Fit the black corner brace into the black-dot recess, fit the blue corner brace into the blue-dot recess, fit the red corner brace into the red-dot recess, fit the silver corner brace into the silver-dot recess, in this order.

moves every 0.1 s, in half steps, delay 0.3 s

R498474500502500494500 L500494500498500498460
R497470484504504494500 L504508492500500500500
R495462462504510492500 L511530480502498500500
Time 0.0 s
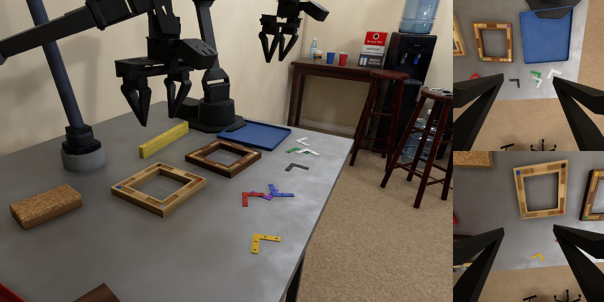C525 R469550386499600499560501580066 L533534464499600501560500580066

R491452422504518488500 L523560463504498502500
R486442381505528484500 L534588445506496504500
R484446345505534484500 L547606426
R481454323505540486500 L558614408502496502500
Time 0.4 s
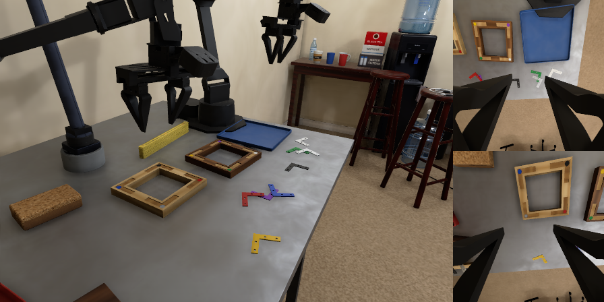C525 R469553384497600498561503579066 L534536463499600501560500580039

R479460311503542486500 L562620398502496500500
R475464307502544488500 L562624396502494500500
R475464313502542488500 L558620398502494500500
R477466319502540488500 L556614406502494502500
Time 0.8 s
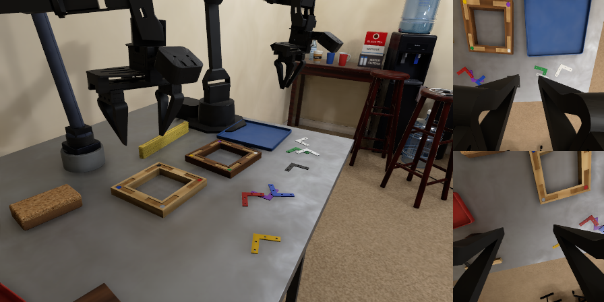C525 R467551363499600499574501567066 L541551452497600504558499581026

R480466339502536488500 L547602418
R483466361502532488500 L541588429500496500500
R486466393502526488500 L530578443500498500500
R489466424500518490500 L524570453
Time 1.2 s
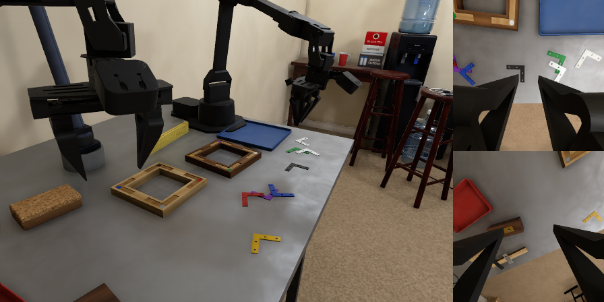C525 R464551335501600500587500550066 L549571438495600506555497583026

R490464452500510490500 L517560465
L513548474
L509530482
R496466496
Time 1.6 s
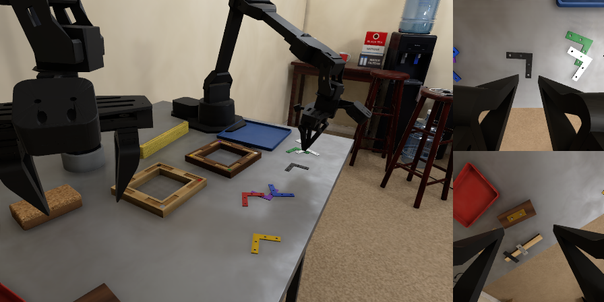C525 R462551318502600500593498538066 L554584431494599508554497584026

hold
hold
L502496494498498500500
L500510502
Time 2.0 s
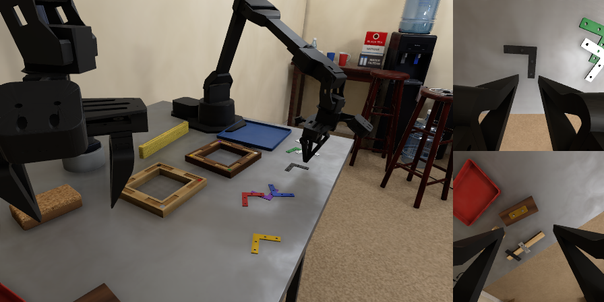C525 R462551316502600500593498536066 L555590429494600508554497584026

L500522508500498502500
L500528512
L502526512
L502522506
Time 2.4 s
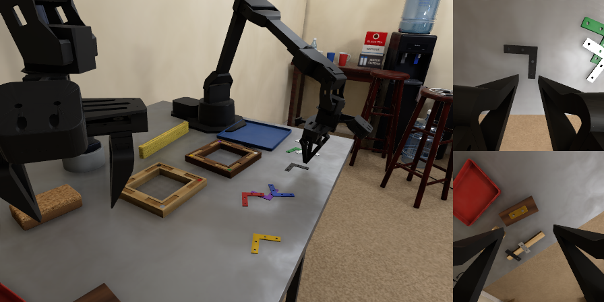C525 R462551316502600500593498536066 L554591429494600508554497584026

L502518502
L502516500
L500514500
hold
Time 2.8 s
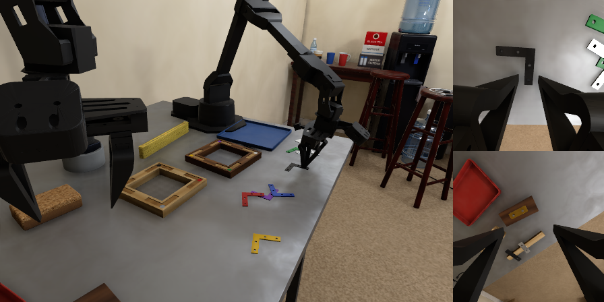C525 R462551316502600500593498536066 L554595430493599508554497584026

L500510500498500500474
hold
L500510500
hold
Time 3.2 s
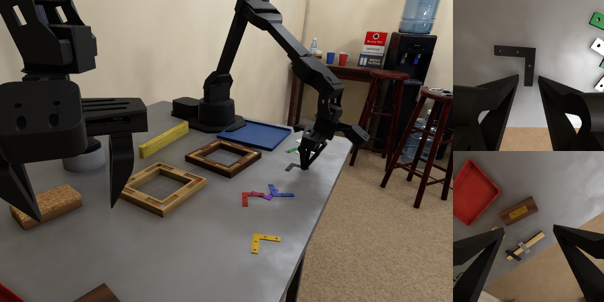C525 R462551316502600500593498536066 L554596430493599508554497584026

hold
hold
L496490488496502500500
L501454482492502496500
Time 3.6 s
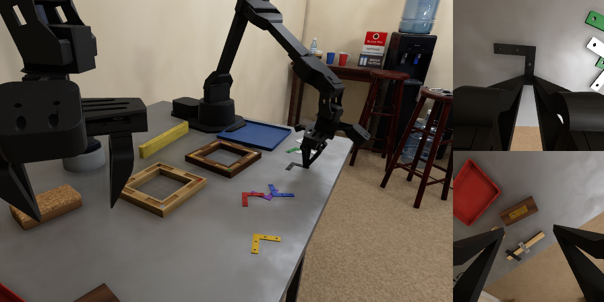C525 R462551316502600500593498536066 L555596431493599508553497585011

L505426478490502494500
L507404480
L511396482490500492500
L509408486
L506428490
L506444490
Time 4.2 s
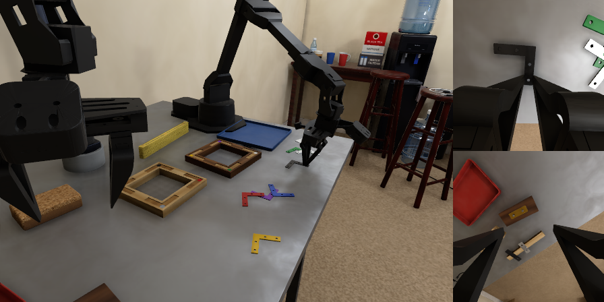C525 R462551316502600500593498536066 L555593431493599508553497585011

hold
hold
hold
L500440488
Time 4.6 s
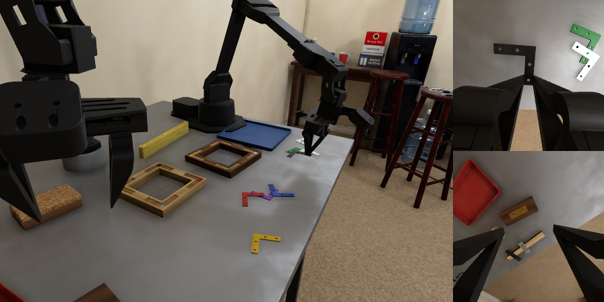C525 R462551316502600500593498536066 L555586430493599508553497585011

L487426485488500492500
L445426482486500491500
L401438476482500489500
L357456473480500489500
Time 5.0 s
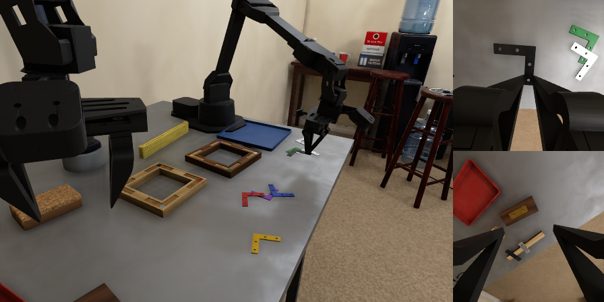C525 R462551316502600500593498536066 L555585430493599508553497585011

L335464468476502487500
L325468465475504485500
L321472465475504485500
L317474465474504487500
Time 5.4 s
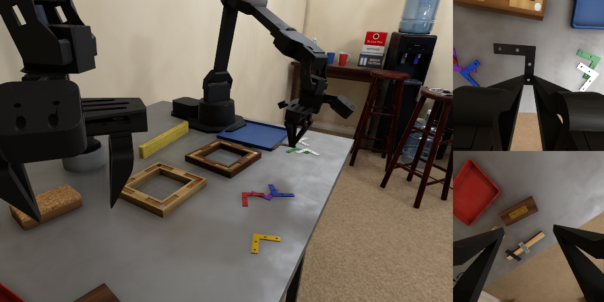C525 R462551316502600500593498536066 L540580428497600503552499585011

L315476465474506489500
L313476465474506489500
L315478463476506491500
L327484461478506491500
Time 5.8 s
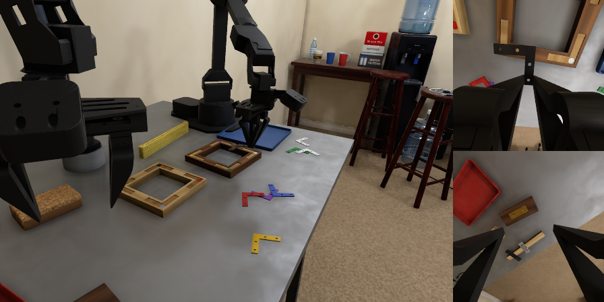C525 R462551316502600500593498536066 L514579423503600494552504585011

L343492460480506493500
L367496463484504493500
L389500468486504495500
L409504475
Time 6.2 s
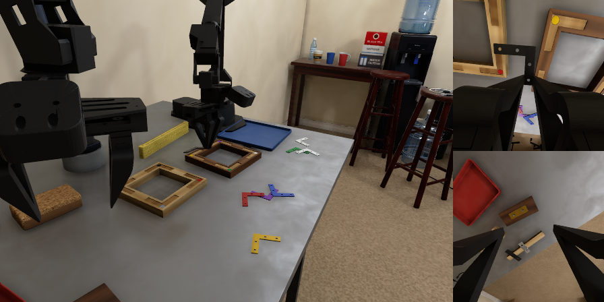C525 R462551316502600500593498536066 L487579418508599485553509584011

L427510479490504498500
L448518486
L468522491
L482516493496502500500
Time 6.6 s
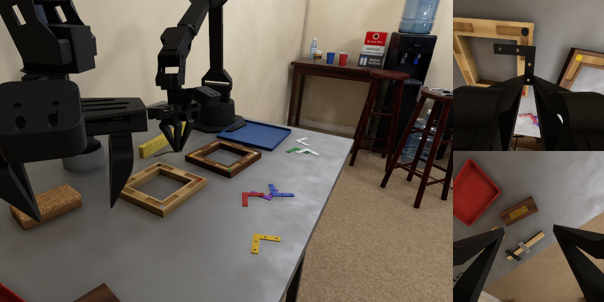C525 R462551316502600500593498536066 L470580415510597480554511583011

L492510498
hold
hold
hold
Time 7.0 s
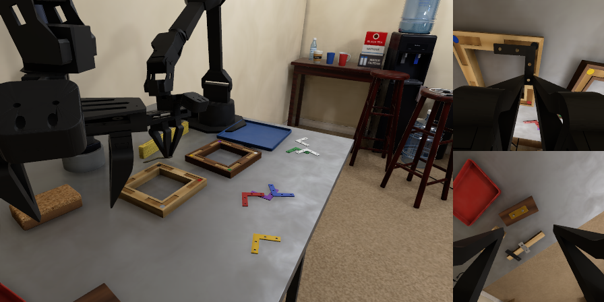C525 R462551316502600500593498536066 L465584414511597478555513583011

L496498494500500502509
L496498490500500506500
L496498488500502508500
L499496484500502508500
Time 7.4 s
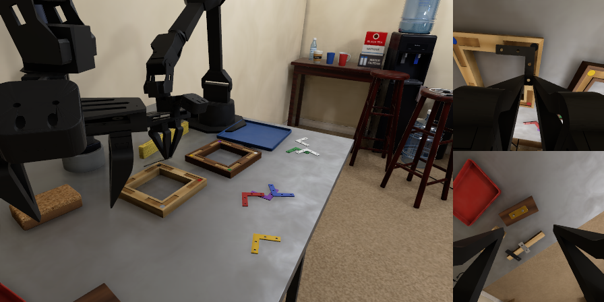C525 R462551316502600500593498536066 L465584414511597478555513583011

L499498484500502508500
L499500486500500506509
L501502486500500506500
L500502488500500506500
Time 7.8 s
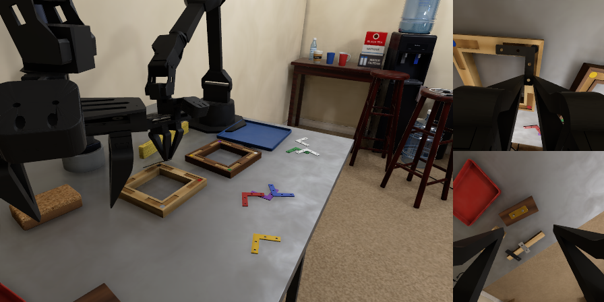C525 R462551316502600500593498536066 L465586414508598480556512582011

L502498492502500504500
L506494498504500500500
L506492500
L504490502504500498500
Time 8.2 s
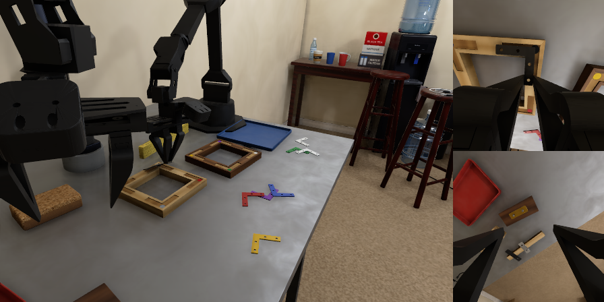C525 R462551316502600500593498536066 L465587414506598482556512582012

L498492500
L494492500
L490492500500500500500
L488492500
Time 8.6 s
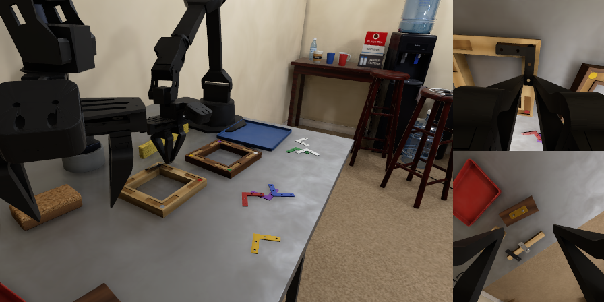C525 R462551316502600500593498536066 L466588415506599485556509583012

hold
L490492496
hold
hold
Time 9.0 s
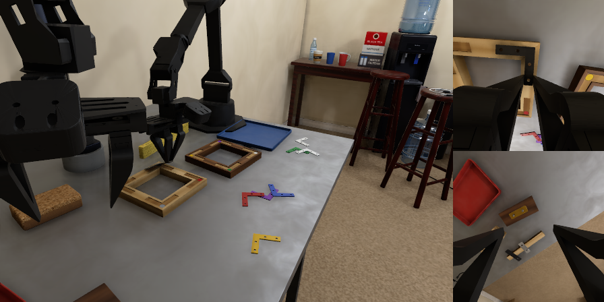C525 R462551316502600500593498536066 L466588416507599486555508583012

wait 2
L496502492
L496512492500500500500
L494514492
L494508492500500500510
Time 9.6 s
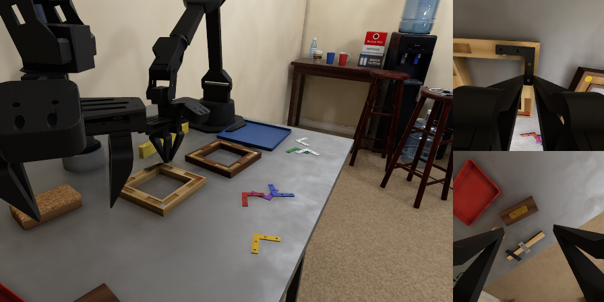C525 R462551316502600500593498536066 L465588416507599486555507583012

L494500492498500500509
hold
hold
hold
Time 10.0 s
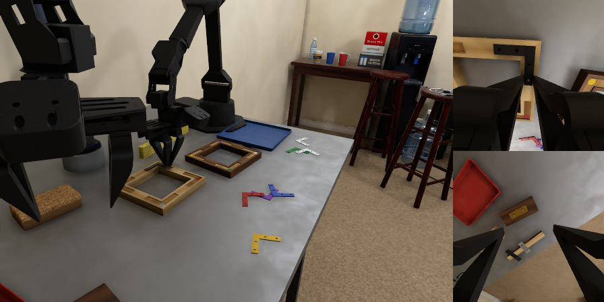C525 R462551316502600500593498536066 L465591416507599488555506583014

hold
L496456488494500504500
L503424484490498504505
L533402477490490508500
L571392467489480514500
L618416458493470518500
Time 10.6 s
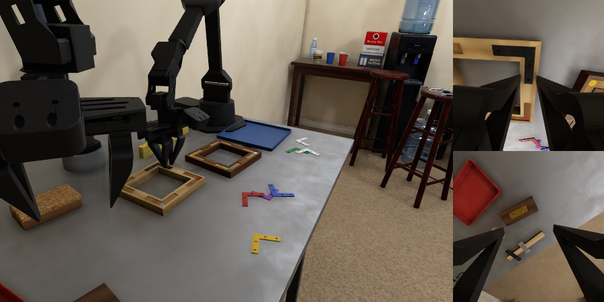C525 R462551316502600500593498536066 L465591416508599488555505583021

L650444454499464520500
L668468450503458522500
L676486451505456524500
L678502451509454524500
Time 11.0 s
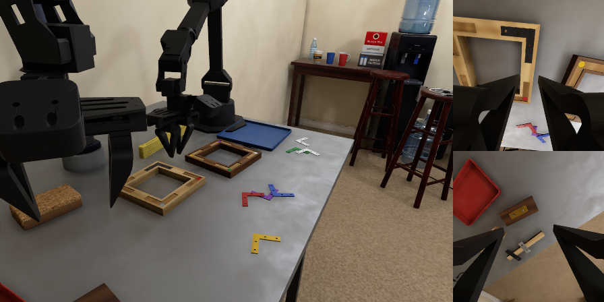C525 R462551316502600500593498536066 L473582414504599489549507587026

L678506449509456524500
L674504451509456522500
L666504454509458522500
L648506460507462518500
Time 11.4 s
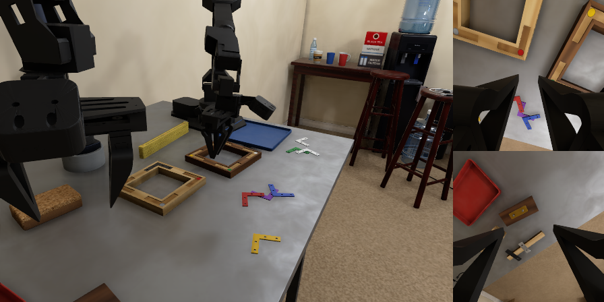C525 R462551316502600500593498536066 L498580407495600493529508595026

L627508465505468516500
L601518470506474512500
L579526475504480510500
L551530482
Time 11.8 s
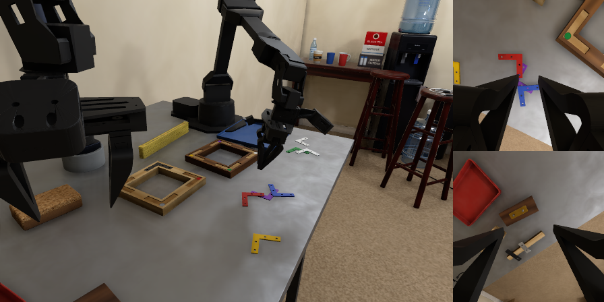C525 R462551316502600500593498536066 L523582400484599497506504600026

L531526487
L514512491
L508500490496498500500
L506492490
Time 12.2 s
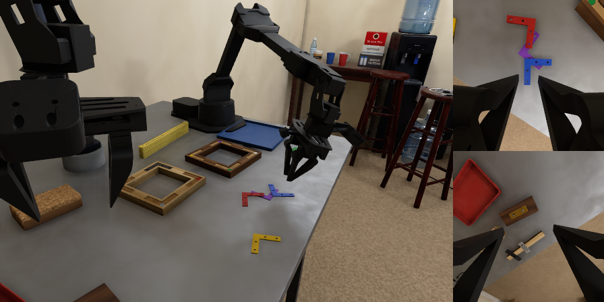C525 R462551316502600500593498536066 L536587397478598499494500600026

hold
L506490492
L504506496496498500500
L502524500498496500500
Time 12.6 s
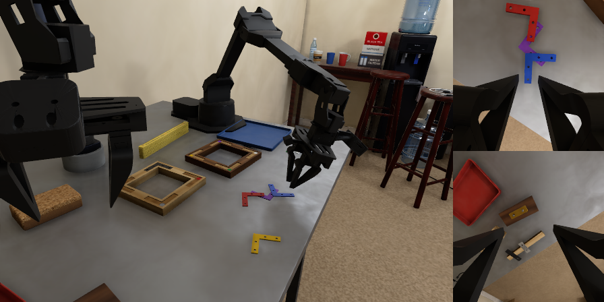C525 R462551316502600500593498536066 L537590397477597500493499600026

L502536504
L502538504
L502532500498498500500
L502524498
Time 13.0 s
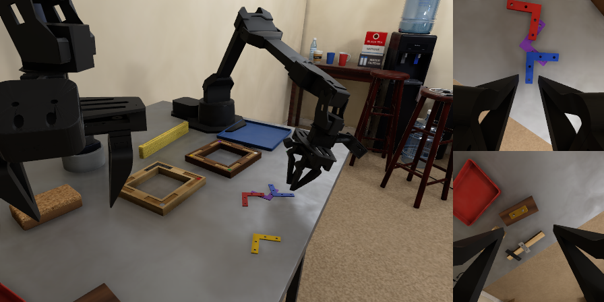C525 R462551316502600500593498536066 L537592397477597499492499600026

hold
L502512500498500498475
hold
hold
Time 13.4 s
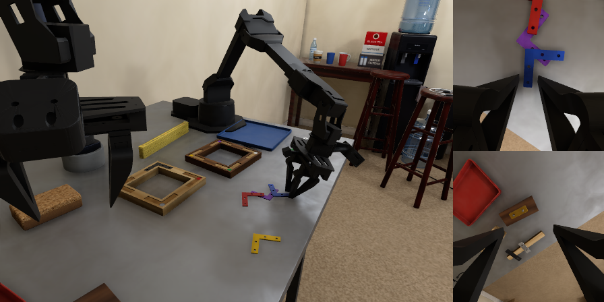C525 R462551316502600500593498536066 L537597397477597499491499600025

hold
L502504498
L506468492496500496500
L511426486490500494500
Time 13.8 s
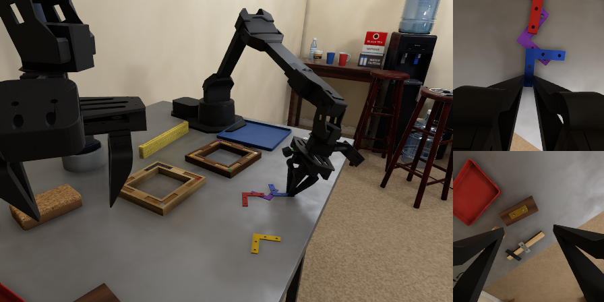C525 R462551316502600500593498536066 L537597397477597498491500600011

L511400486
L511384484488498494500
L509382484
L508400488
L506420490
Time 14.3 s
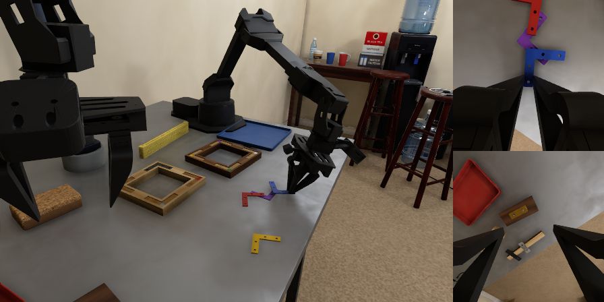C525 R462551316502600500593498536066 L538594397477597499491499600011

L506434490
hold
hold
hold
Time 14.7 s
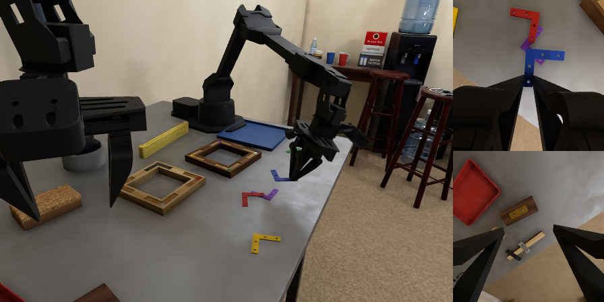C525 R462551316502600500593498536066 L538586397478597498491500600011

L498428488488500494500
L482412489488504492500
L442412488488512488500
L397422484489520486500
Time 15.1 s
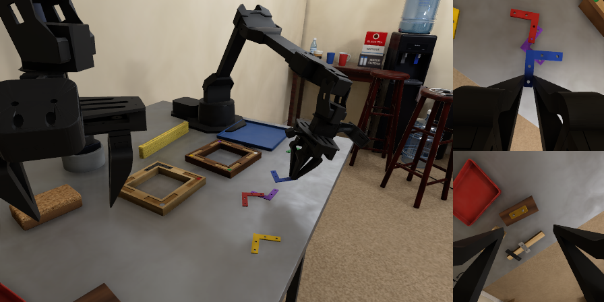C525 R462550316502600500593498536066 L538586397478597498491500600011

L354440484491528484500
L331450482491532484500
L321454481491536482500
L319458479491536482500
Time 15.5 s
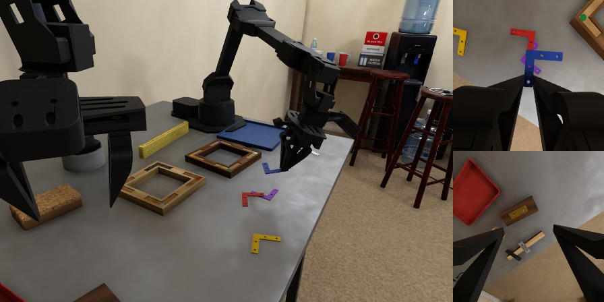C525 R462550316502600500593498536066 L529580396482598499496501600011

L317472477495538484500
L317484475499538484500
L315486477499536486500
L317490477501536486500
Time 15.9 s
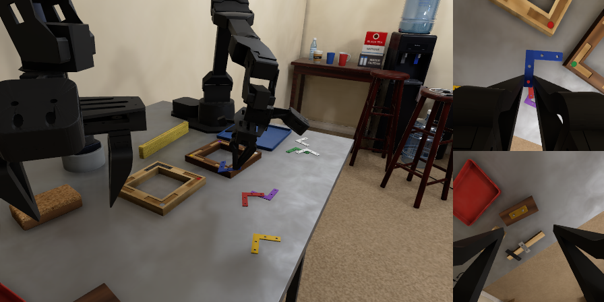C525 R462550316502600500593498536066 L503580394490599502514500599011

L331492482500532488500
L348490486500530488500
L374490489500524490500
L396492490500520492500
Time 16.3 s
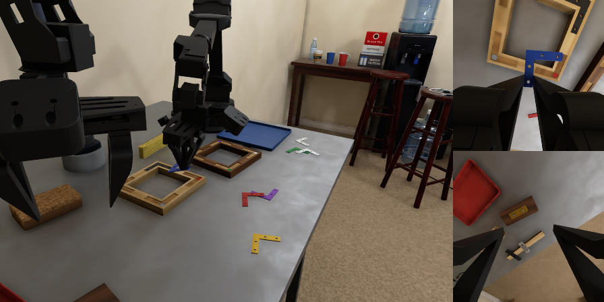C525 R462550316502600500593498536066 L476579391498600504532497595011

L416498491500516494500
L432506491498512496500
L450512490496508498500
L466514489
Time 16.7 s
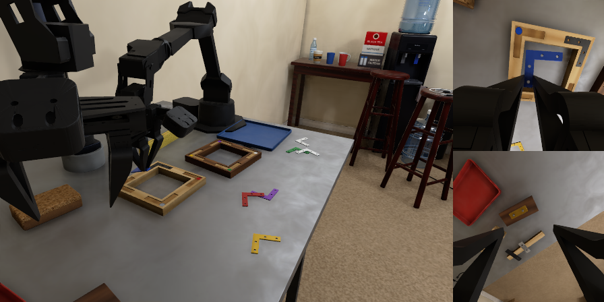C525 R462550316502600500593498536066 L457580390504600506544493589011

L480508489494504502500
L490498488494502502500
hold
L494490494
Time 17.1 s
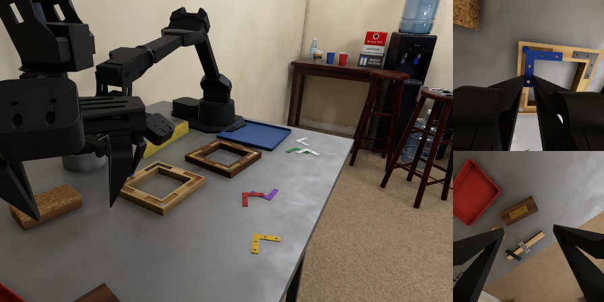C525 R462550316502600500593498536066 L450584390506600507548491587011

L496490494496500502509
L496498498498500502500
R498470500 L498510502500500502500
L500518504502500502500
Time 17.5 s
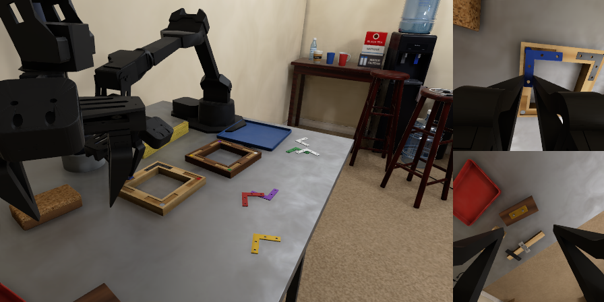C525 R462550316502600500593498536066 L449585389506600506548492587011

L500520504
L502516502502500502509
L502512500
L500504496498500502500
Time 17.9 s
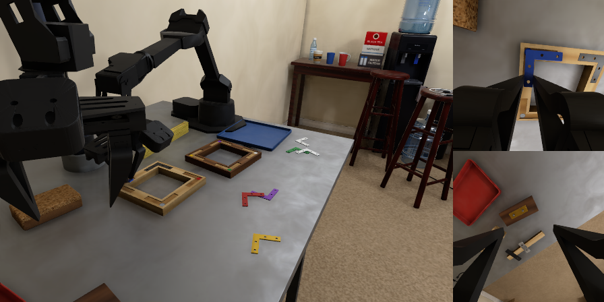C525 R462550316502600500593498536066 L449587390505600507548491587011

L496498492494502502500
L492492490
L490490492492500504500
L488490496494500502500
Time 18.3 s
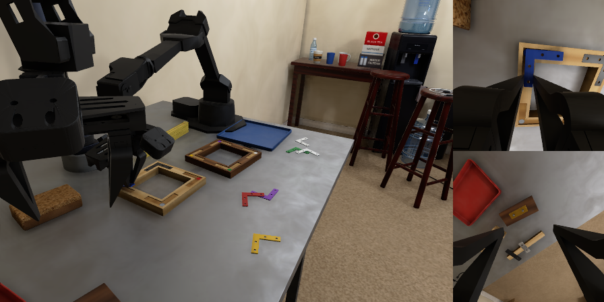C525 R462550316502600500593498536066 L449590390505600508548491587012

L486490499496500502500
L484488503
L484488503
hold
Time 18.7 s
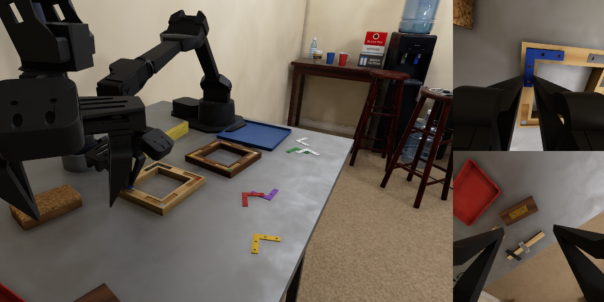C525 R462550316502600500593498536066 L449590389504600506548493587012

L490488502
hold
hold
L492494498
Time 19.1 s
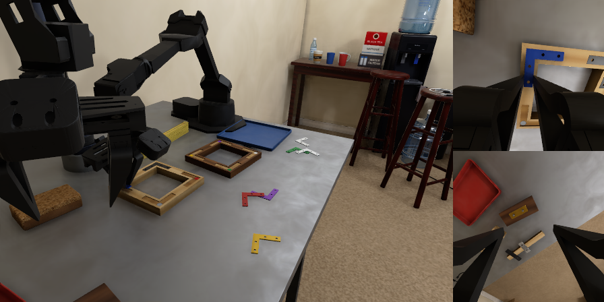C525 R462550316502600500593498536066 L447591390504600506549492587012

L490500496498500502500
hold
L492500498498500502510
L492494496498500502509
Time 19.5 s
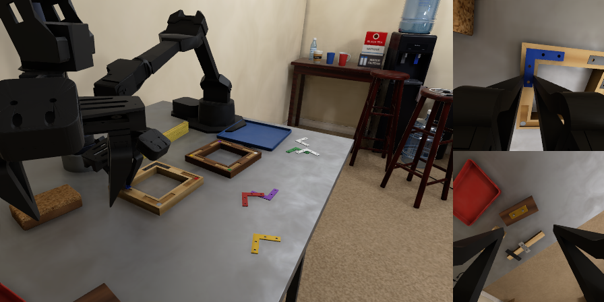C525 R462550316502600500593498536066 L447591390504600506549493587012

L492490496
hold
hold
hold
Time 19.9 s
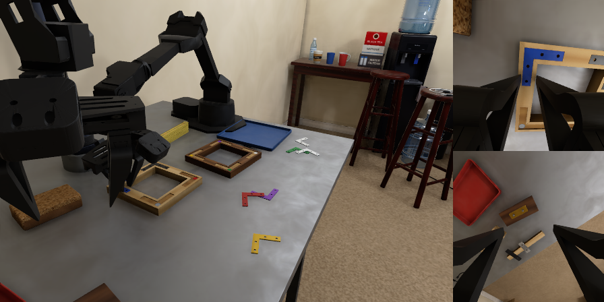C525 R462550316502600500593498536066 L447592390504600507549492587020

L492444492492500504500
L498402490488504504505
L534384491490518504500
L578376491492538504500
L629390485496556506500
L665416486498568506500
L681440487500576506500
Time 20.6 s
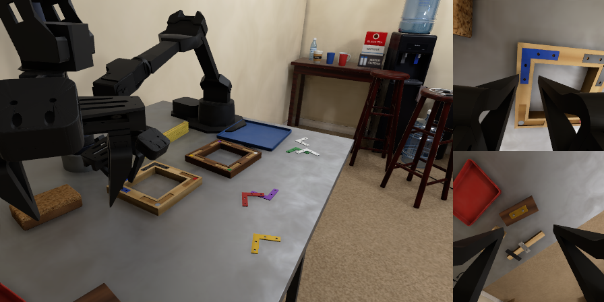C525 R462550316502600500593498536066 L447589391505600508551491586026

L685456487500580506500
L683478485502578506500
L679496483504576506500
L663502486506568504500
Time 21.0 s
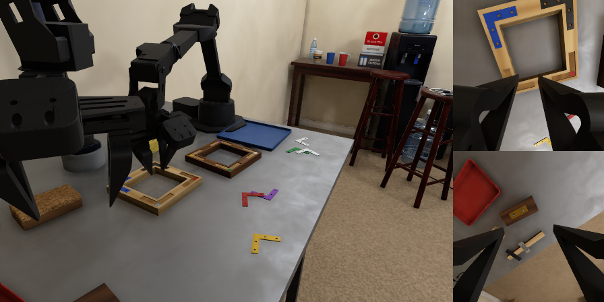C525 R462550316502600500593498536066 L468581389505599509578491562026

L641510487506558504500
L613520488502546504500
L589528487500534504500
L558536492498522502500
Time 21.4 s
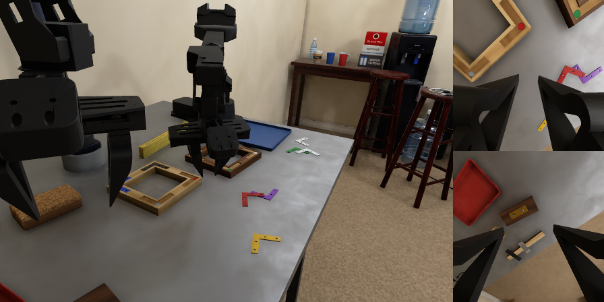C525 R462550316502600500593498536066 L495581387505599511597492522026

L534538497500512500500
L516526501
hold
hold
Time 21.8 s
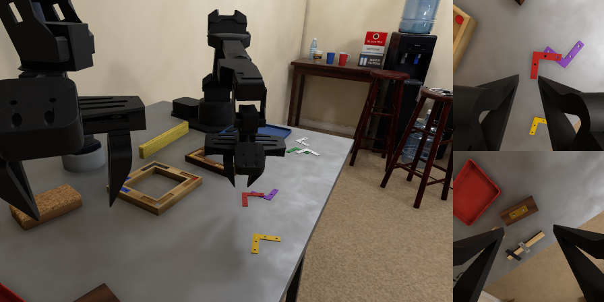C525 R462550316502600500593498536066 L510587386505599513600495500026

hold
L500508498498500502500
L500522498
L498530498
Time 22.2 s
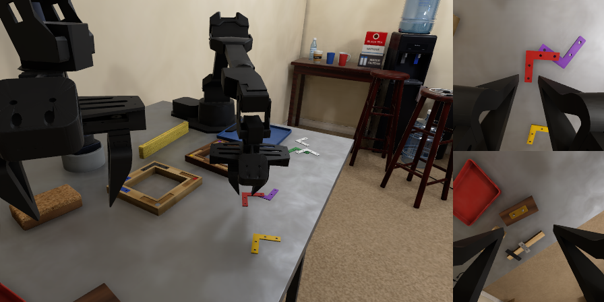C525 R462550316502600500593498536066 L511591387506599513600494498026

L500530498
L500524498
L500518498
L500512498
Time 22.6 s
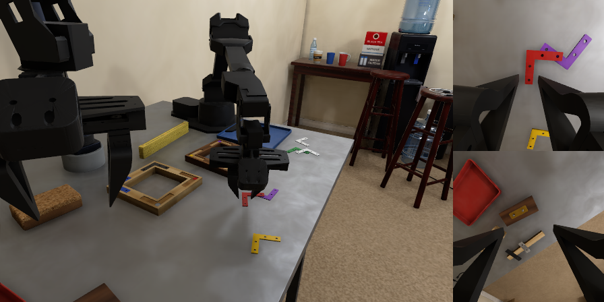C525 R462550316502600500593498536066 L511594387505599513600495497026

L500512498498500502474
hold
hold
hold
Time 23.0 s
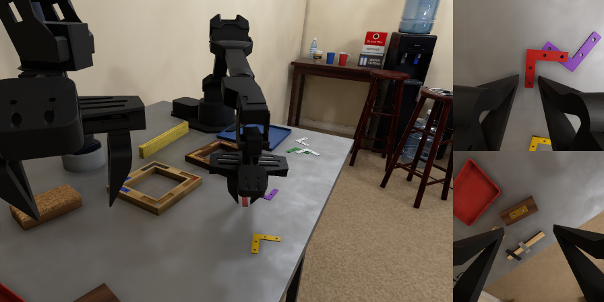C525 R462550316502600500593498536066 L511596387505599513600495498025

L486512499500504502500
hold
L488488496498504502500
L488444488492502500500
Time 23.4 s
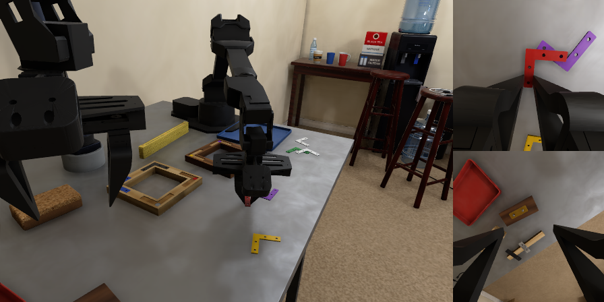C525 R462550316502600500593498536066 L513596386505599512600495499011

L489410486488502500500
L491388484
L497378482
L499386484
L499406486
hold
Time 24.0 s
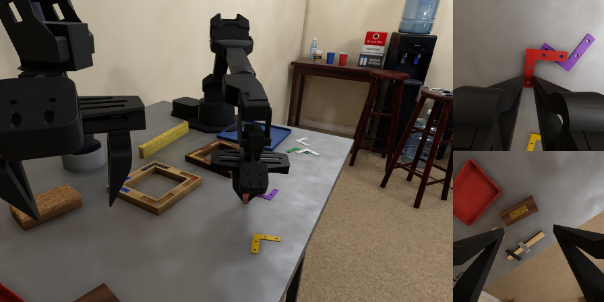C525 R462550316502600500593498536066 L511594387505599513600495498011

hold
hold
hold
L494422490486508501500
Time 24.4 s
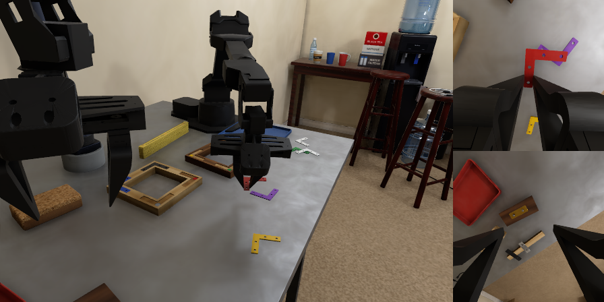C525 R462550316502600500593498536066 L511586386505599512600495498011

L484406495486518503500
L466406507488548510500
L445420522487578516500
L427442537489606522500
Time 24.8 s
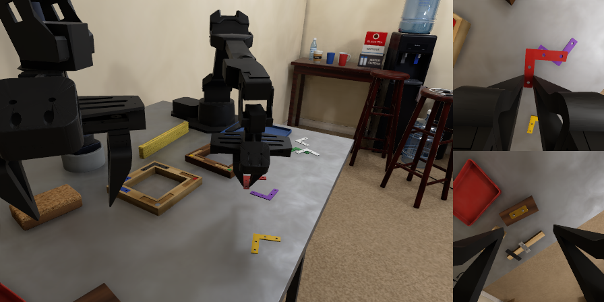C525 R462550316502600500593498536066 L511585387505599512600496496011

L416454545487622524500
L414460547483628525500
L412462547479630525500
L412464549475630527500
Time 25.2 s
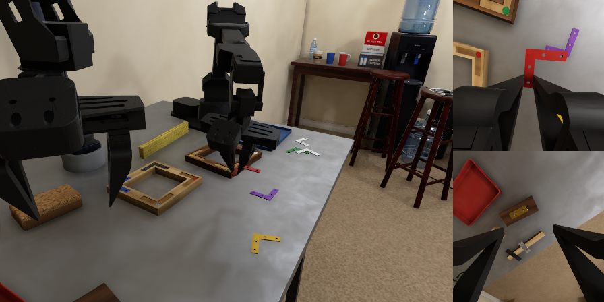C525 R462550316502600500593498536066 L502580392499599511585506448011

L414466549473630525500
L418468547471624523500
L424470543471614521500
L435472536473596519500
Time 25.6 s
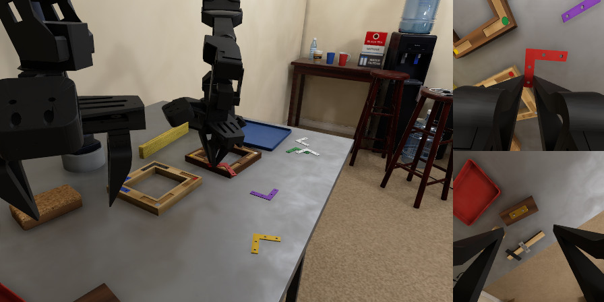C525 R462550316502600500593498536066 L491580399491599508537511408011

L445474528475578515500
L455480522478562511500
L463488517480552509500
L472502511486536507500
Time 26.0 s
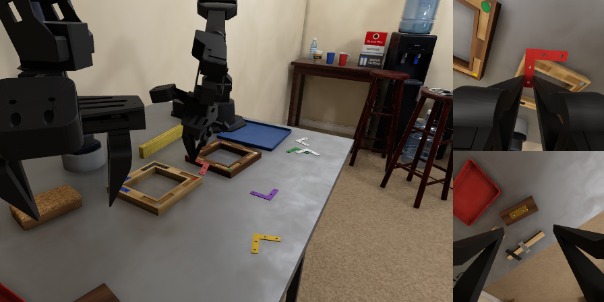C525 R462550316502600500593498536066 L480581406483598506476502403011

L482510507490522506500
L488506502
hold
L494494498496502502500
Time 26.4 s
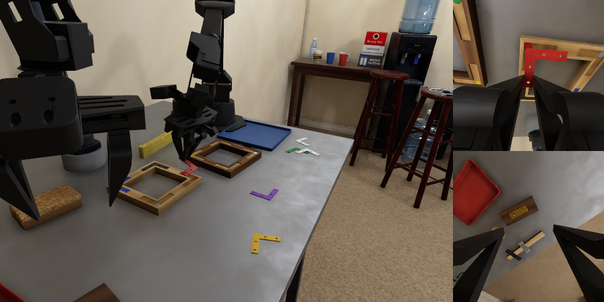C525 R462550316502600500593498536066 L475583409480598505451495413011

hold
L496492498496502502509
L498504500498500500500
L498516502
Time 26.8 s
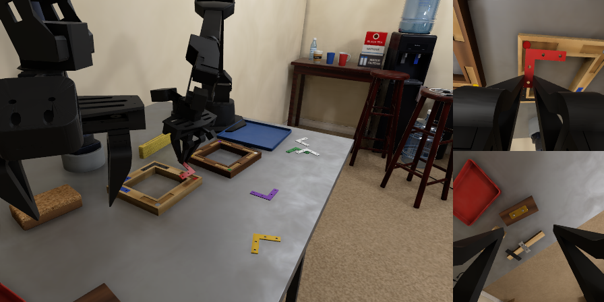C525 R462550316502600500593498536066 L475585409479598504449493414011

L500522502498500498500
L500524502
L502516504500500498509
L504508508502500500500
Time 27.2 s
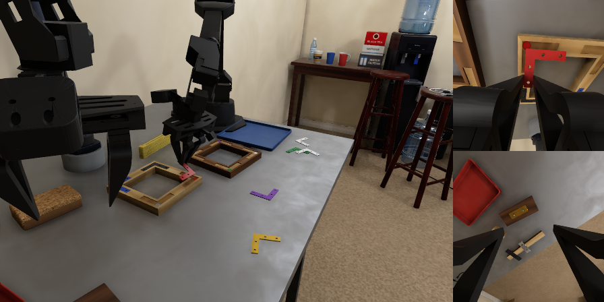C525 R462550316502600500593498536066 L475586409479598504449493415011

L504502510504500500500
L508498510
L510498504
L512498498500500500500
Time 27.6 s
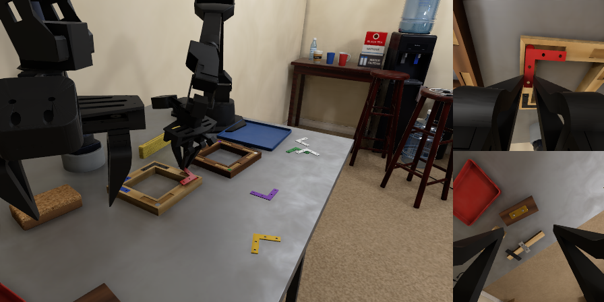C525 R462550316502600500593498536066 L475589410480598505449494414012

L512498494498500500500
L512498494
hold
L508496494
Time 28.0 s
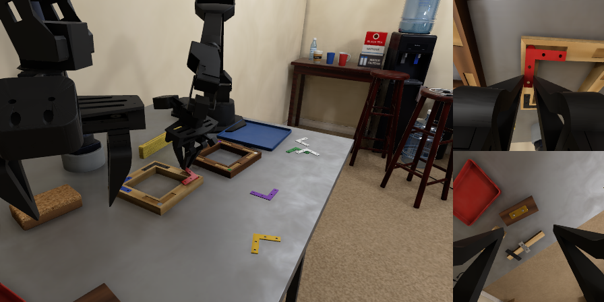C525 R462550316502600500593498536066 L476589411480598506448495414012

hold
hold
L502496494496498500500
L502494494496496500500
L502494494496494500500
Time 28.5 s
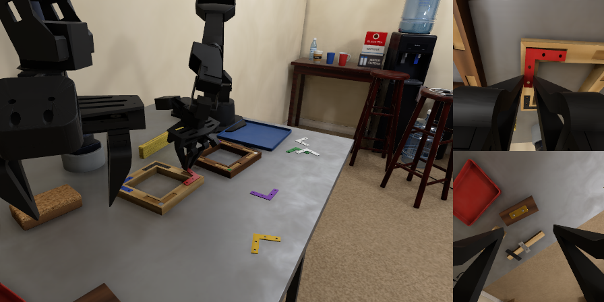C525 R462550316502600500593498536066 L477590411480598506448495415012

L504494494498494500500
hold
hold
L502494494
L500494494496500500500
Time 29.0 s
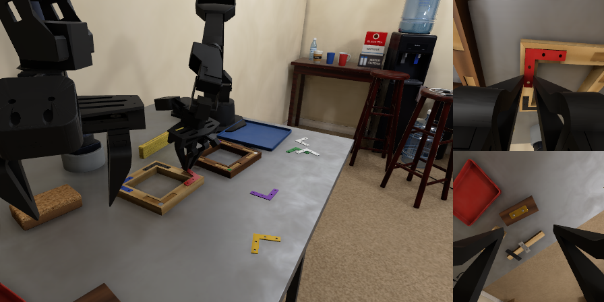C525 R462550316502600500593498536066 L477590410480598505450494414012

L502494492
hold
hold
L500462490492500502500
L499436486490500500500
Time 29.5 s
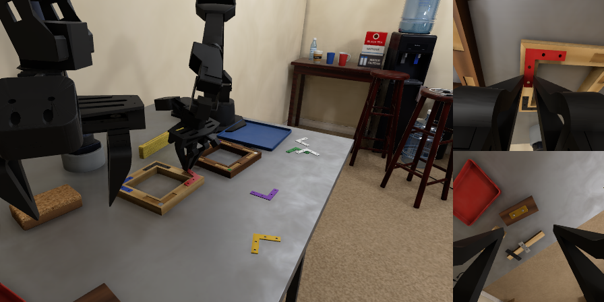C525 R462550316502600500593498536066 L477590410480598504450494414012

L499424486
L499420484488498500500
L499434486
L498448488488500502500
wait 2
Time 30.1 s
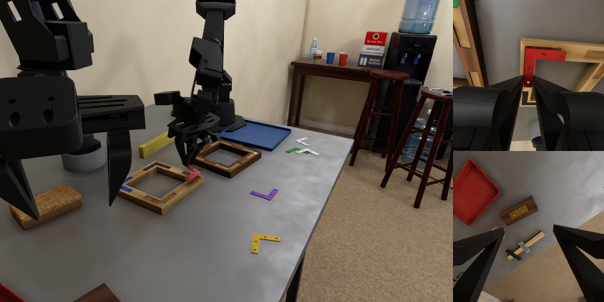C525 R462550316502600500593498536066 L477586410481598505450494413012

L494470492486500503500
L490476496484500505500
L490482498482500507500
L490482498
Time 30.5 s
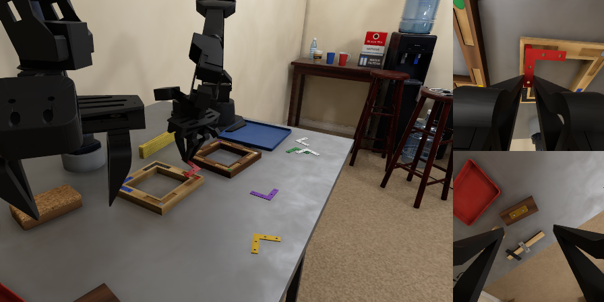C525 R462550316502600500593498536066 L477584410480598504450494413012

L494478496486500505500
L496474494
hold
hold
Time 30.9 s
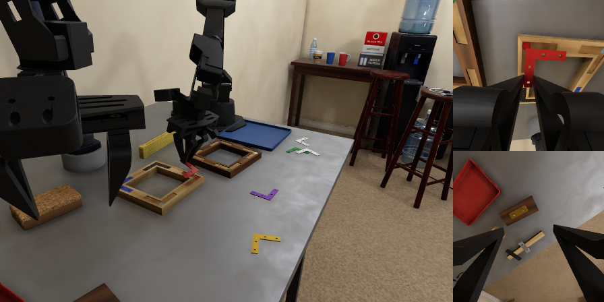C525 R462550316502600500593498536066 L476585410478598500450489414012

L500494498494498502500
L500514500498498504500
L500524500500498506500
L502526500500498506500
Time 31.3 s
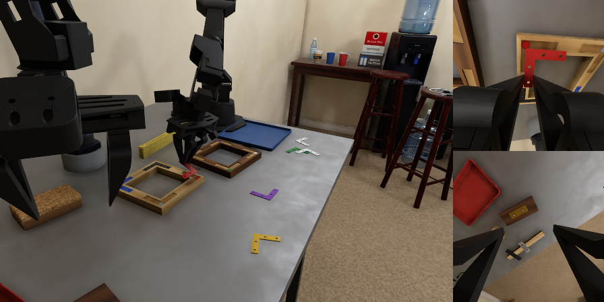C525 R462550316502600500593498536066 L475586410477597499450488414012

L504520504504498504500
L506508508504498504500
L508500510506500502500
L510498512
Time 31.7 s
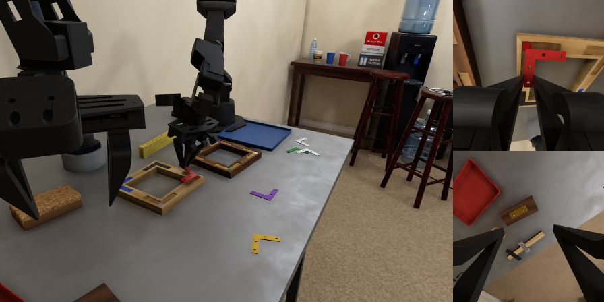C525 R462550316502600500593498536066 L475589410475597499451487414012

L510498506
L510500498498498500500
L512500496
L512500494
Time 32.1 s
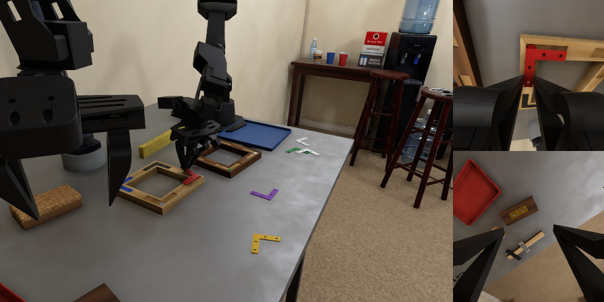C525 R462550316502600500593498536066 L476590412474597501451488413012

L510498496
L508498498498500500500
hold
L504496498
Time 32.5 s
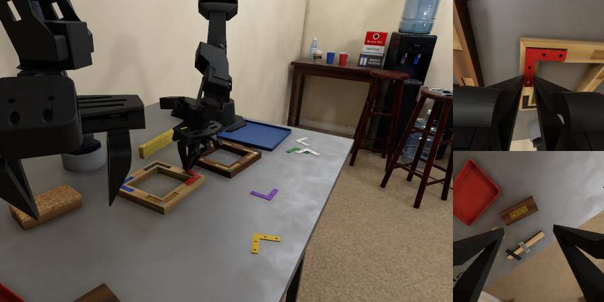C525 R462550316502600500593498536066 L477590411474597501452488413012

L502498498
L500502498
L500508498500500500500
L498508498
L498506500500500500510
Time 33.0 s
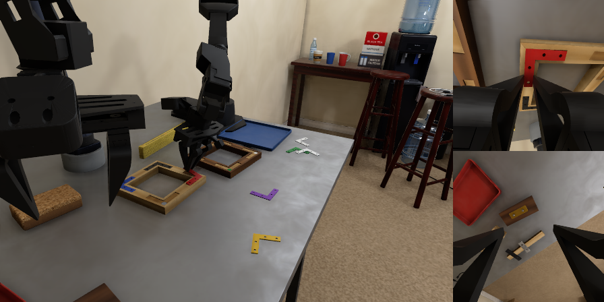C525 R462550316502600500593498536066 L478590411474597501452488413012

L498500498500500500509
hold
hold
hold
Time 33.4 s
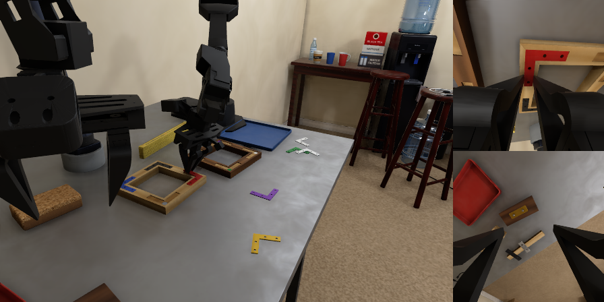C525 R462550316502600500593498536066 L478592411474597501452488413016

hold
L500460494494500500500
L504424492492496500505
L532408511494486494500
L565400532498474488500
L604418554503458482500
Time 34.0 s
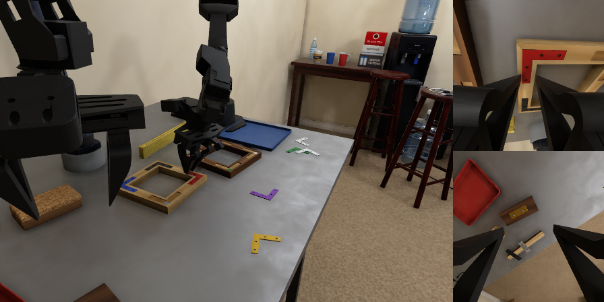C525 R462550316502600500593498536066 L478592412474596502452489413021

L633440573509448478500
L649458582509442474500
L657468584507440472500
L661476584505438472500
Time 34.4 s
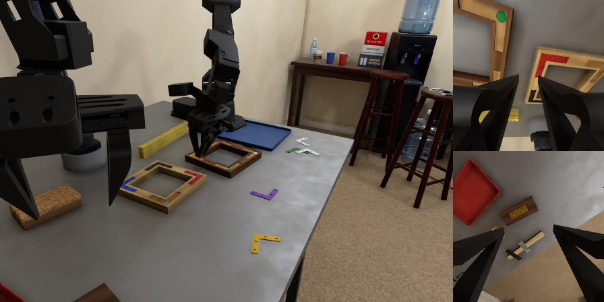C525 R462550316502600500593498536066 L487582417480598502464494407026

L661480580501438470500
L663484580499438470500
L661486580497438470500
L655488580495440470500
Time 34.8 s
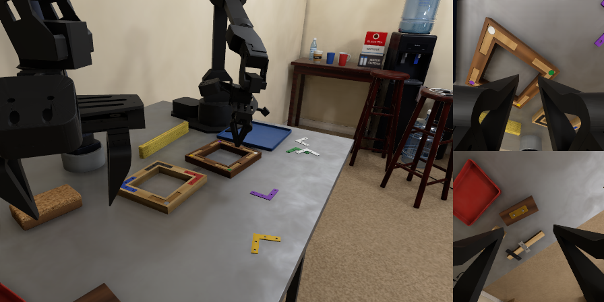C525 R462550316503600500593498536066 L510580430492600505495505400026

L647490578495442470500
L629496571495450474500
L610506562497458478500
L588522551499466484500
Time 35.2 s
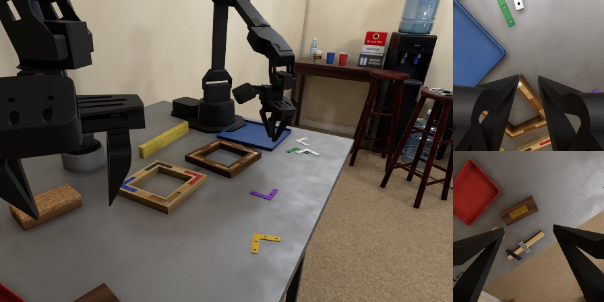C525 R462550316503600500593498536066 L534581442505600506528505404026

L569540541500474488500
L545550528500482494500
L525544515
L512530506
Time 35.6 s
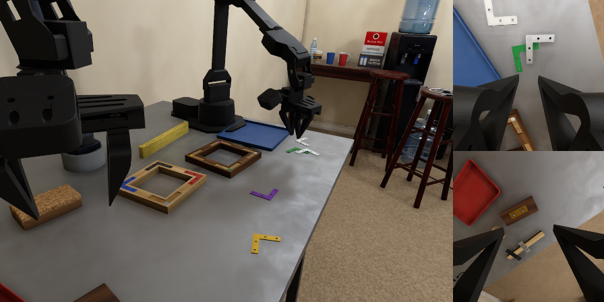C525 R462550316503600500593498536066 L551583451515599508549500413026

hold
L504506502500500498500
hold
hold
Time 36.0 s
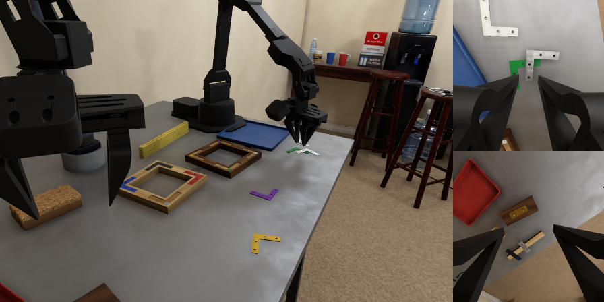C525 R462550316503600500593498536066 L555589454516598509554499416026

L500514500
L498528500
L496534500498500500500
L496530500
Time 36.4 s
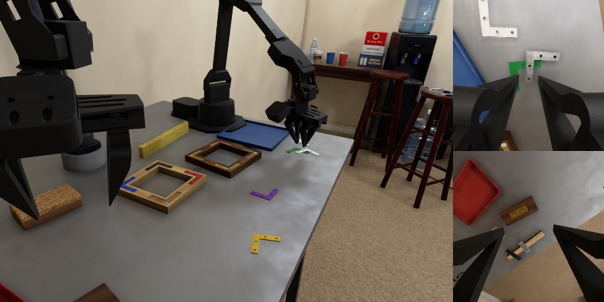C525 R462550316503600500593498536066 L555590454516598509554499416026

L498524498
L498520498
hold
hold
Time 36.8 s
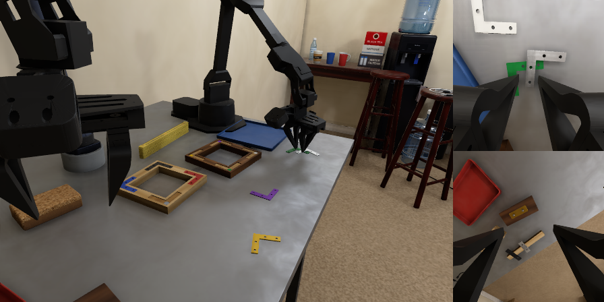C525 R462550316503600500593498536066 L555595454516598509554499416026

L498508500500500500475
hold
hold
hold
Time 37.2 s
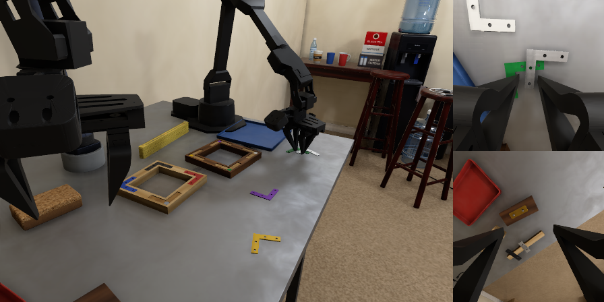C525 R462550316503600500593498536066 L555596454516598508554498416025

L500502500
L504474492496500498500
L509444486494500496500
L509420486492500496500
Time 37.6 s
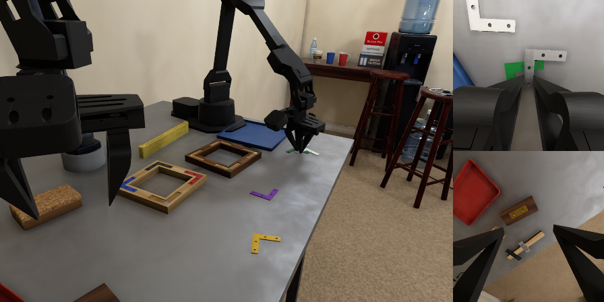C525 R462550316503600500593498536066 L555596454516598508554498416011

L513404484
L511412486
L510428490
L508446492
hold
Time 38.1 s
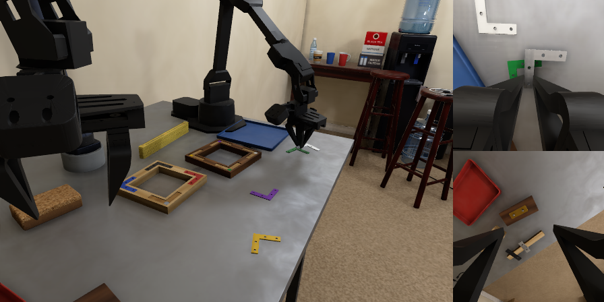C525 R462550316503600500593498536066 L554590453516598508554499416011

hold
hold
L501452484492490494500
L489438476490478492500
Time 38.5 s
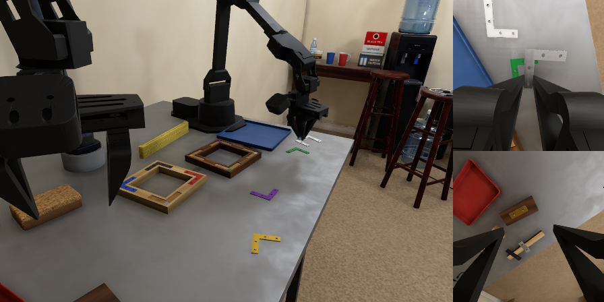C525 R462550316503600500593498536066 L555585453516598508554498416011

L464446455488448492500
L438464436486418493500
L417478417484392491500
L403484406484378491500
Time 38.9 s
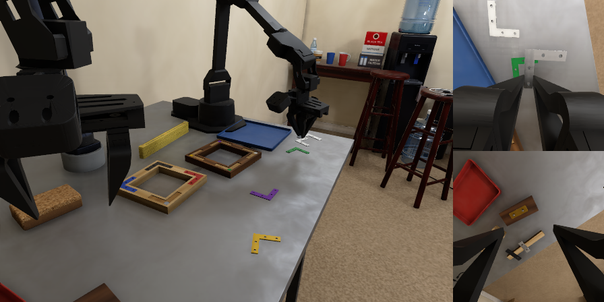C525 R462550316503600500593498536066 L554583453516598508558498418011

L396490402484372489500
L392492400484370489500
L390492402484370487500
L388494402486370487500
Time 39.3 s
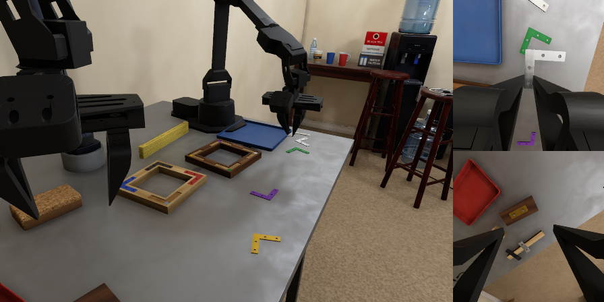C525 R462550316503600500593498536066 L541579441514598511594490468011

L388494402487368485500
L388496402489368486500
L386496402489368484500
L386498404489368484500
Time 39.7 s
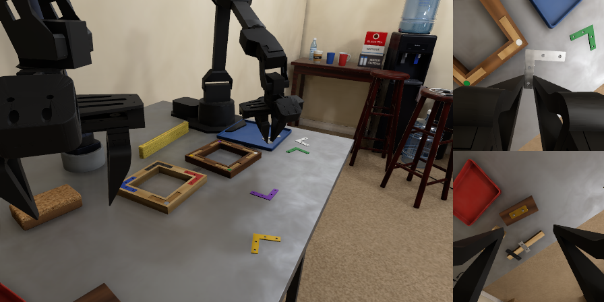C525 R462550316503600500593498536066 L527579429512598513593484532011

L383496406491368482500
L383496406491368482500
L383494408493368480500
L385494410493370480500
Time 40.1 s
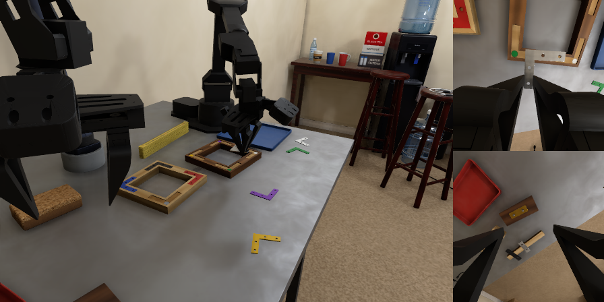C525 R462550316503600500593498536066 L510580415510598516544481588011

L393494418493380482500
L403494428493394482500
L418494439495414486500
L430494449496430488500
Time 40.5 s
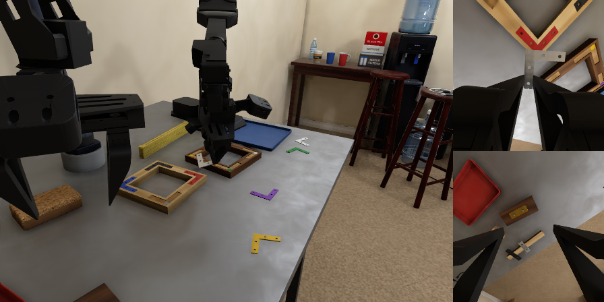C525 R462550316503600500593498536066 L493581401508598520471484594011

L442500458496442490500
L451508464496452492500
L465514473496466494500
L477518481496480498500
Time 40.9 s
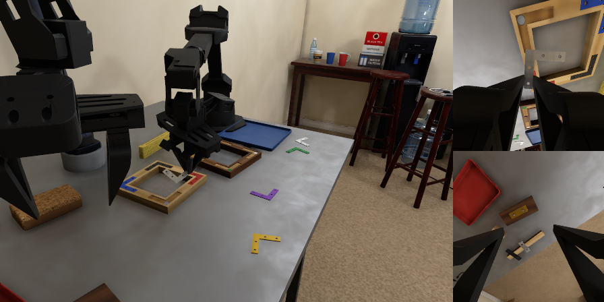C525 R462550316503600500593497536066 L480582392506597522425490566011

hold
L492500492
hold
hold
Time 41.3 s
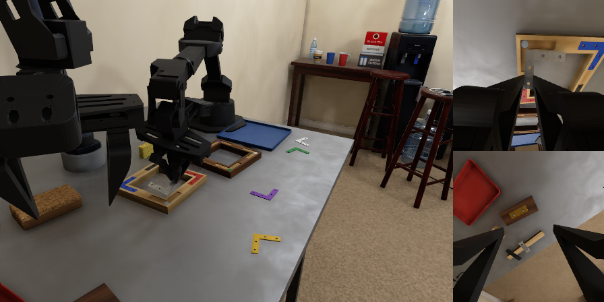C525 R462550316503600500593497536066 L474585388506597523412494548011

L496502498498498500509
L496514500498498498500
L498520500
L498518498498498498500
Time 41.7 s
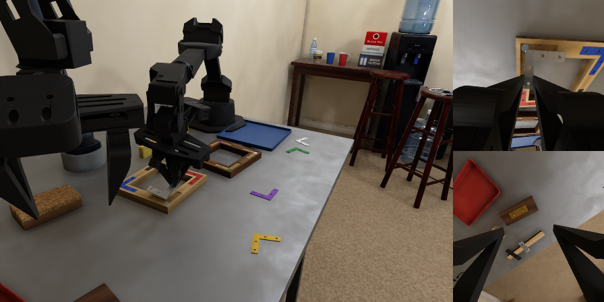C525 R462550316503600500593497536066 L474587388506597523412494546011

L502508496496498500500
L506504494496498500509
L510500492496500502500
L512496490
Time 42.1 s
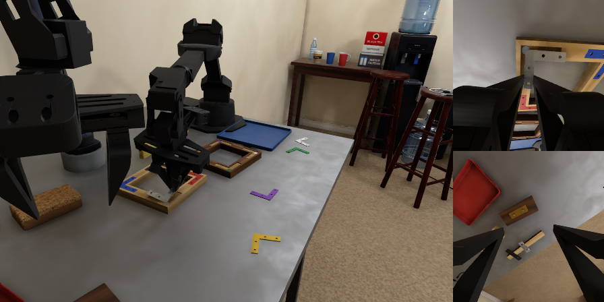C525 R462550316503600500593497536066 L474589388506597523411495546012

L508494490494500502500
L500492488
L497490486492500502500
L494488488492500502500
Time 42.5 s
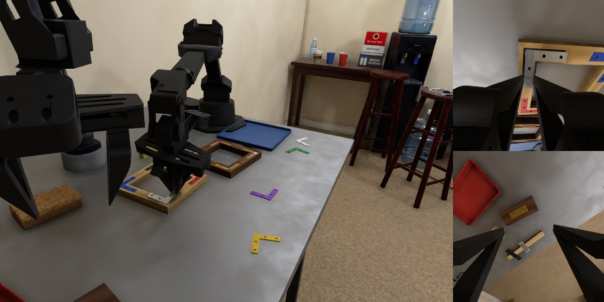C525 R462550316503600500593497536066 L474591387506597522411495546012

hold
hold
hold
hold
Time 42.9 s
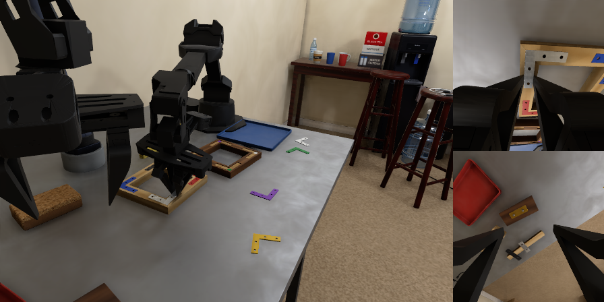C525 R462550316503600500593497536066 L475591386505598521411495546012

L494486492494500500500
L494486490492502502500
L492486488
hold
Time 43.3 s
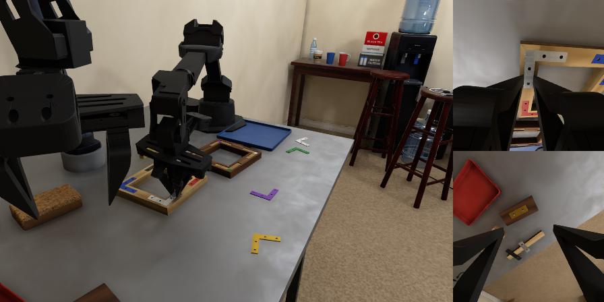C525 R462550316503600500593497536066 L475591386505598520411496546012

hold
L494484492494502502510
L494484492494502502509
hold
hold
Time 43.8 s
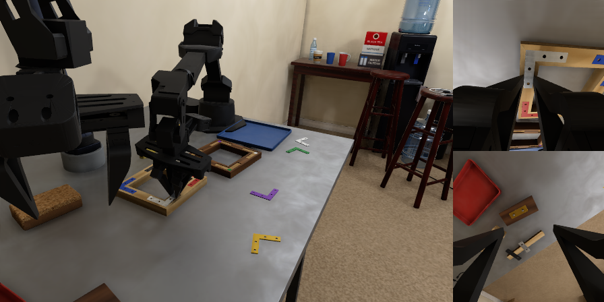C525 R462550316503600500593497536066 L474592385505598518411496546012

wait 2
L496444492492500502500
L496406492488500502540
L500372506484500501540
L501344522480500501540
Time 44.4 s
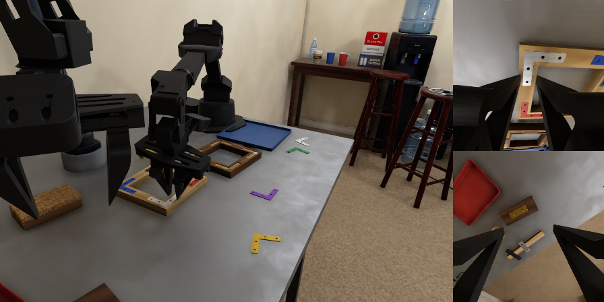C525 R462550316503600500593497536066 L474592385505598518412496546021

L504330542470500501535
L508334562464500501500
L508350564462500501500
L508366560464502501500
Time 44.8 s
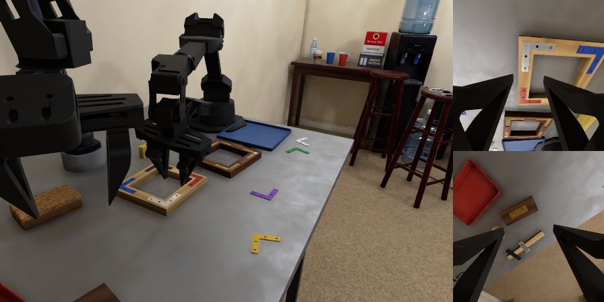C525 R461550316503600500593497536066 L474581387505599516412497546045

L506394548472502501500
L505416536478500501500
L501438524484500501500
hold
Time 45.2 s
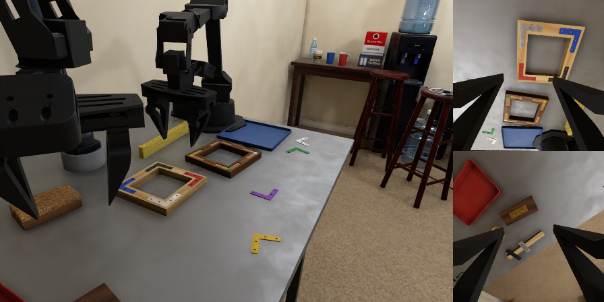C525 R461550316503600500593497536066 L476564396505600502412504547066

hold
hold
L498466502490500502500
hold
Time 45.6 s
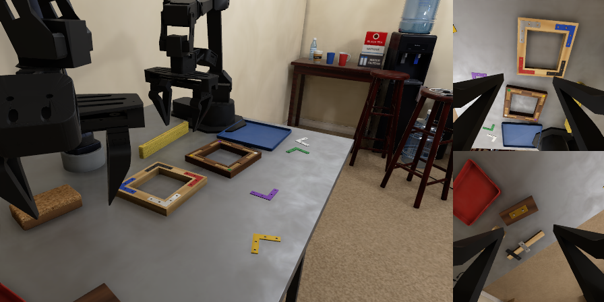C525 R462550316503600500593497536066 L476559400505600498412506547066

hold
hold
hold
hold
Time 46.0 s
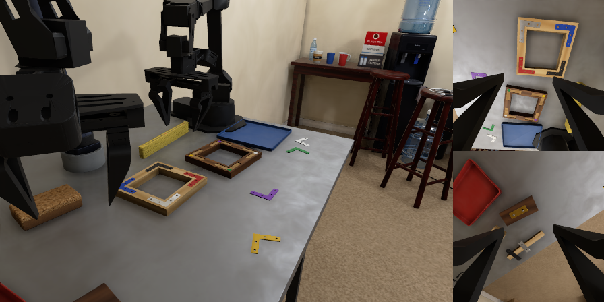C525 R461550316503600500593497536066 L476559400505600497412506547066

hold
hold
hold
hold
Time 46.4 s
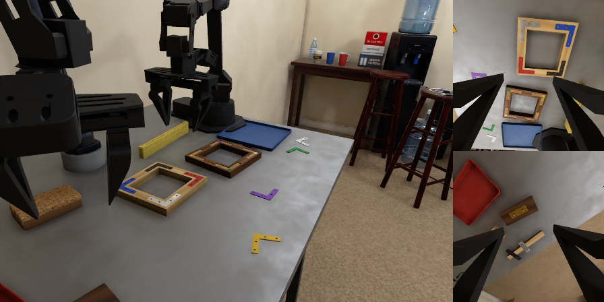C525 R461550316503600500593497536066 L476559400505600497412506547066

done
